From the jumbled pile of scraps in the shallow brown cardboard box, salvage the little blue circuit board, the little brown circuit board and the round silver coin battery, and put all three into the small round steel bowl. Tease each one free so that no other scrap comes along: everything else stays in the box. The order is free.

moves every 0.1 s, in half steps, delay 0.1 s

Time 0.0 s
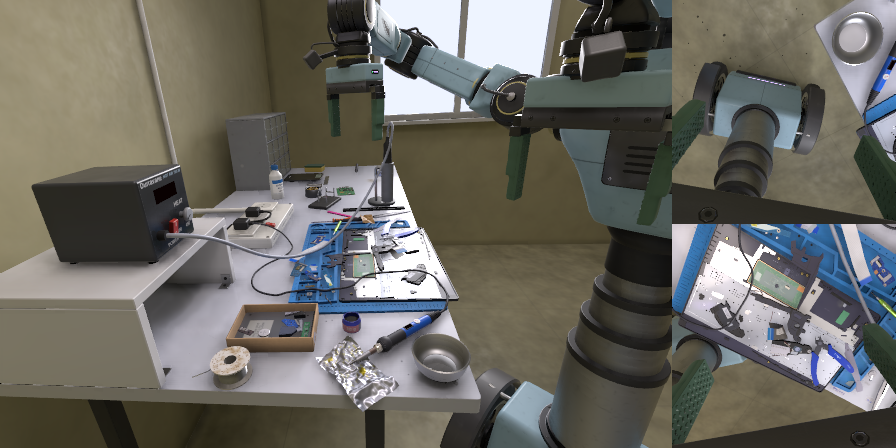C521 R508521427500600501436499577110e547479489 L561532338500600501436500577110e614486285

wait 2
R499502502498502499500
R496508502496504499500
R493512502494504498500
R492518503493506496500
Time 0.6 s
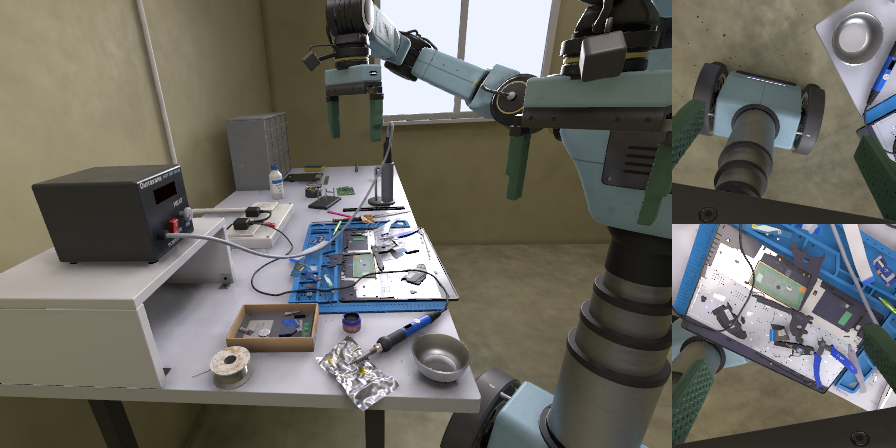C521 R507522427501600498438502578110e546480490 L561532338500600501436500577110e614486285

R490522502491508495500
R487526499488510492500
R486532498485510492500e492542509
R485538492485510492500e488550508
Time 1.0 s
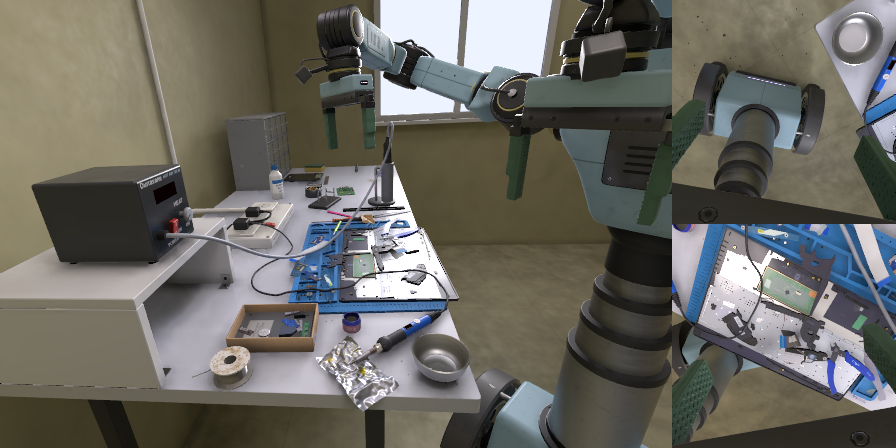C521 R505527428505599490443511582110e546486492 L561532338500600501436500577110e614486285

R483542485487510491500e483548501
R484546478485508490500e481550497
R487548470485506490500e478556494
R486548461486506488500e472554486
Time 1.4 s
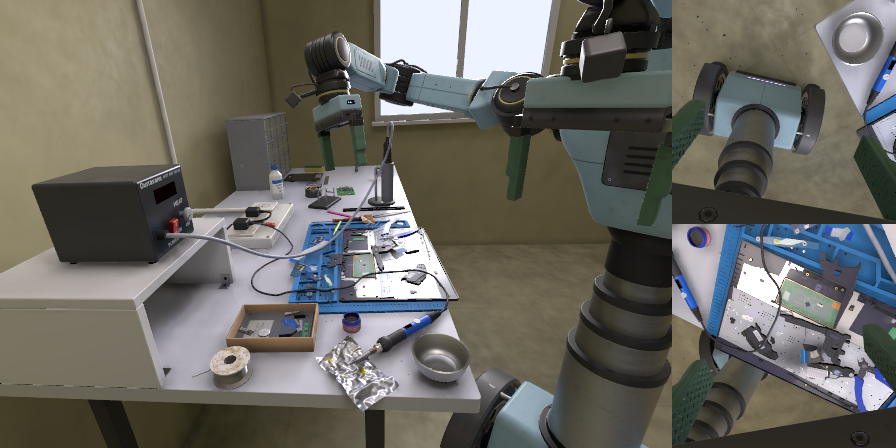C521 R501537424511597478450524583110e542497492 L561532338500600501436500577110e614486285

R488550453488504487500e467546477
R491550444489502488500
R492548437491500492500e464542466 Le502500501
R491544431494498495500e461534460
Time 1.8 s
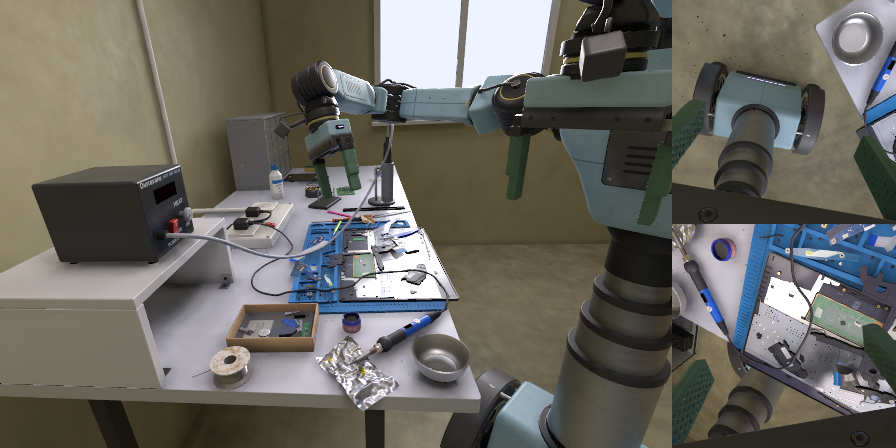C521 R499548413520593470455536582110e535508488 L561532338500600501436500577110e614486285

R493538422497496495500e456524450
R496536422501494496500e457514446
R496528425503492500500e461504447
R497524431503492503500e462494443
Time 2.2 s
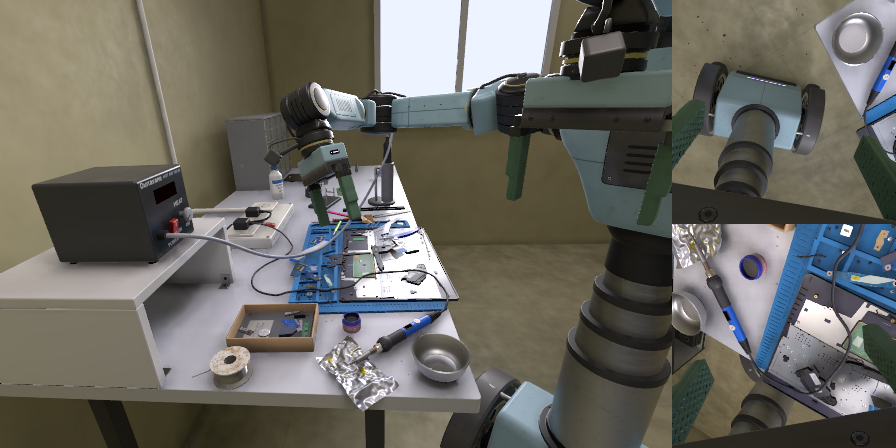C521 R498557397524592469454539580110e527514477 L561532338500600501436500577110e614486285

R494518437506494505500e467486444
R493514441509494508500e468478443
R490510448511494512500e474470442 Le500500500
R486504456512496513500e480466447
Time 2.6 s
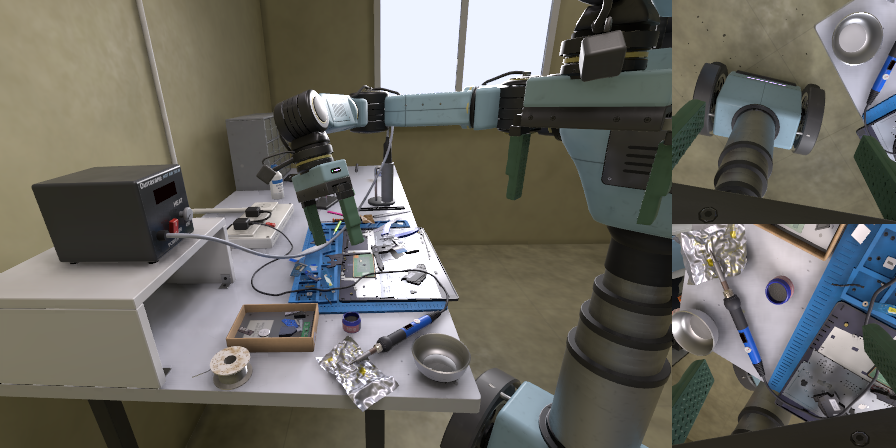C521 R496561383522595476448532579110e519511464 L561532338500600501436500577110e614486285

R483498464511496515500e484460451
R480496472512496516500e489456455
R476492479512498516500e492458458
R473490485512500516500e496462468
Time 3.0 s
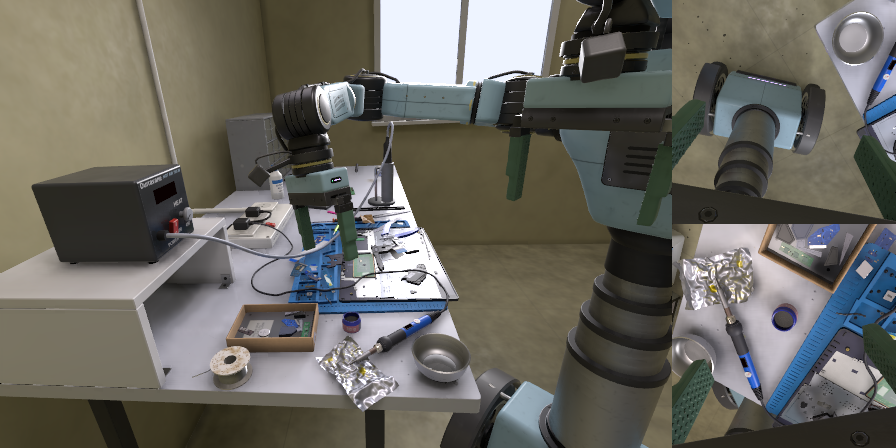C521 R492560376511598485442518580110e515502453 L561532338500600501436500577110e614486285

R474488490510500516500e498466472
R477486493508500515500e501466477
R479486497508502512500e502470480
R482488500506502511500e502474483
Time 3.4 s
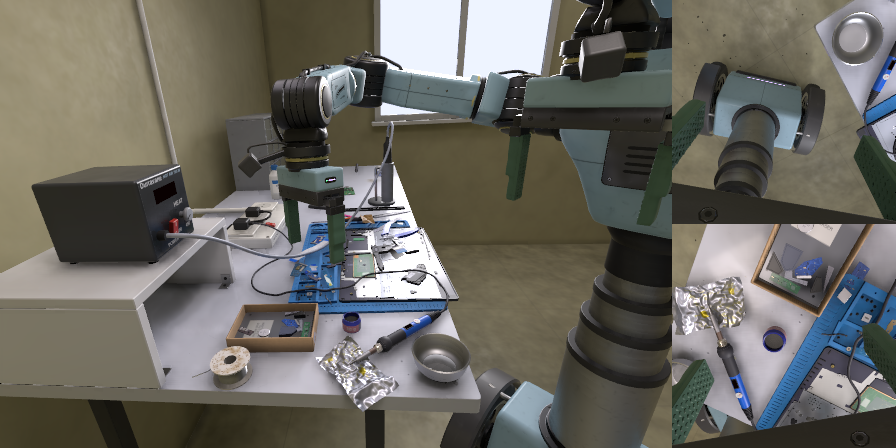C521 R487558373500600493441506581110e515494446 L561532338500600501436500577110e614486285

R486492501505500510500e502480489
R493494499503500505500e502488494
R496496499
hold
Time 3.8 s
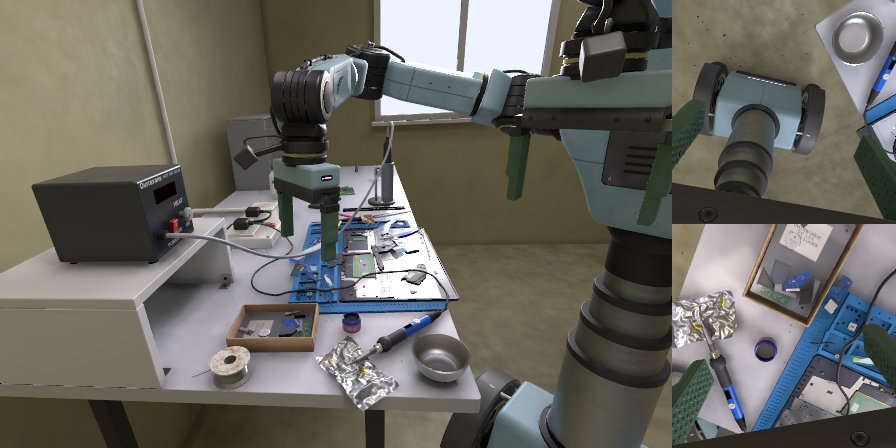C521 R484556373495600496441500581110e515490444 L561532338500600501436500577110e614486285

hold
hold
R476518487500502500460 L521500476
R452538476500502500460 L543500448
R441552470500502500460 L558500428
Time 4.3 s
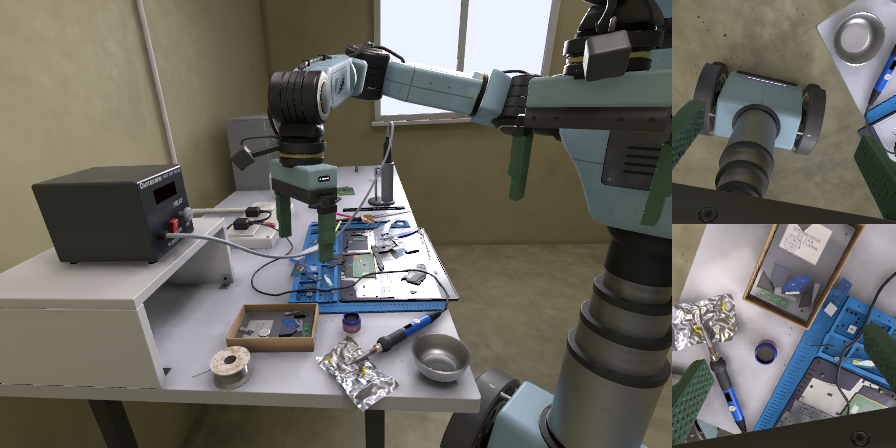C521 R482557373495600496442500581106e515491442 L563532336500600500436500577110e615486283

R441558470499504502460 L563500425
R457560479499504502460 L559500429
R476552487499502502461e495522469 L550500440
R488530495 L529500467
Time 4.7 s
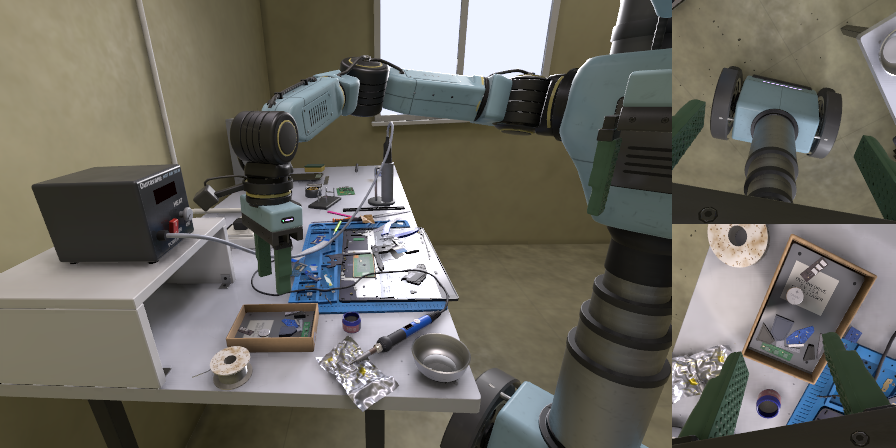C521 R470570367495600496444500583049e513498430 L576532320500600501436499577110e631489271

R496510499 L509500489
R500502500500500500500 L500500500
hold
R500504500
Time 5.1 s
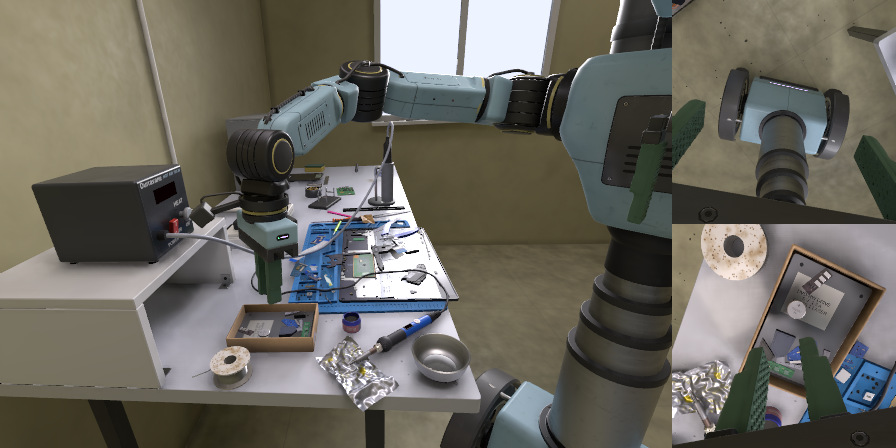C521 R469574367494600496444500583024e512499428 L579532316500600501436500577110e636489268

R490526505
R482552508500502500500
R481562507
R485562505
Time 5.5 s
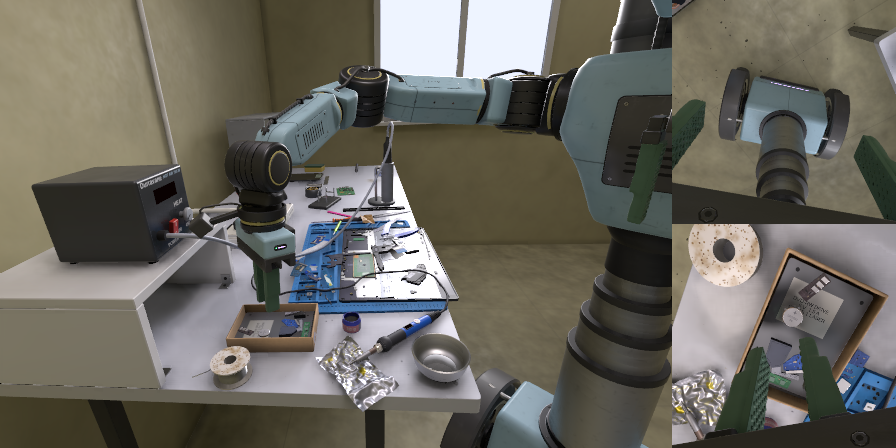C521 R467579367494600496445500583024e512502427 L579532316500600501436500577110e636489268

R490550502
R496538499
R498524499
R500514500500502500500
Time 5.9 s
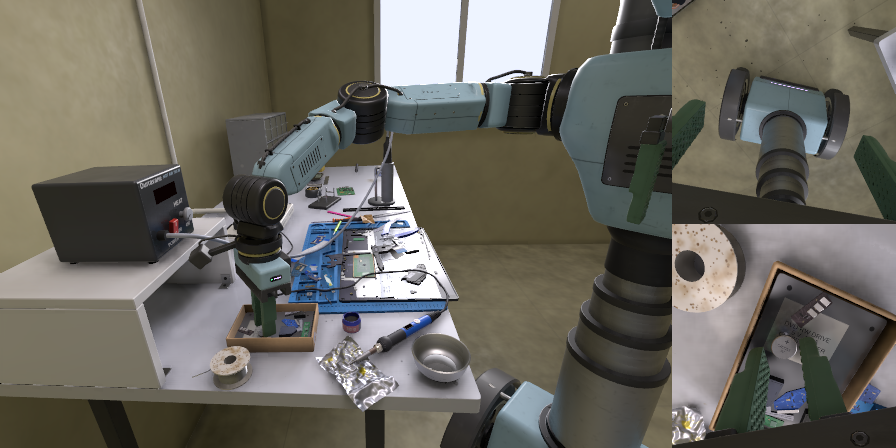C521 R465590368494600496445500583024e512509424 L579532316500600501436500577110e636489268

hold
hold
R500506500500500500497
R500506500500500500496
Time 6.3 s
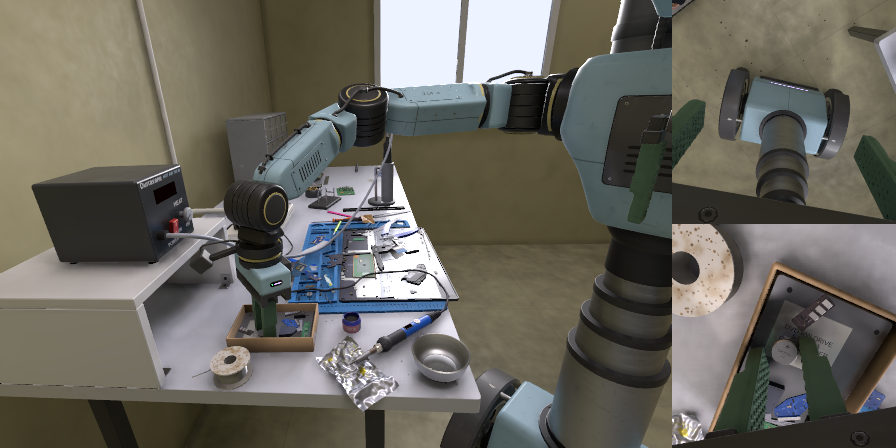C521 R465592368494600497445500584024e512510424 L580532316500600501436500577110e636489268

R500506500500500500497
hold
R501506498498498499497
hold
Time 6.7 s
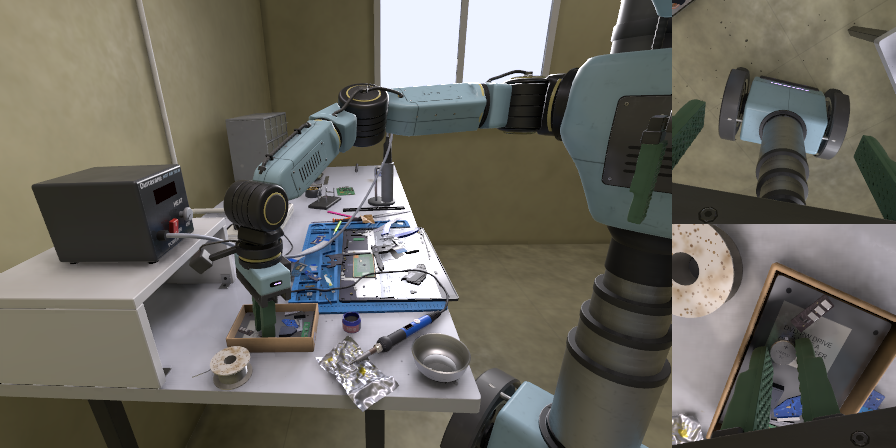C521 R465592368494600497445499584019e512510424 L580532316500600501436500577110e636489268

R502502501500500500500
R502488501e500488500
R502472501e499480504
R502456501e499474510
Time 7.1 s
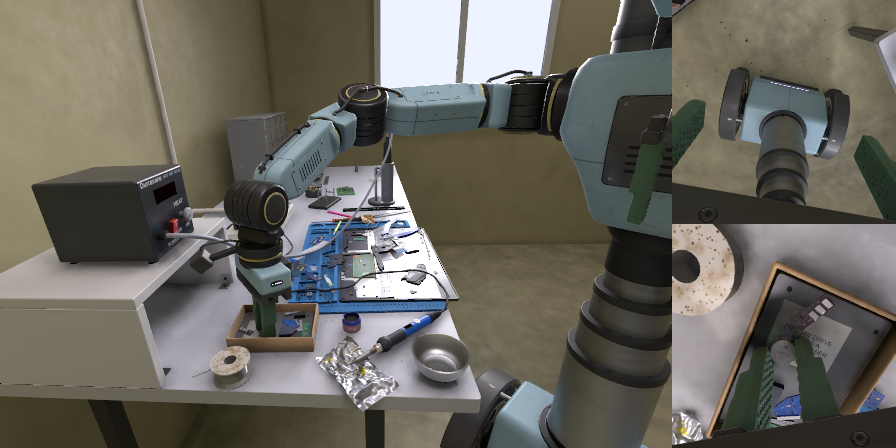C521 R465591368494600497445499583018e512509424 L579532316500600501436500577110e636489268

R503456503
R502472501
hold
hold
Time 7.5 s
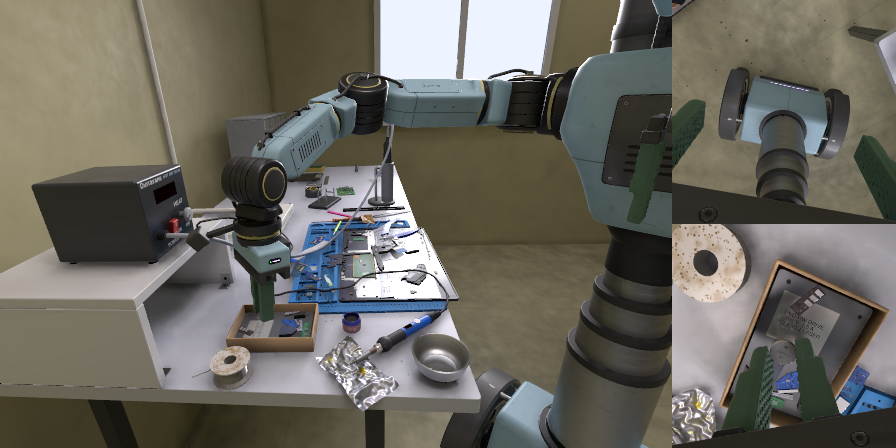C521 R465583368494600496445500584018e512504426 L580532316500600501436500577110e636489268

R522490496499500502500
R547478488497500503500
R570478481496500507500
R585486476495500509500e505470528
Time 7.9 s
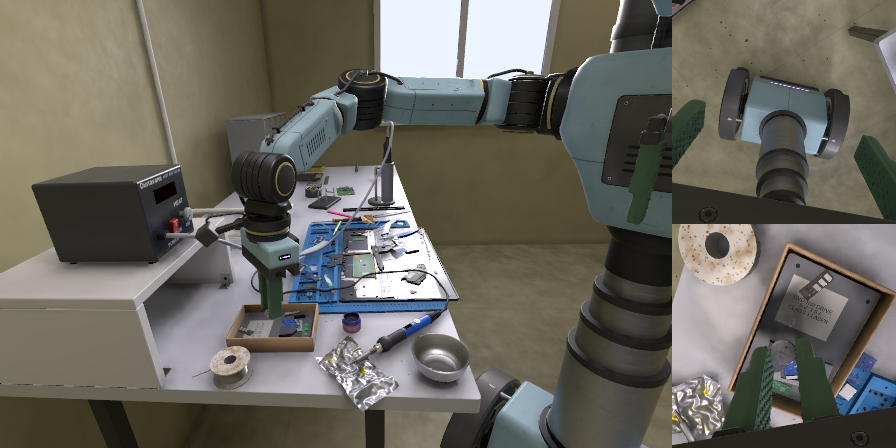C521 R470580367493600495445500584018e512502429 L579532316500600501436500577110e636489268

R592492474494502510500e506470521
R592496474492502512500
R595498474491502513500
R595500474491502513500
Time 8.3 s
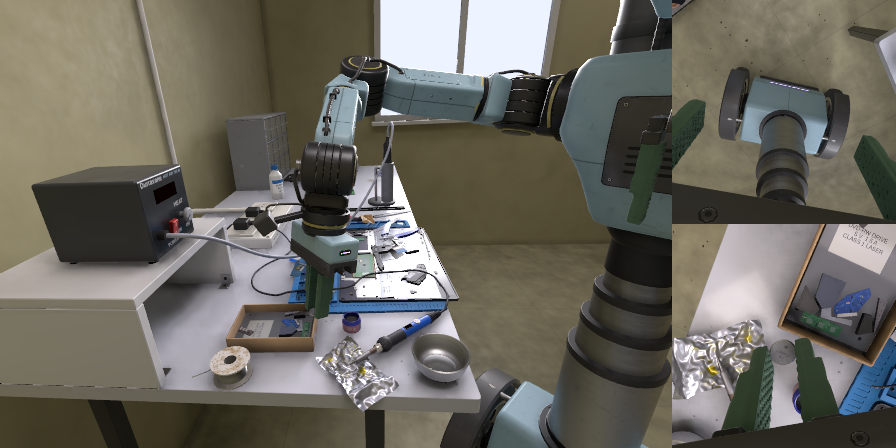C521 R490578361484598490446500584018e513496434 L580532316500600501436500577110e636490268

R595500474492502512500
R595500474492502512500e501490469
R593502473491502511500e502490459
R590508473491502511500e503498445
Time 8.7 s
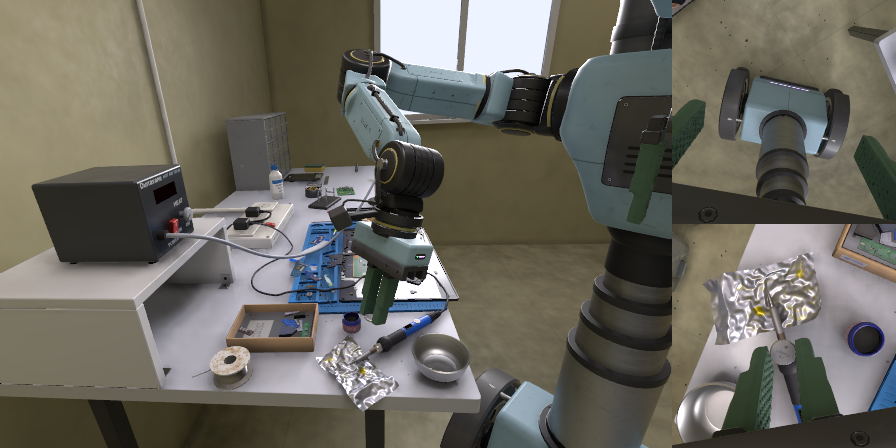C521 R511578355474595484447500585018e513494430 L579532316500600501436500577110e635489268

R579522474494500510500e502512440
R564536476493500508500e504522437
R537548482
R513550488497500503500
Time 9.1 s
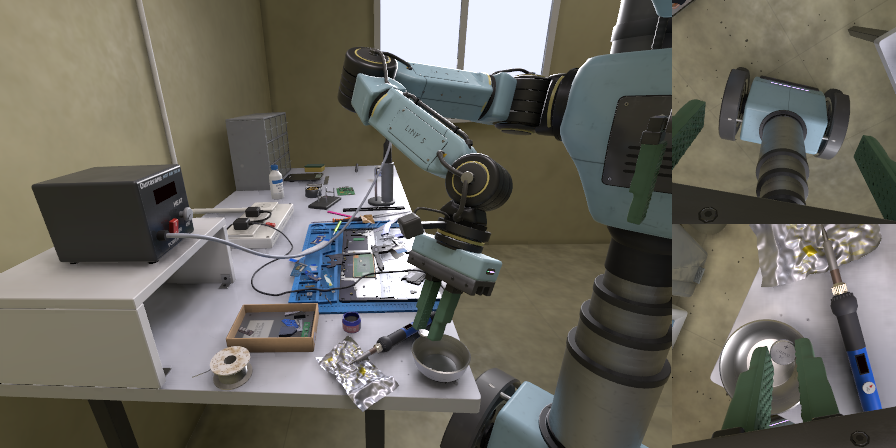C521 R528582349467592479447500585018e514495417 L579532316500600501436500577110e635489268

R498542493
R495530496
R497516497
hold
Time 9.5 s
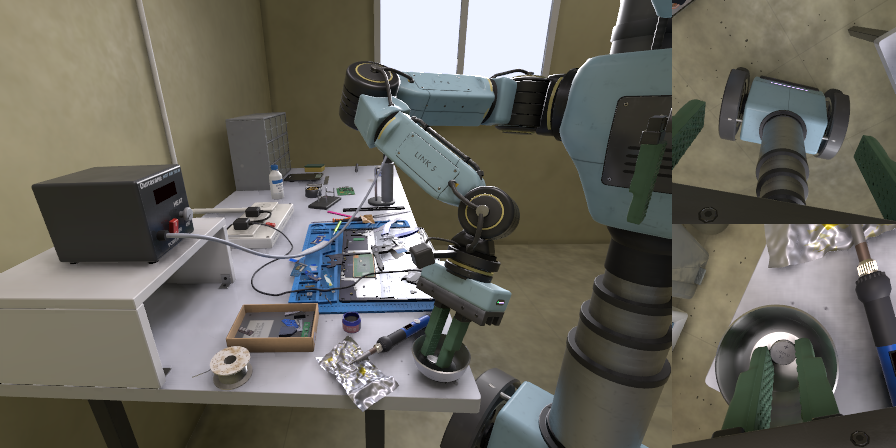C521 R529592347466591478447500585018e514502413 L579532316500600501436500577110e636489268

hold
R502500501500500500505
hold
hold
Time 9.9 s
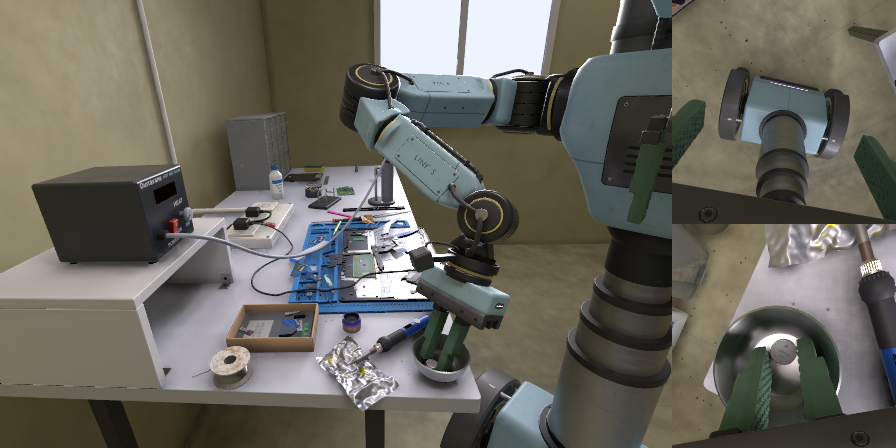C521 R529592347466591478447500585023e514502412 L579532316500600501436500577110e636489268

hold
R502472504
R499444513500502500500e501460520
R475434526
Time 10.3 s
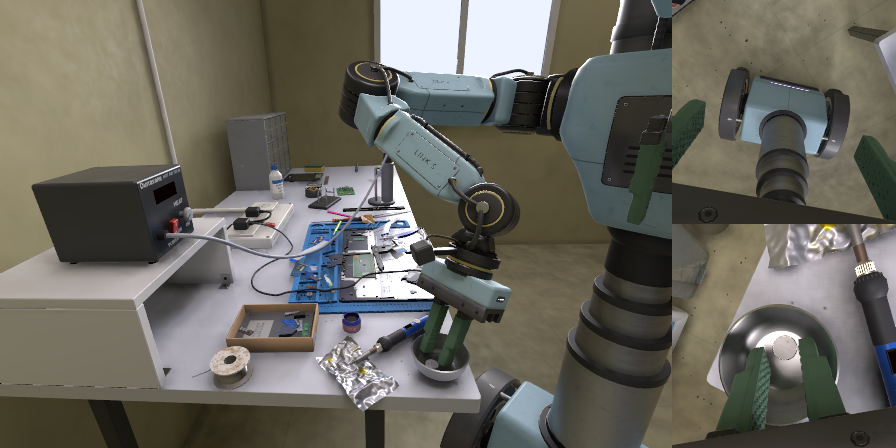C521 R529588348466591478447500585023e514501413 L579532316500600501436500577110e636489268

R447442539499502502497
R424464545499502502496e495492594
R408486547500502503500e496516595
R402496548499502504497e501518586
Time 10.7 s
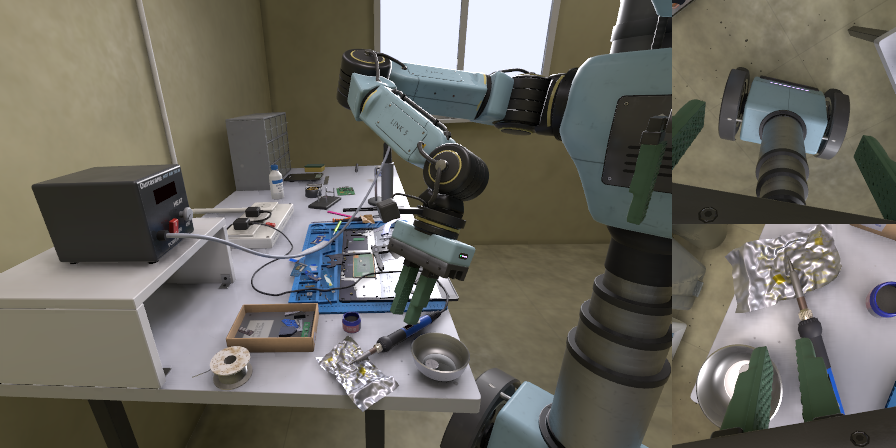C521 R517578356465591478449501586019e513494429 L580532316500600501436500577110e636489268

R404498546e505522579
R404498546499502504497e508528573
R405502547e510524562
R411504544499504502497e510512546
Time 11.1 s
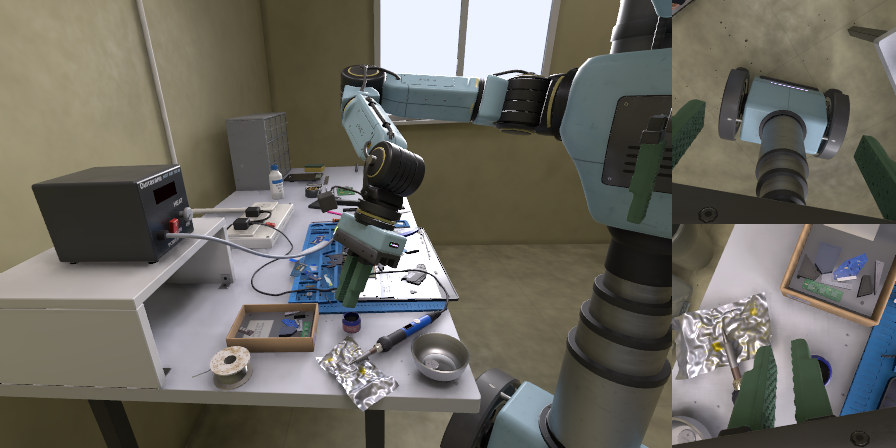C521 R496578367462590478450500586013e514500446 L579532316500600501436500577110e636489268

R422504538e508508531
R437504530499502502497e505504518
R453506523
R475504513500500503497
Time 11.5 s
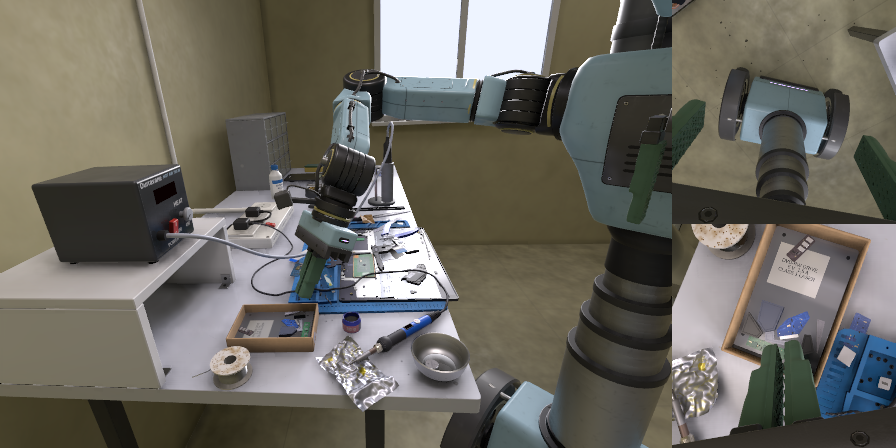C521 R480579375461589478451500587004e516501454 L579532316500600501436500577110e636489268

hold
R499500502
hold
R498504499
R492518493
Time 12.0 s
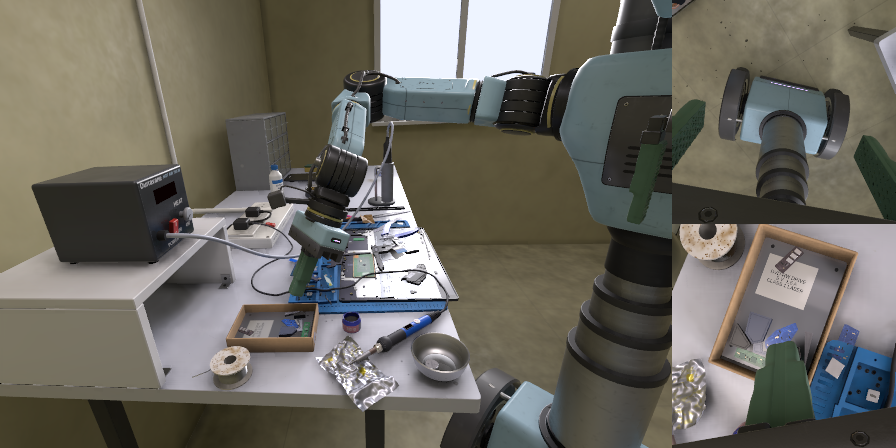C521 R478579376460589478451500587000e516502455 L579532316500600501436500577110e636489268

R486532488
R485538487498498499500
R484536488
R488530492500500500500
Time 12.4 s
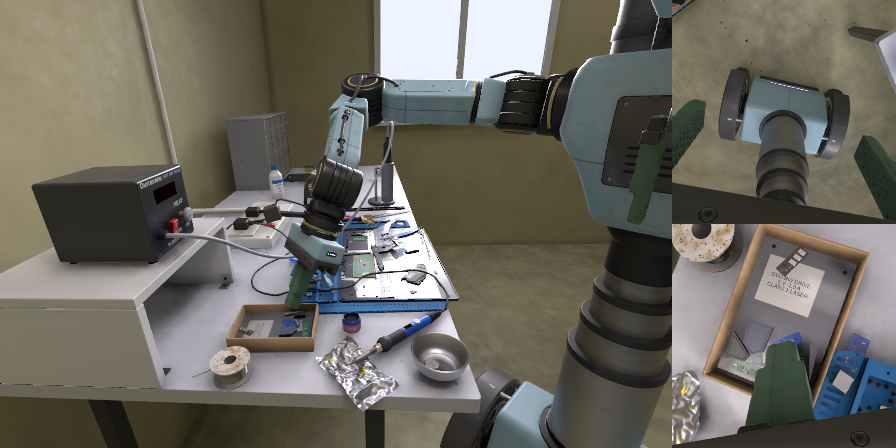C521 R475585374461589477451500587000e515504452 L579532316500600501436500577110e636489268

R492524493
R495516496e498514496
R496512499e498520499
R487508502e500510500
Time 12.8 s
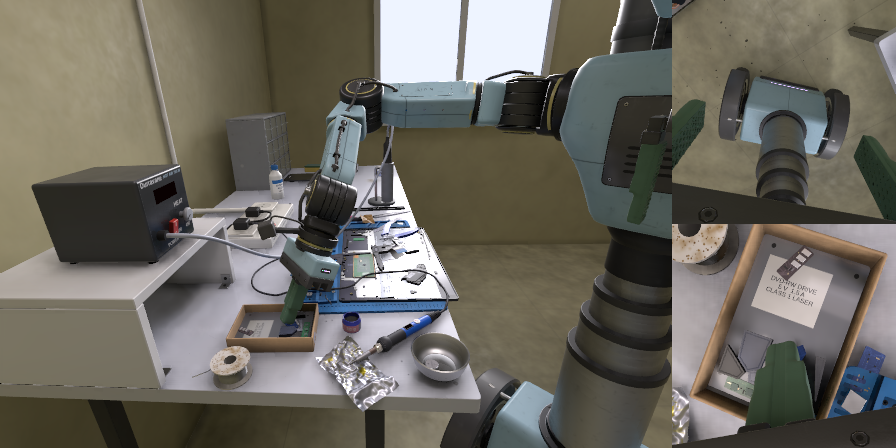C521 R473590373461589478451500587000e514507449 L579532316500600501436500577110e636489268

R479506506
R472508508
R471508509
R468508509
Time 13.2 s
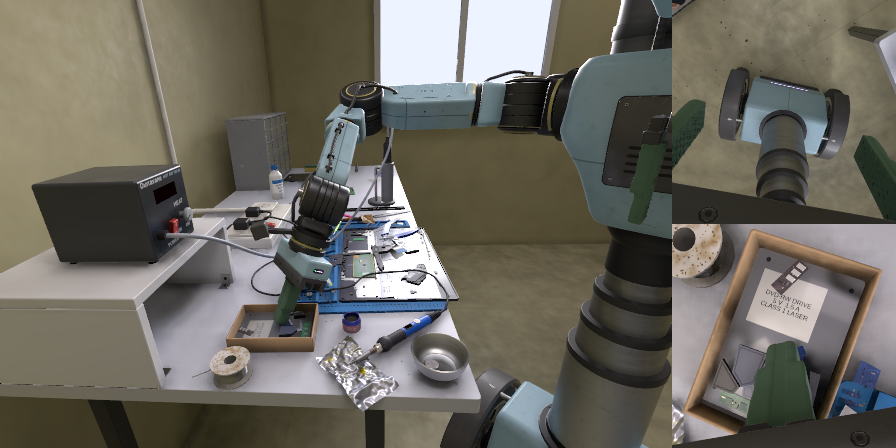C521 R470590374461589477451500587000e514508449 L580532316500600501436500577110e636489268

R468508509
R472508508
R478504507
R488492505
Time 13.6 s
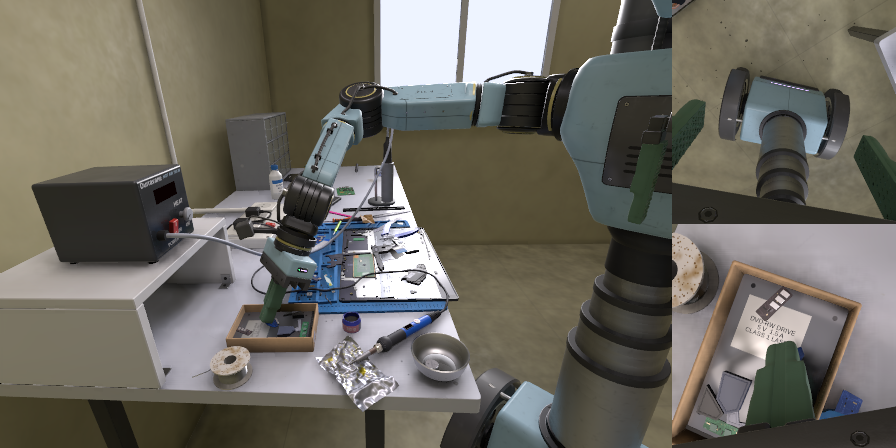C521 R463590375461589477451500587000e514509448 L580532316500600501436500577110e636489268

R497478503501500498523
R516464503504500493500
R531460504508500488500
R533468505508500488500
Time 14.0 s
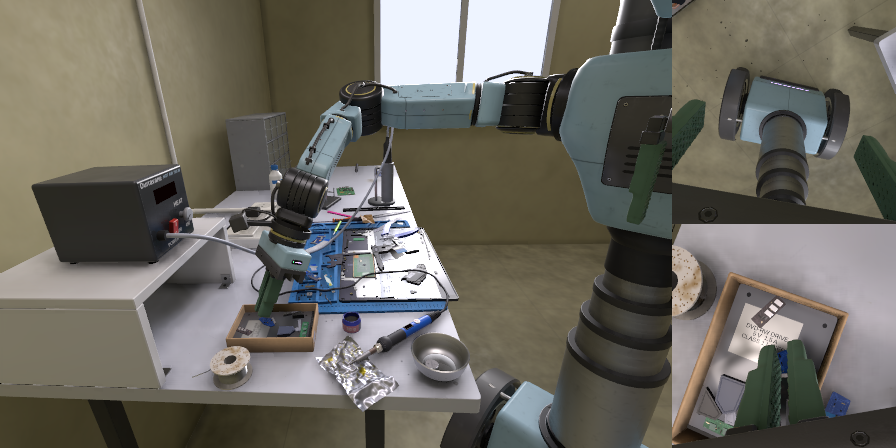C521 R463586376463590479451500587015e514507449 L579532316500600501436500577110e636489268

R530478505505500491500
R519488503
R506494500501500498500
R500500500
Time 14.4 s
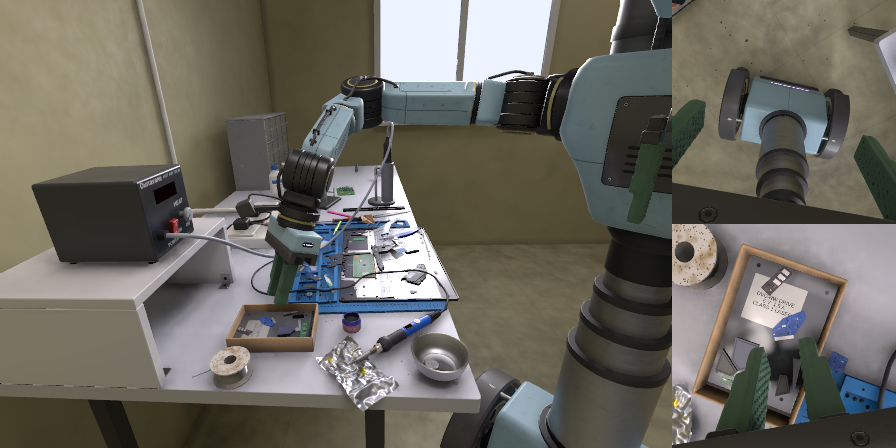C521 R469581377469593482451500587023e514504451 L579532316500600501436500577110e636489268

hold
R498504499
R491524495500498500500
R485544490e492510472
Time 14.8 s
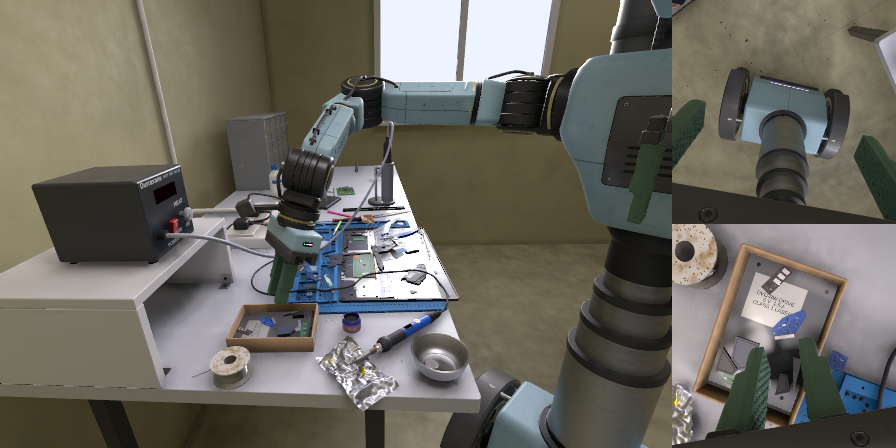C521 R469581377469593482451500587023e514505450 L580532316500600501436500577110e636489268

R485546490
R488534492
R493522496
R497512497
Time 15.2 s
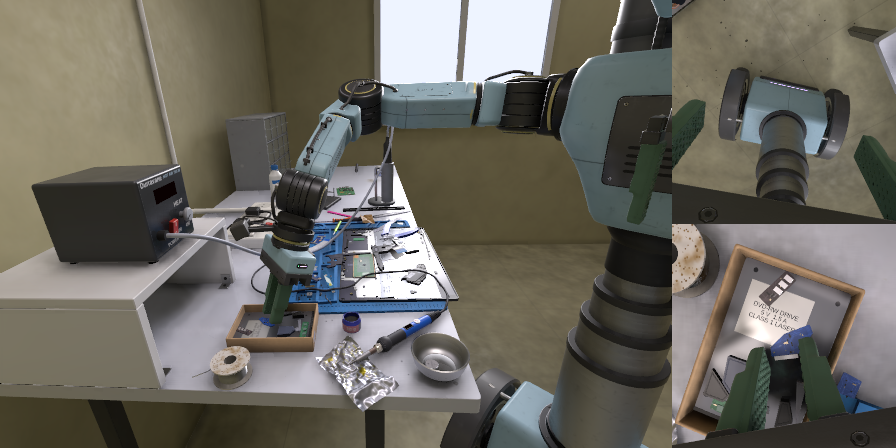C521 R466590375469593482450500587023e513507445 L579532316500600501436500577110e636489268

hold
R500506500
R500506500498500499497
R500506500498500499496
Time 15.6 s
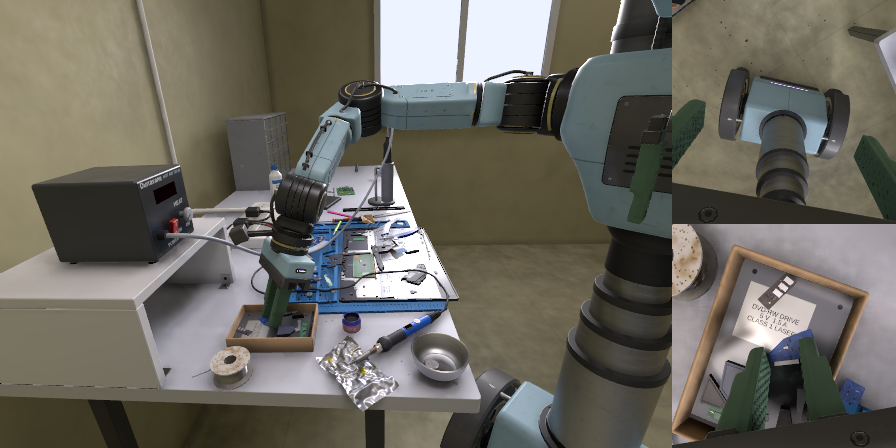C521 R466591375469593482450500587023e513508445 L580532316500600501436500577110e636489268

R500506500500500500500
R500506500500500500497
hold
R502506501500500500497
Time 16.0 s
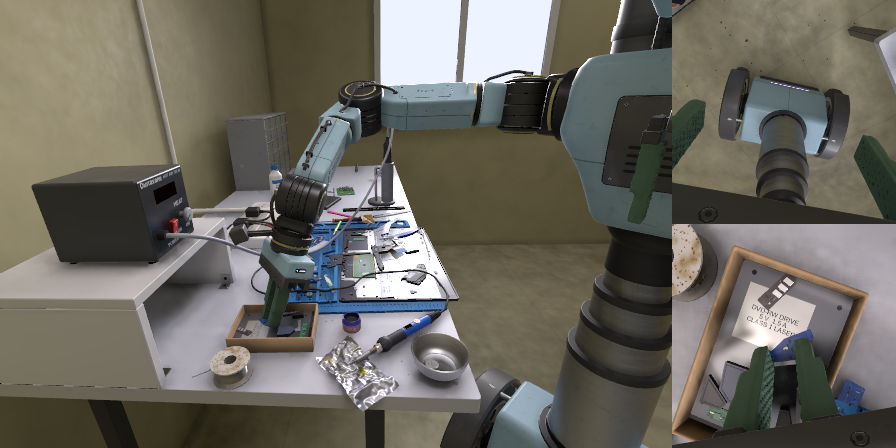C521 R466591375469593482450500587018e513508445 L580532316500600501436500577110e636489268

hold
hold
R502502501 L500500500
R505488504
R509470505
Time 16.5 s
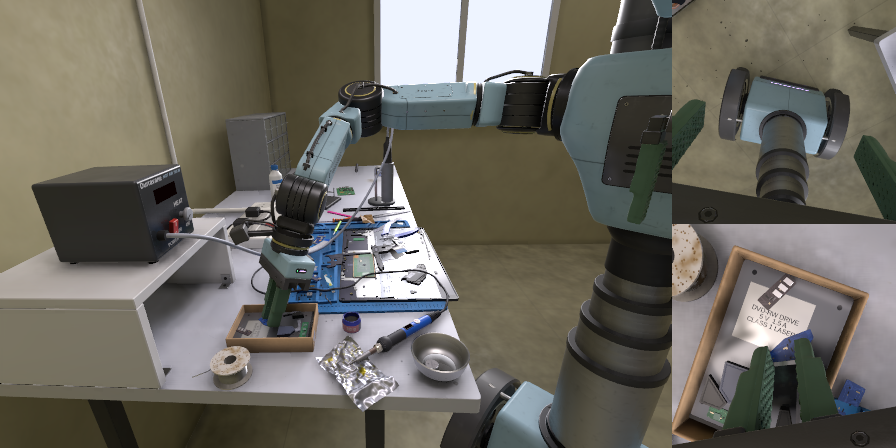C521 R466591375468593482450500587017e513508445 L580532316500600501436500577110e636489268

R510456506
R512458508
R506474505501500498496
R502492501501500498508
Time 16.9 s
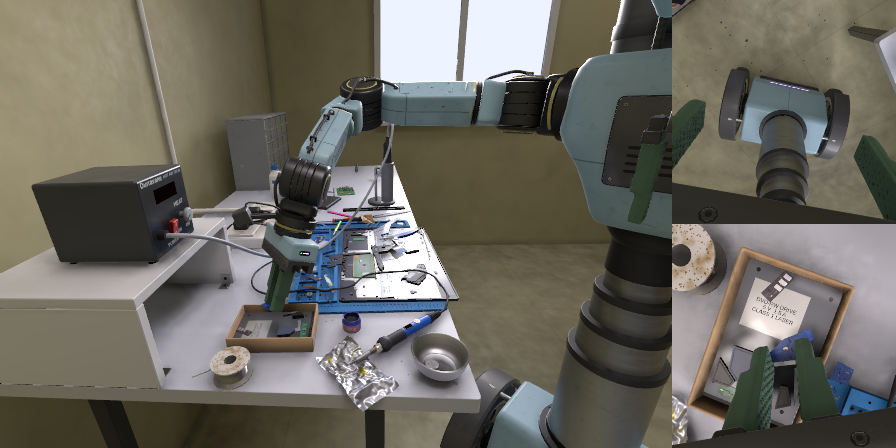C521 R468583376469593482450500587018e514505449 L580532316500600501436500577110e636489268

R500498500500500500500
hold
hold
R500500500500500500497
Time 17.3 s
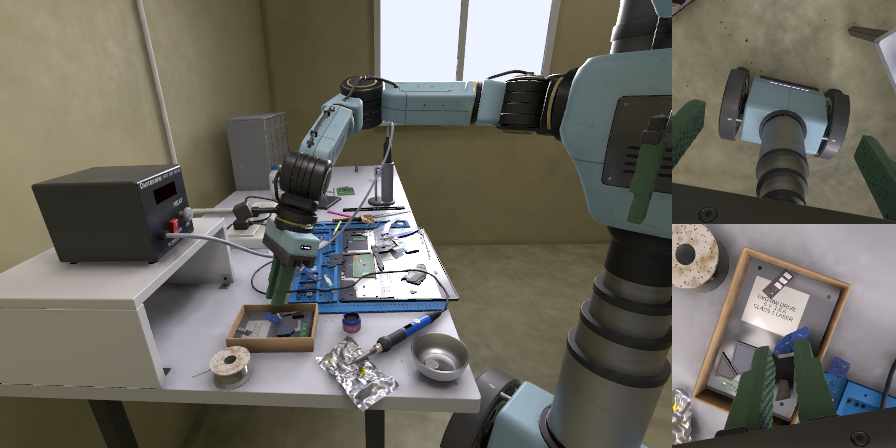C521 R468582376469593482450500586016e514505449 L580532316500600501436500577110e636489268

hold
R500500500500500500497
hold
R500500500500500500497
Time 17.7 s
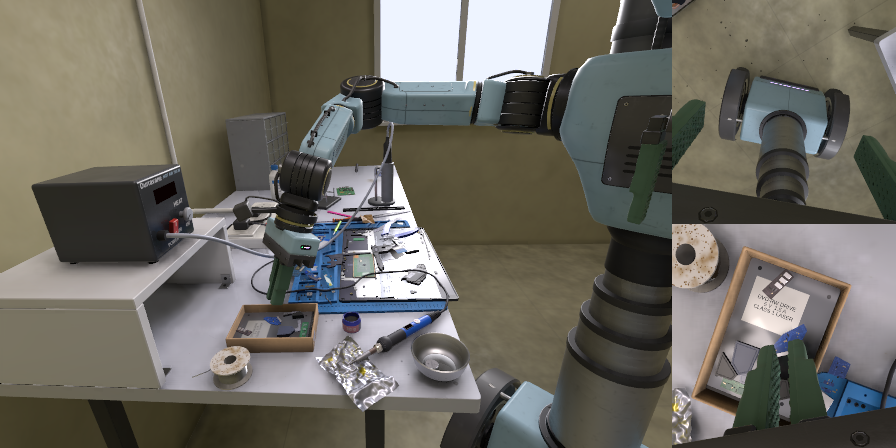C521 R468582376469593482450500586009e514505449 L580532316500600501436500577110e636489268

hold
R502502501497498503521
R503510503491496513500
R505516504486494522500
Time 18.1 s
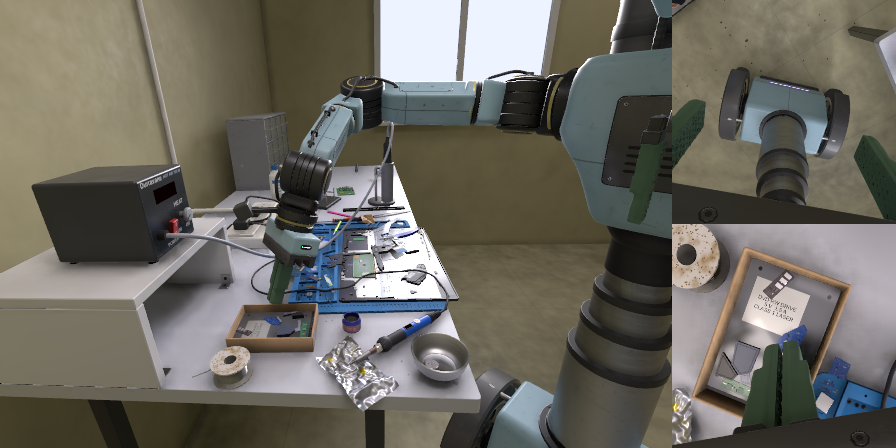C521 R468582376468593481449500586002e514505450 L580532316500600501436500577110e636489268

R506514502483492525500
R506514500483490525500
R503518497486492522500
R498522496488494516500
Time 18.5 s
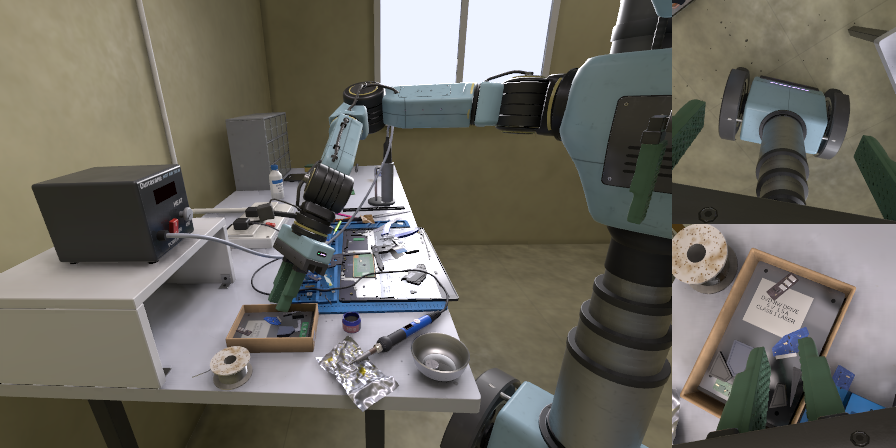C521 R470585377454583469444500583023e516509458 L580532316500600501436500577110e636489268

R492522493
R490518494
R492512493
R497508497
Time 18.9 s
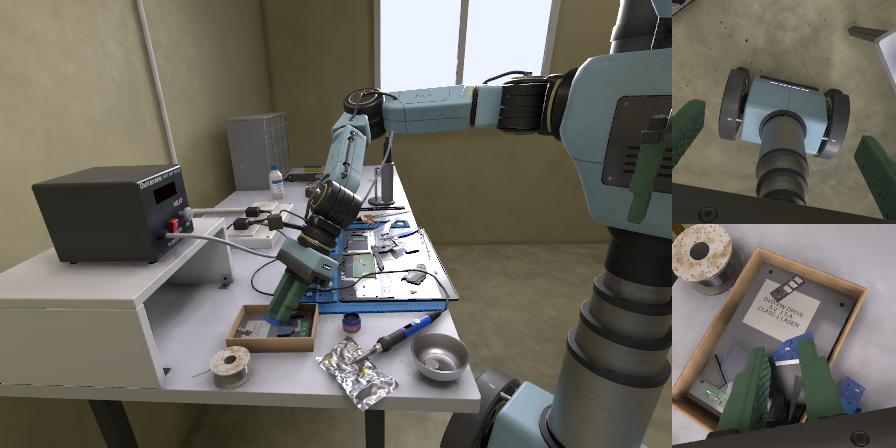C521 R468590376449578464442500581023e517512458 L580532316500600501436500577110e636489268

R500504500
hold
R500504500500500500500
R500504500500500500497
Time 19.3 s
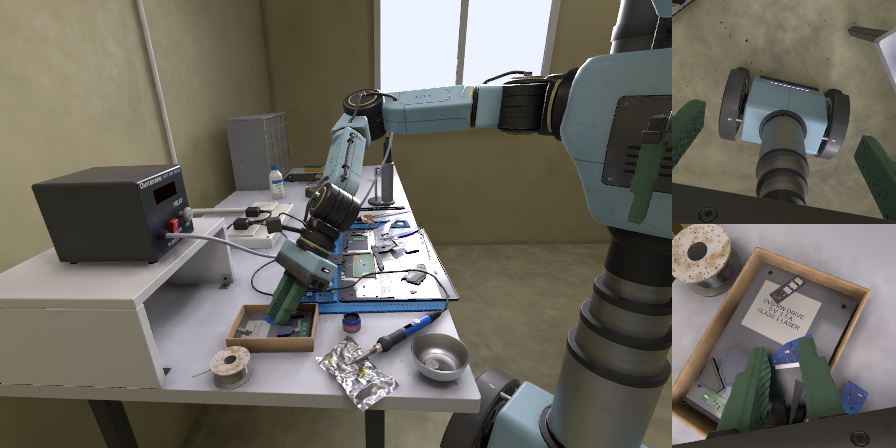C521 R468590375449578463442500581023e516512457 L580532316500600501436500577110e636489268

hold
R500504500500500500497
hold
R500504500501500498497
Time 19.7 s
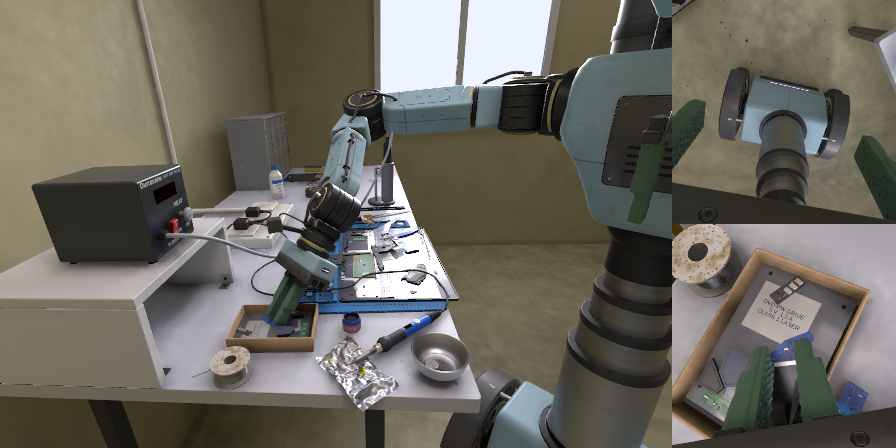C521 R468590375448577463442500581018e516513458 L580532316500600501436500577110e636489268

hold
R503498503
R508484507
R512468511
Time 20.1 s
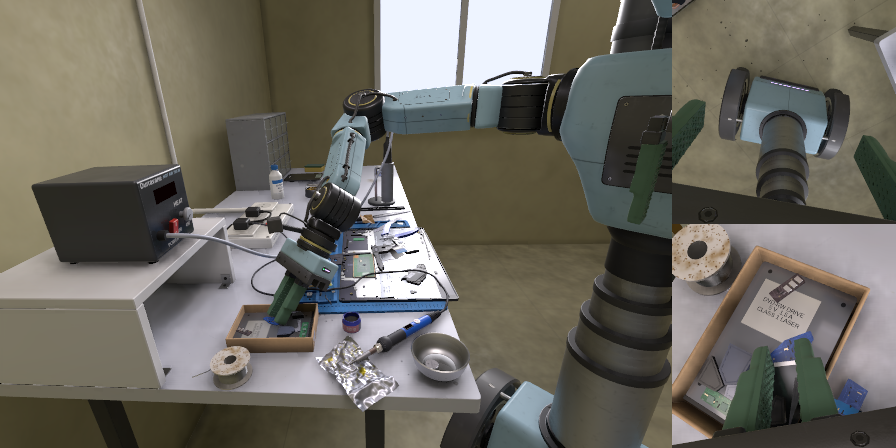C521 R468590376449578464442500581017e516512458 L580532316500600501436500577110e636489268

R518460513
R518466513e509484524
R510482506
hold
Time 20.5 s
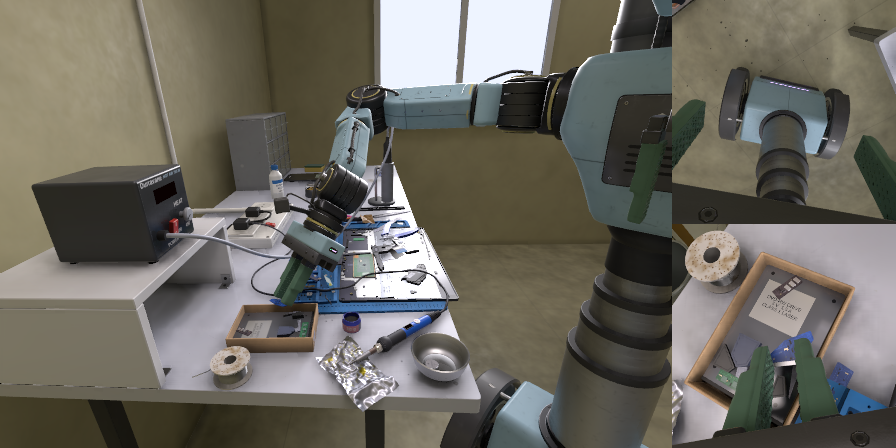C521 R472582378449578464442500581017e518510463 L580532316500600501436500577110e636489268

hold
hold
R518486492500504500500
R541476480500508497500
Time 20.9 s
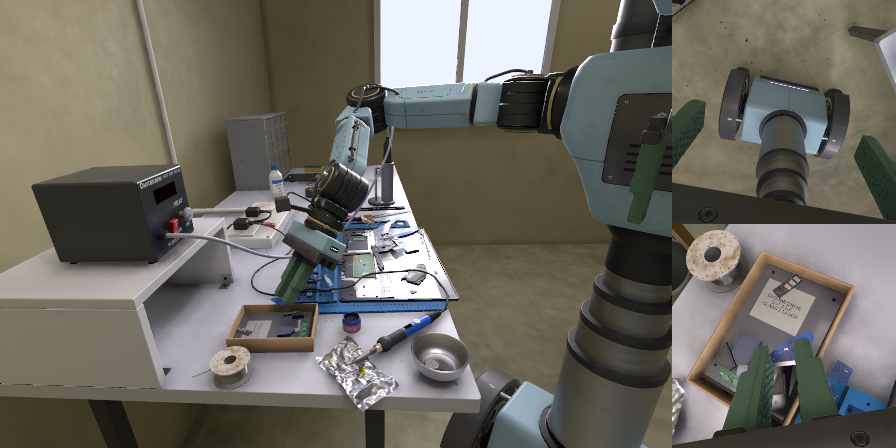C521 R472582378449578464442500582017e519509463 L580532316500600501436500577110e636489268

R563476470501514496500
R578484465501518496500e484492457
R587492462502522494500e479492445
R587498459502524494500e477496429
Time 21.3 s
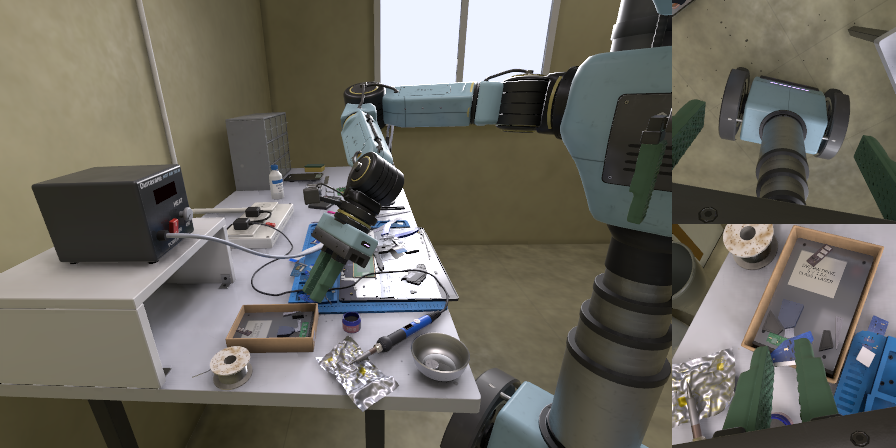C521 R487578371447580470452501588017e517508458 L580532316500600501436500577110e636489268

R588500457502524494500e479496412
R589500459502526494500
R589500459502526491500
R589502459502526491500
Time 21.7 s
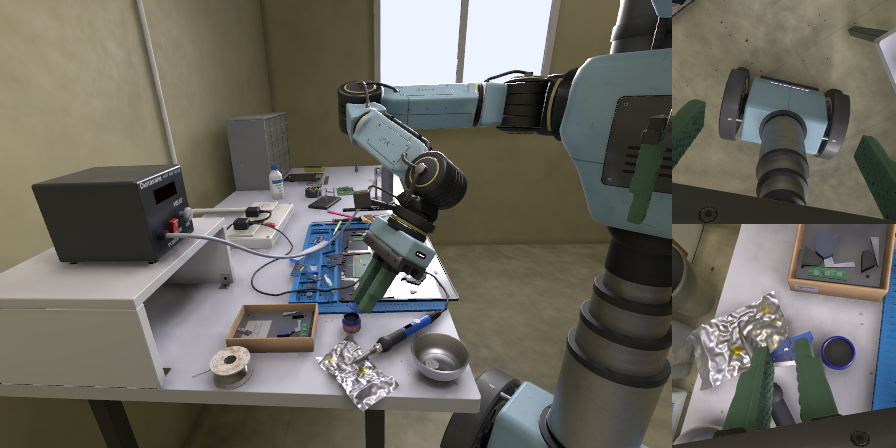C521 R507577361446582482470501595017e512507440 L580532316500600501436500577110e636489268

R588504460502524494500
R587506459502522494500e510510392
R577516461502520494500e514512406
R562530466501516496500
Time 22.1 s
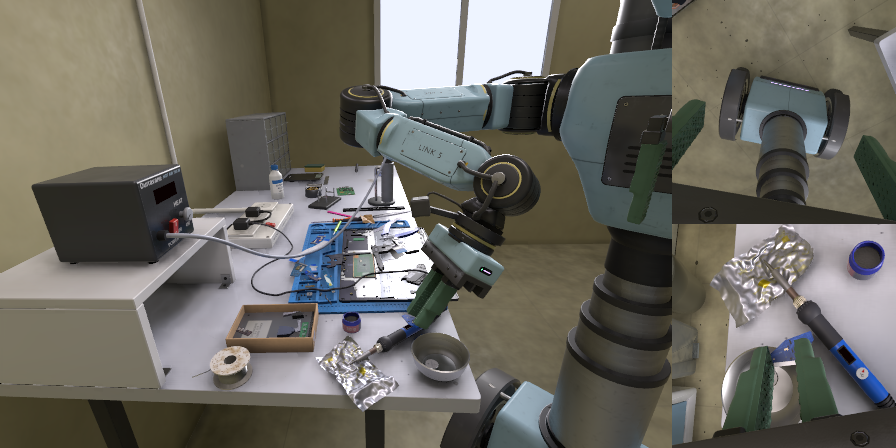C521 R526578352448585493487501599017e513510417 L580532316500600501436500577110e636489268

R537544476501510496500
R515550486500506497500
R500542494498504499500
R494530498
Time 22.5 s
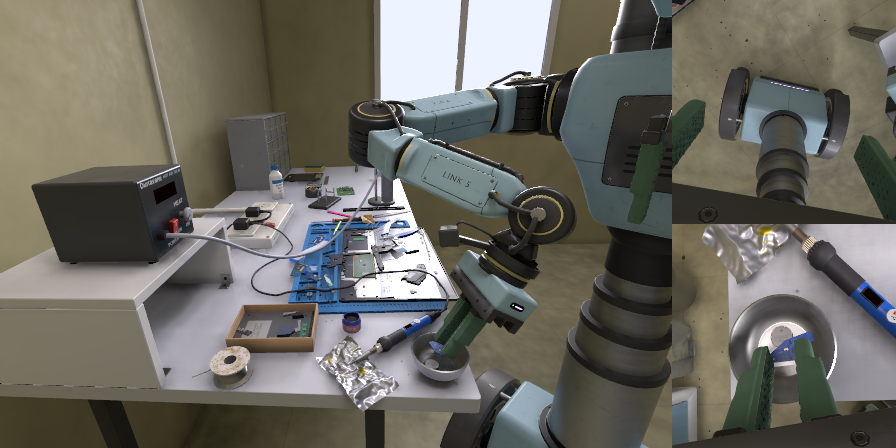C521 R533588348450586497495500600017e516517405 L580532316500600501436500577110e636489268

R494516500
hold
hold
hold
R500500500500500500505
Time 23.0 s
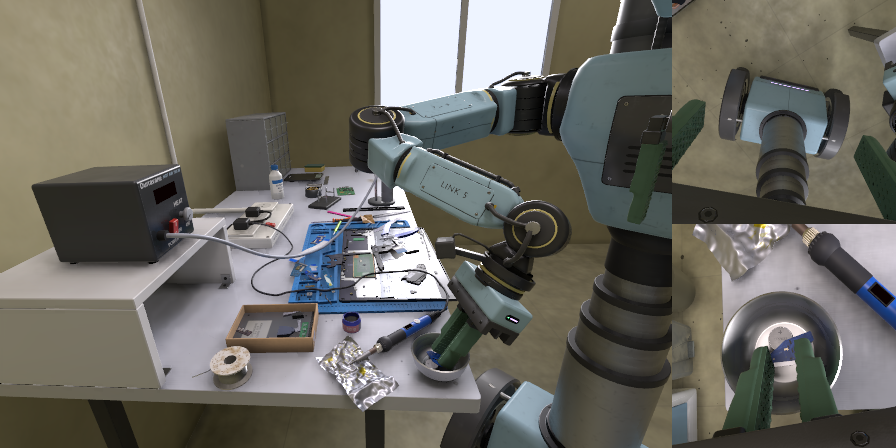C521 R532591348450586497495500600017e516519405 L580532316500600501436500577110e636489268

hold
hold
hold
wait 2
R504474501
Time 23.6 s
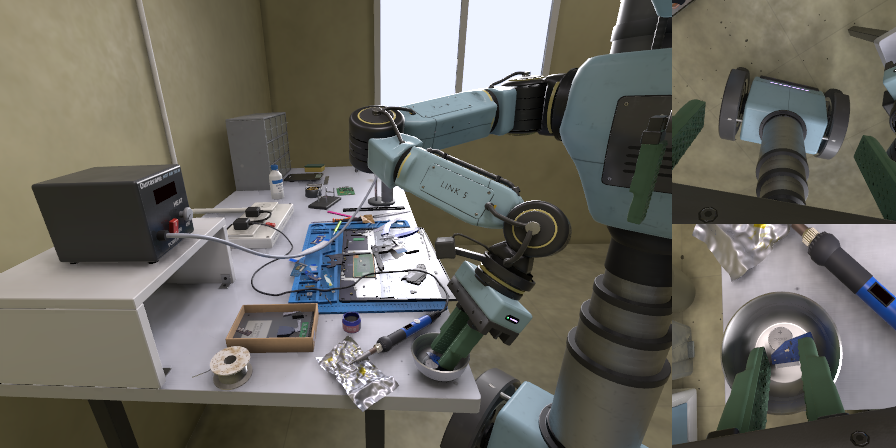C521 R532591348450586497495500600022e516519405 L580532316500600501436500577110e636489268

R505450504501502498500e495470506
R477442511500508497500e490460523
R444446518498514493497e485460548
R421466524498518490500
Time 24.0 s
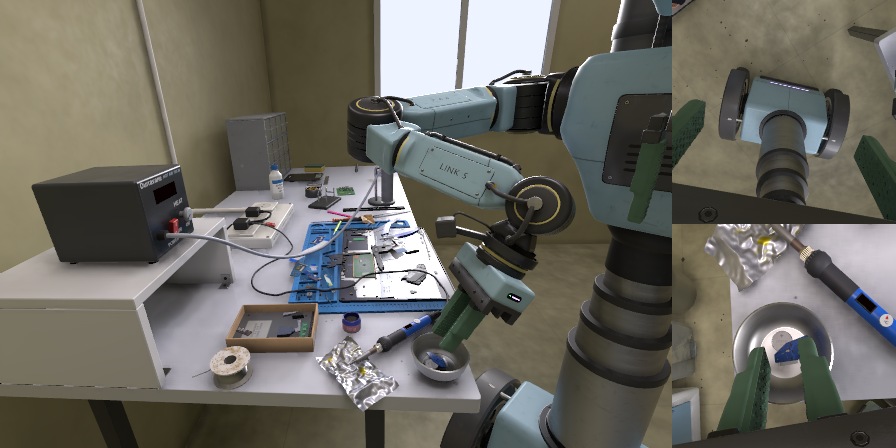C521 R530582349451587499498501600022e515514407 L580532316500600501436500577110e636489268

R407486525498520490497
R404498525498520490500
R401500525498522490497
R401500525498524490500e497496537
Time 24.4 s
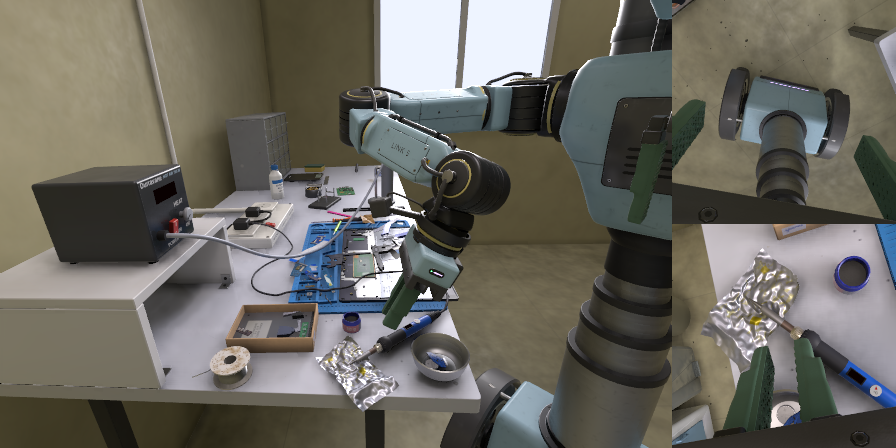C521 R511578354458590504513502599017e512511421 L580532316500600501436500577110e636490268

R404502525496524489497e498494530
R404500525496524489500
R404500525498522490497
R404500522498522490500
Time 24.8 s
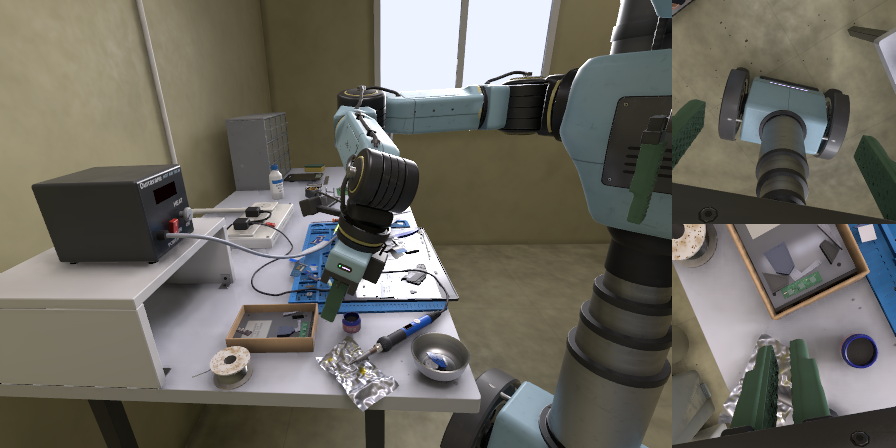C521 R489578360467594509531502595011e512510428 L580532316500600501436500577110e636490268

R406502522498520490497
R415502521498516493500
R426502518498512496500
R440502514498510496500
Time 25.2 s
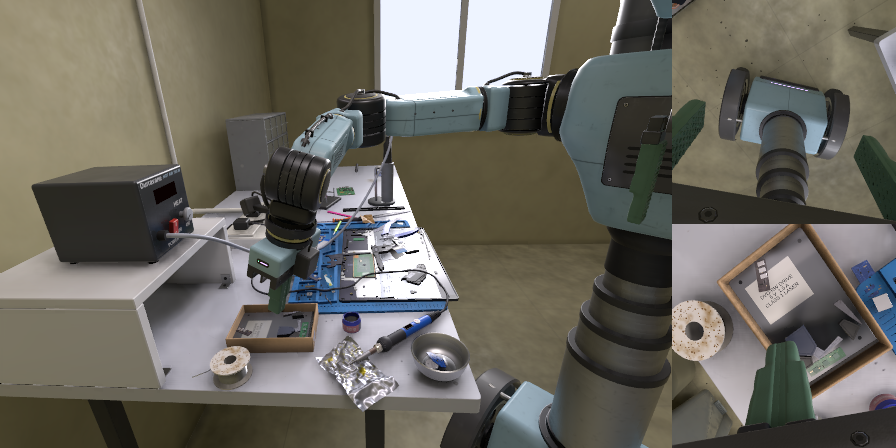C521 R469578366475596512545500589000e512512426 L580532316500600501436500577110e636490268

R454504510500508497500
R473504506
hold
R499498502499500502500
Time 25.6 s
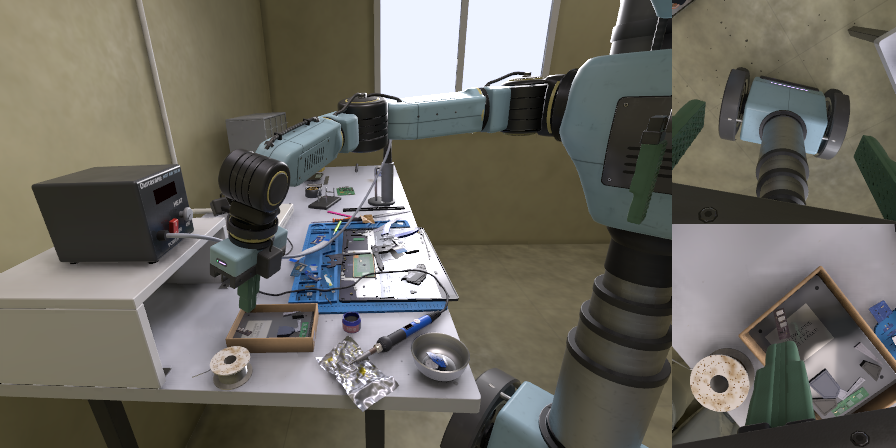C521 R459579368478597513550499587000e512514421 L579532316500600501436500577110e636490268

hold
R500500500
hold
hold
R494518500
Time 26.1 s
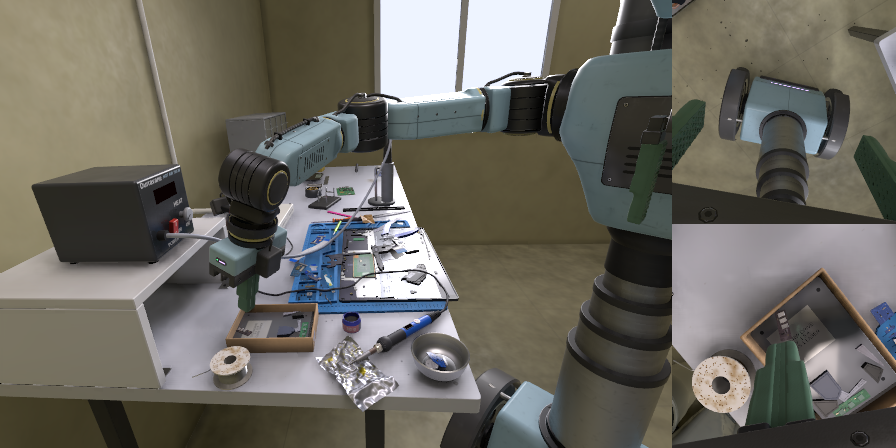C521 R459579368478597513550500587000e512514422 L580532316500600501436500577110e636490268

R489538504e501512487
R489544504
R489538504
R492532503
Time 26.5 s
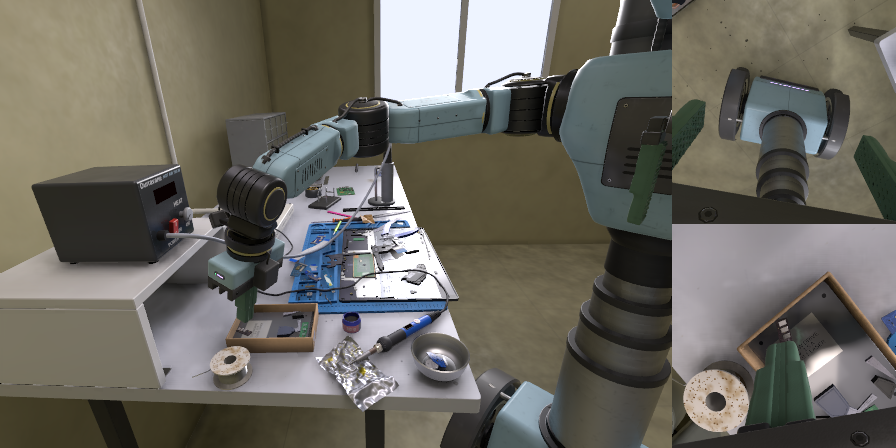C521 R457585369478597513550500587000e512516420 L580532316500600501436500577110e636490268

R495526503
R497520503
R499512502
R507506504
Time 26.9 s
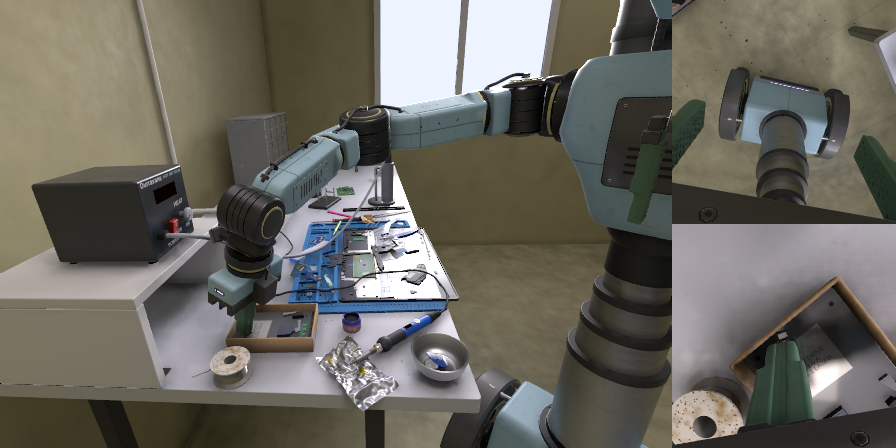C521 R456591370478597513550500587000e513519419 L580532316500600501436500577110e636490268

R516506509
R521506513
R521502513
R513486509
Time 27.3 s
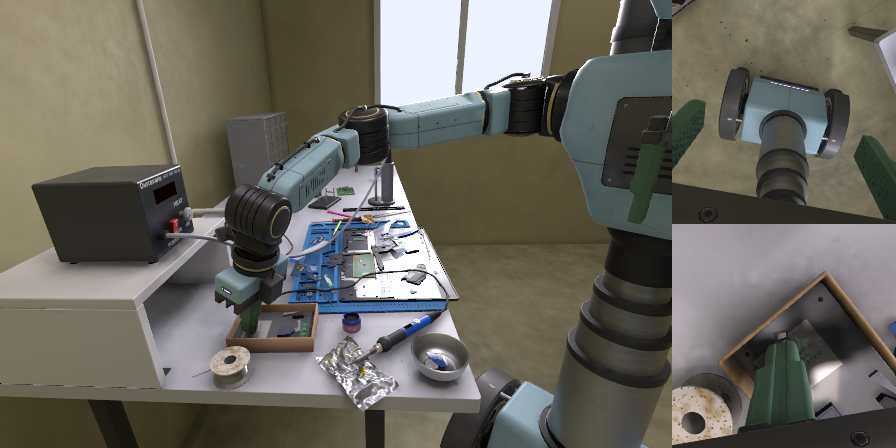C521 R458591371477597513550501587000e512519422 L580532316500600501436500577110e636490268

R503464503501500498516
R500448497
R500452494
R498470496
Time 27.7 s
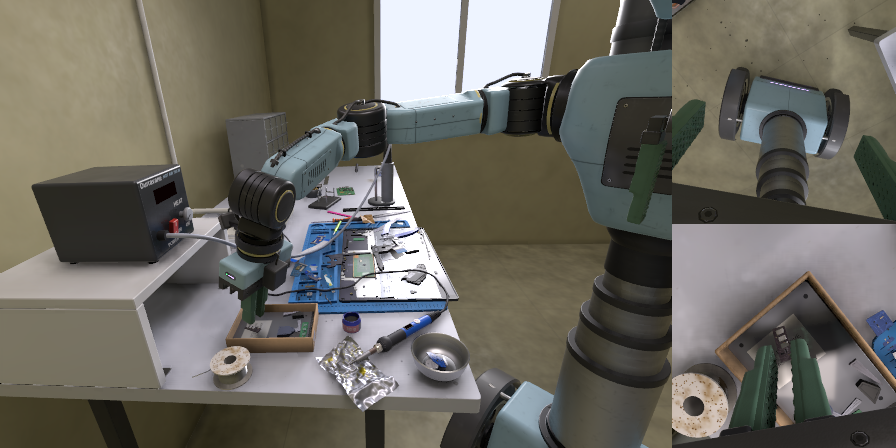C521 R460585372478597513550500587016e512516425 L580532316500600501436500577110e636490268

hold
hold
hold
R493524505502496501500e501506498
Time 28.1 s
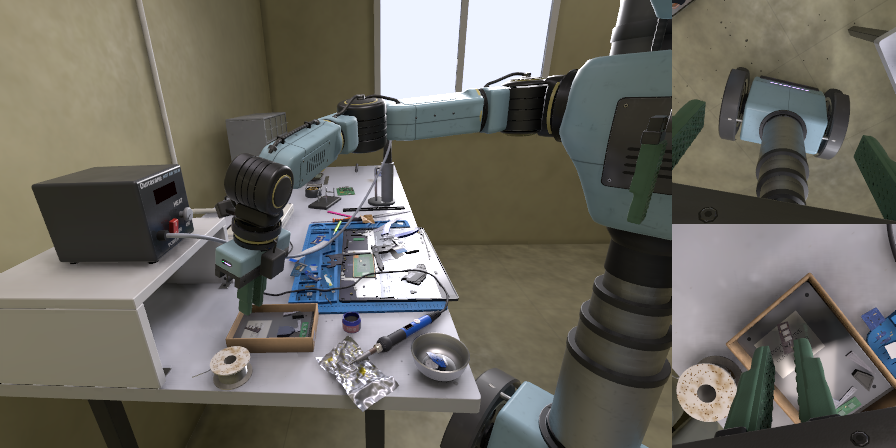C521 R460581371478597513550500587016e512514425 L580532316500600501436500577110e636490268

R488548508500492503500e501514498
R486550507
R490538505
R496524502
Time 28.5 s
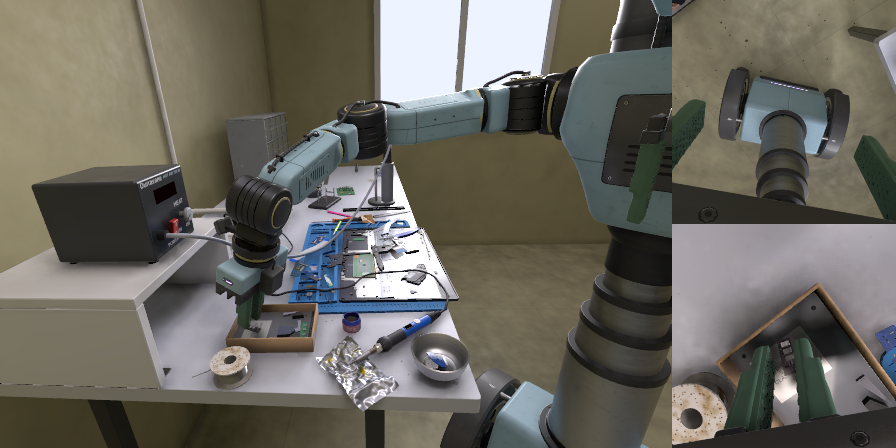C521 R457589372477596513547500588016e512517424 L579532316500600501436500577110e636489268

R497512500
hold
hold
R500504503500500500497
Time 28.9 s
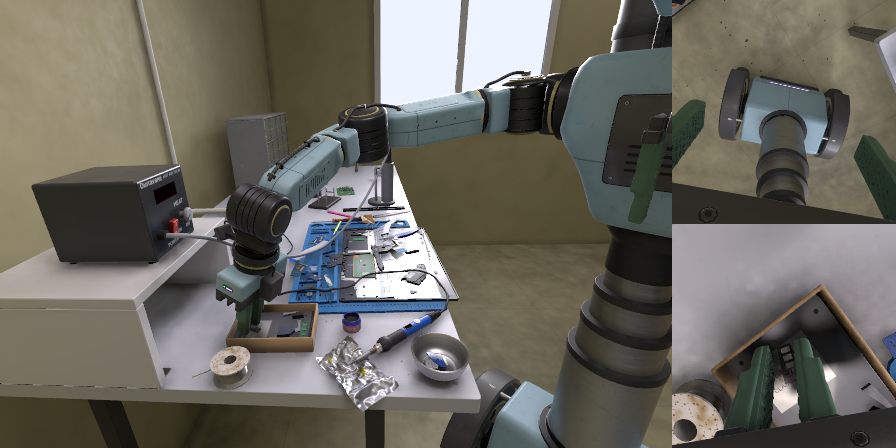C521 R457591372476596512547500588016e512518423 L580532316500600501436500577110e636489268

hold
R500506500500500500497
hold
R500504500498500499497
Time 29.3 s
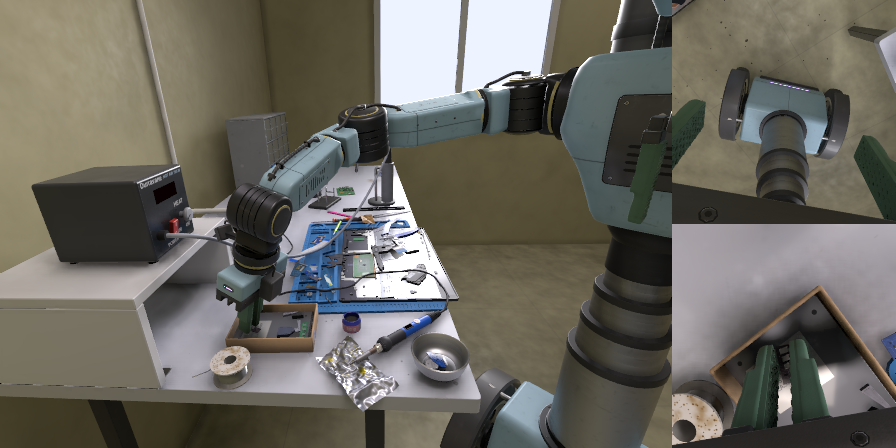C521 R457591373476596512547500588010e512518424 L580532316500600501436500577110e636489268

hold
R500502500
R503488500
R506470500
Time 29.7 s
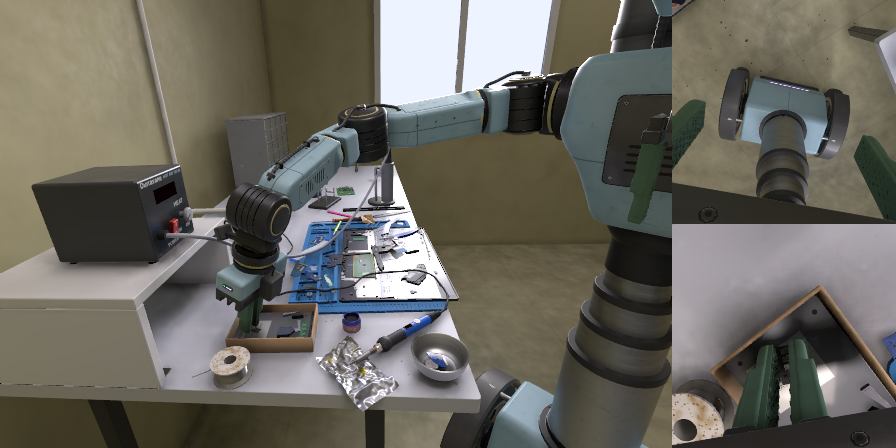C521 R457591372477597512547500588009e512518424 L580532316500600501436500577110e636489268

R507454498
R508454497
R505472497
R501492498503500500500
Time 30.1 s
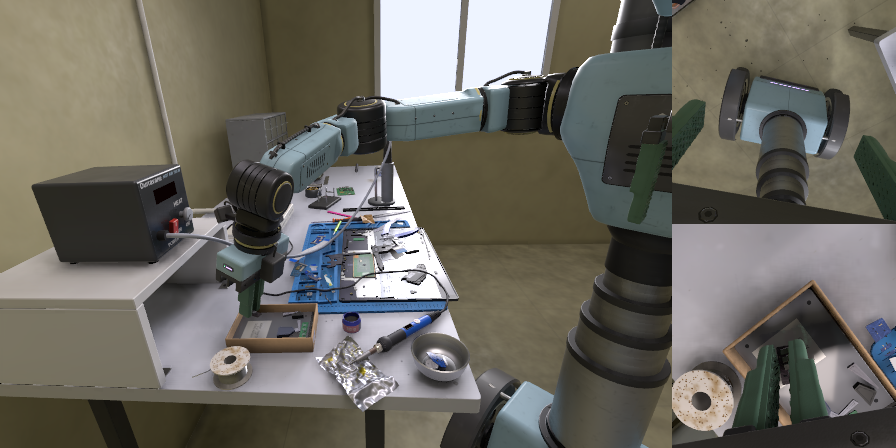C521 R459582372477597512547501588009e512515426 L580532316500600501436500577110e636489268

R500500500
hold
R504498498
R525490493
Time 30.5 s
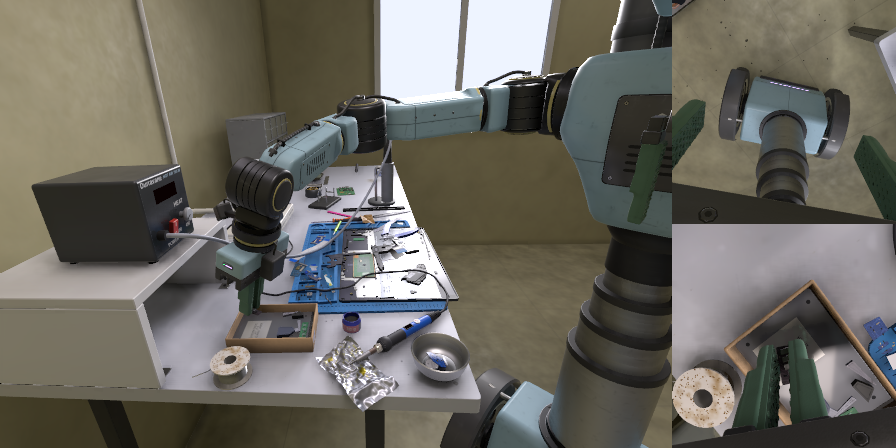C521 R459582372477596513547500588009e512514425 L580532316500600501436500577110e636489268

R550480485
R574482477e500482518
R592488471e499484507
R599494469e500492503
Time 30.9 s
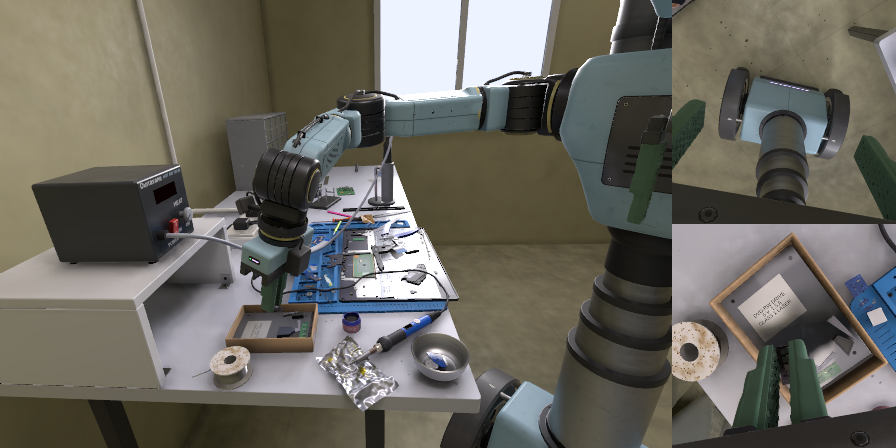C521 R471579368476596512547500588009e512512428 L580532316500600501436500577110e636490268

R600496468e500494494
R603502468
R603502468
R601500466500500500500
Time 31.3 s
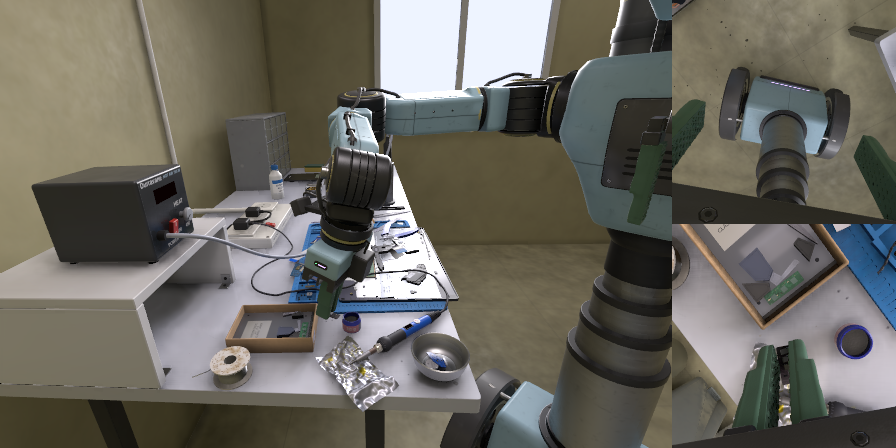C521 R494578360477596512547500588009e512511427 L580532316500600501436500577110e636490268

R600500468
R600502468
R600504468e508502448
R594514471e511508445
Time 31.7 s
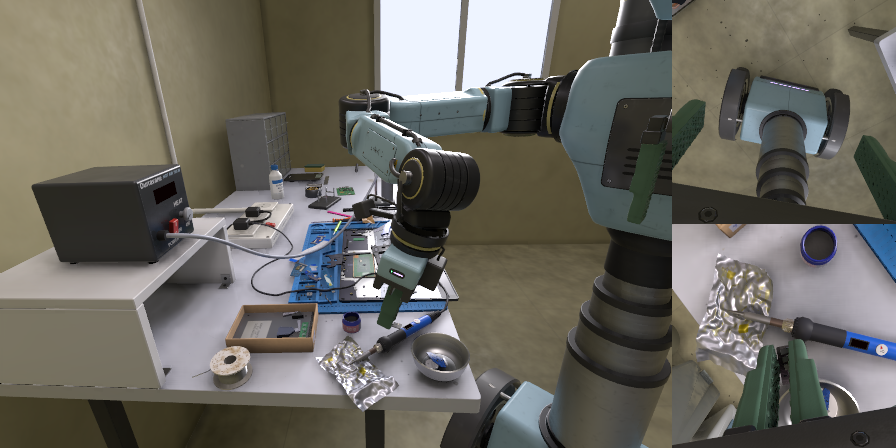C521 R516578353476596512547500588009e512512419 L580532316500600501436500577110e636490268

R581528475e511514451
R554544484
R526550491
R508546497
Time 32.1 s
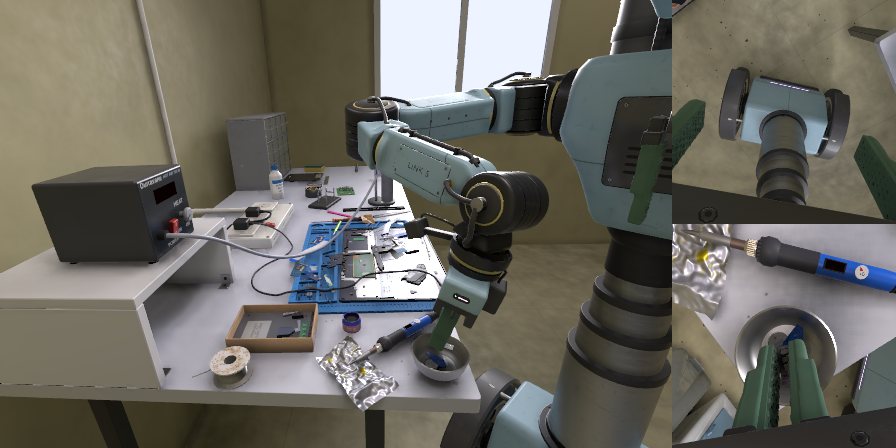C521 R531585348476596513547500588009e515515408 L580532316500600501436500577110e636490268

R500534500
R499518502
hold
hold
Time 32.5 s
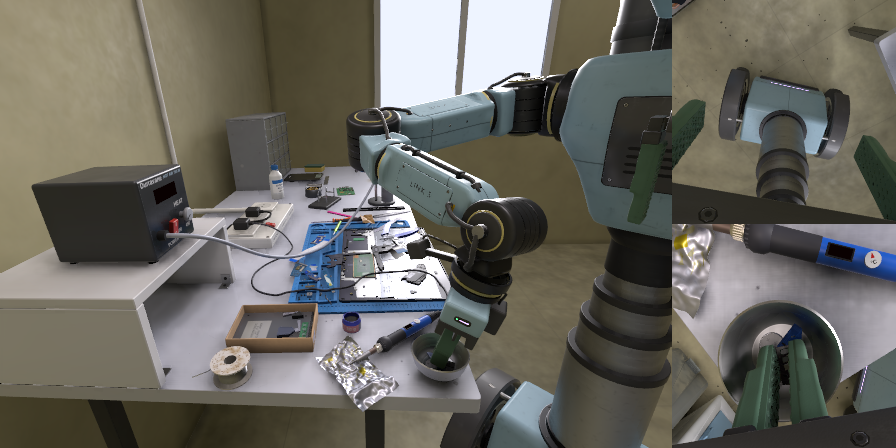C521 R531591348477596513547500588009e516520407 L580532316500600501436500577110e636490268

hold
R498500499500500500506
hold
R500500500
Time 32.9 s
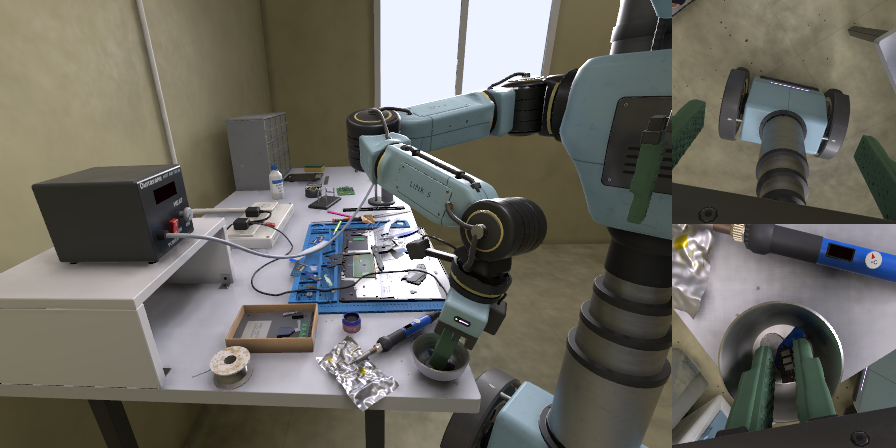C521 R531591348477596513547500588015e516520407 L580532316500600501436500577110e636490268

hold
hold
R503470500
R507440504
R508420521
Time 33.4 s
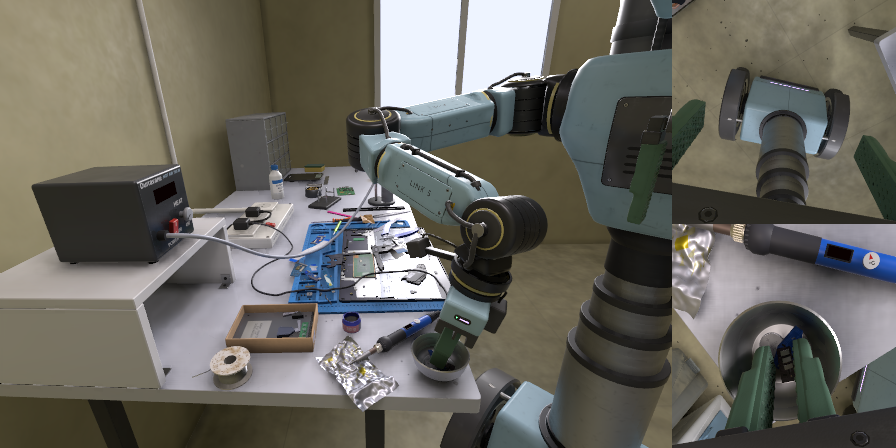C521 R531589348477596513547500588015e515519408 L579532316500600501436500577110e636490268

R507414541500500500540e488452538
R504422565500500500540e487452560 Le500498500
R503440582500500500540
R501456586502500501540
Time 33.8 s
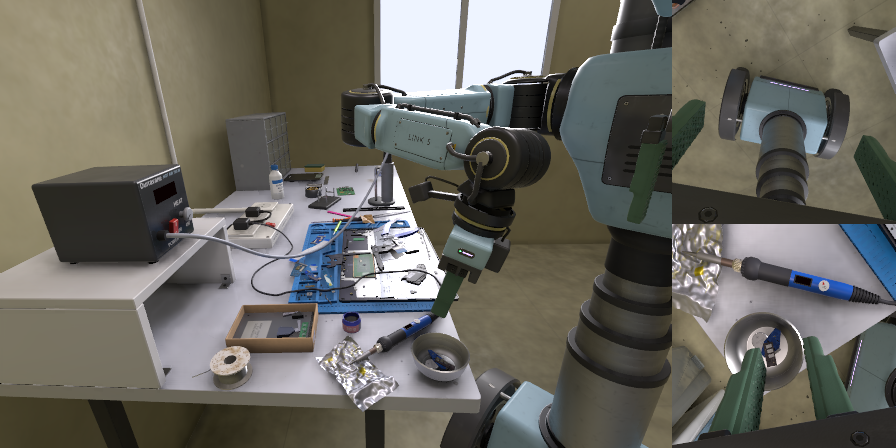C521 R533571356477597512547501588036e513509416 L580532316500600501436500577110e636489268

R500466579502500501540
R499474565501500498540
R499482547501500498531
R499490526
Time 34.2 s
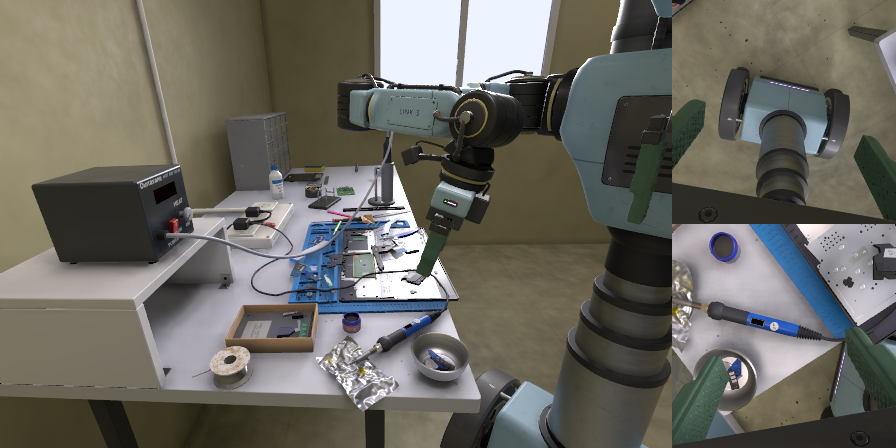C521 R533563373476597511546501589094e512505432 L580532316500600501436500577110e636489268

hold
hold
hold
hold
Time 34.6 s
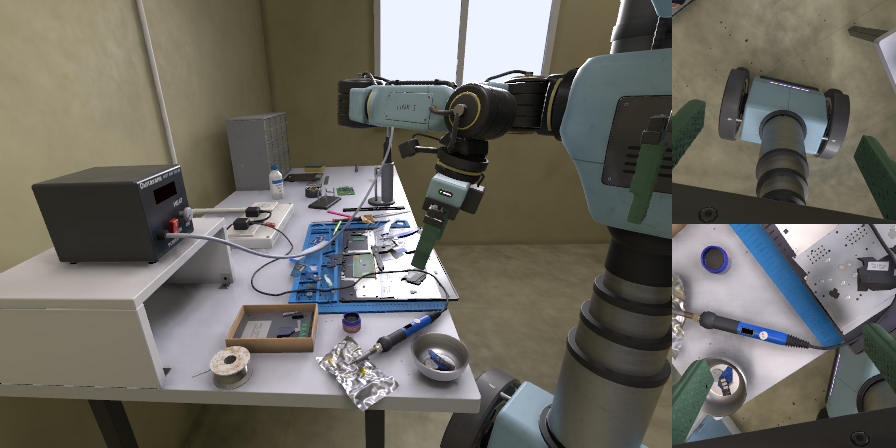C521 R533562376476596512546501589110e512505436 L580532316500600501436500577110e636489268

hold
R500500500
hold
hold
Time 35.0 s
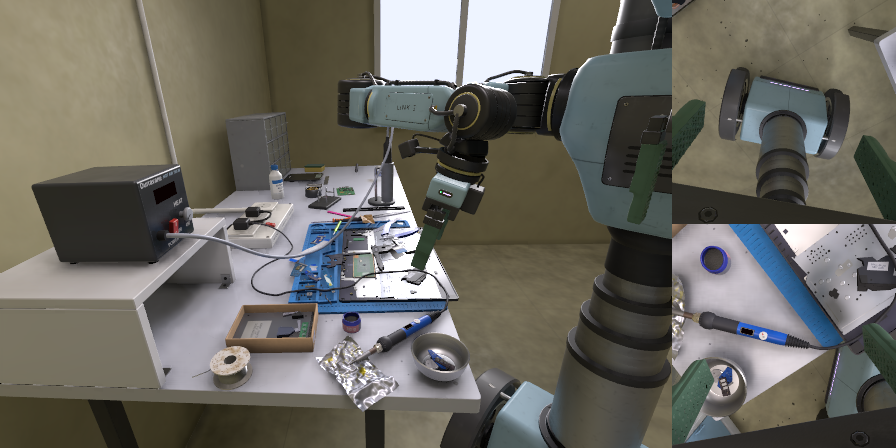C521 R533562376477596512546500589110e512505436 L580532316500600501436500577110e636489268

hold
hold
hold
hold
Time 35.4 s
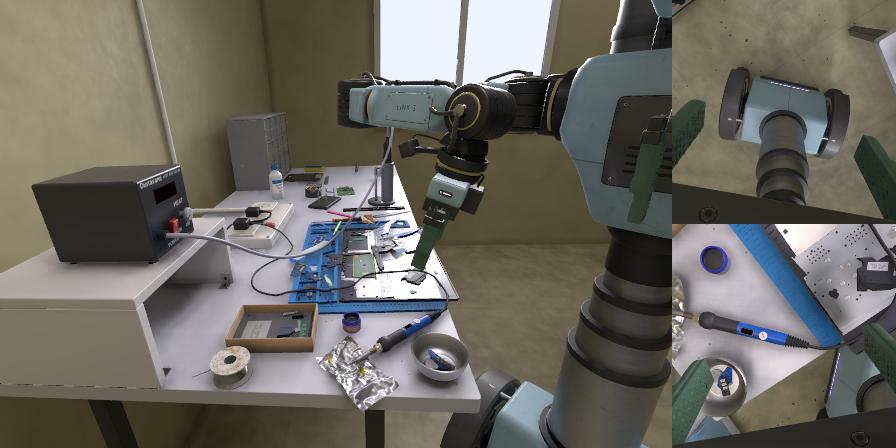C521 R533562376477596512546500589110e512505436 L580532316500600501436500577110e636489268

done
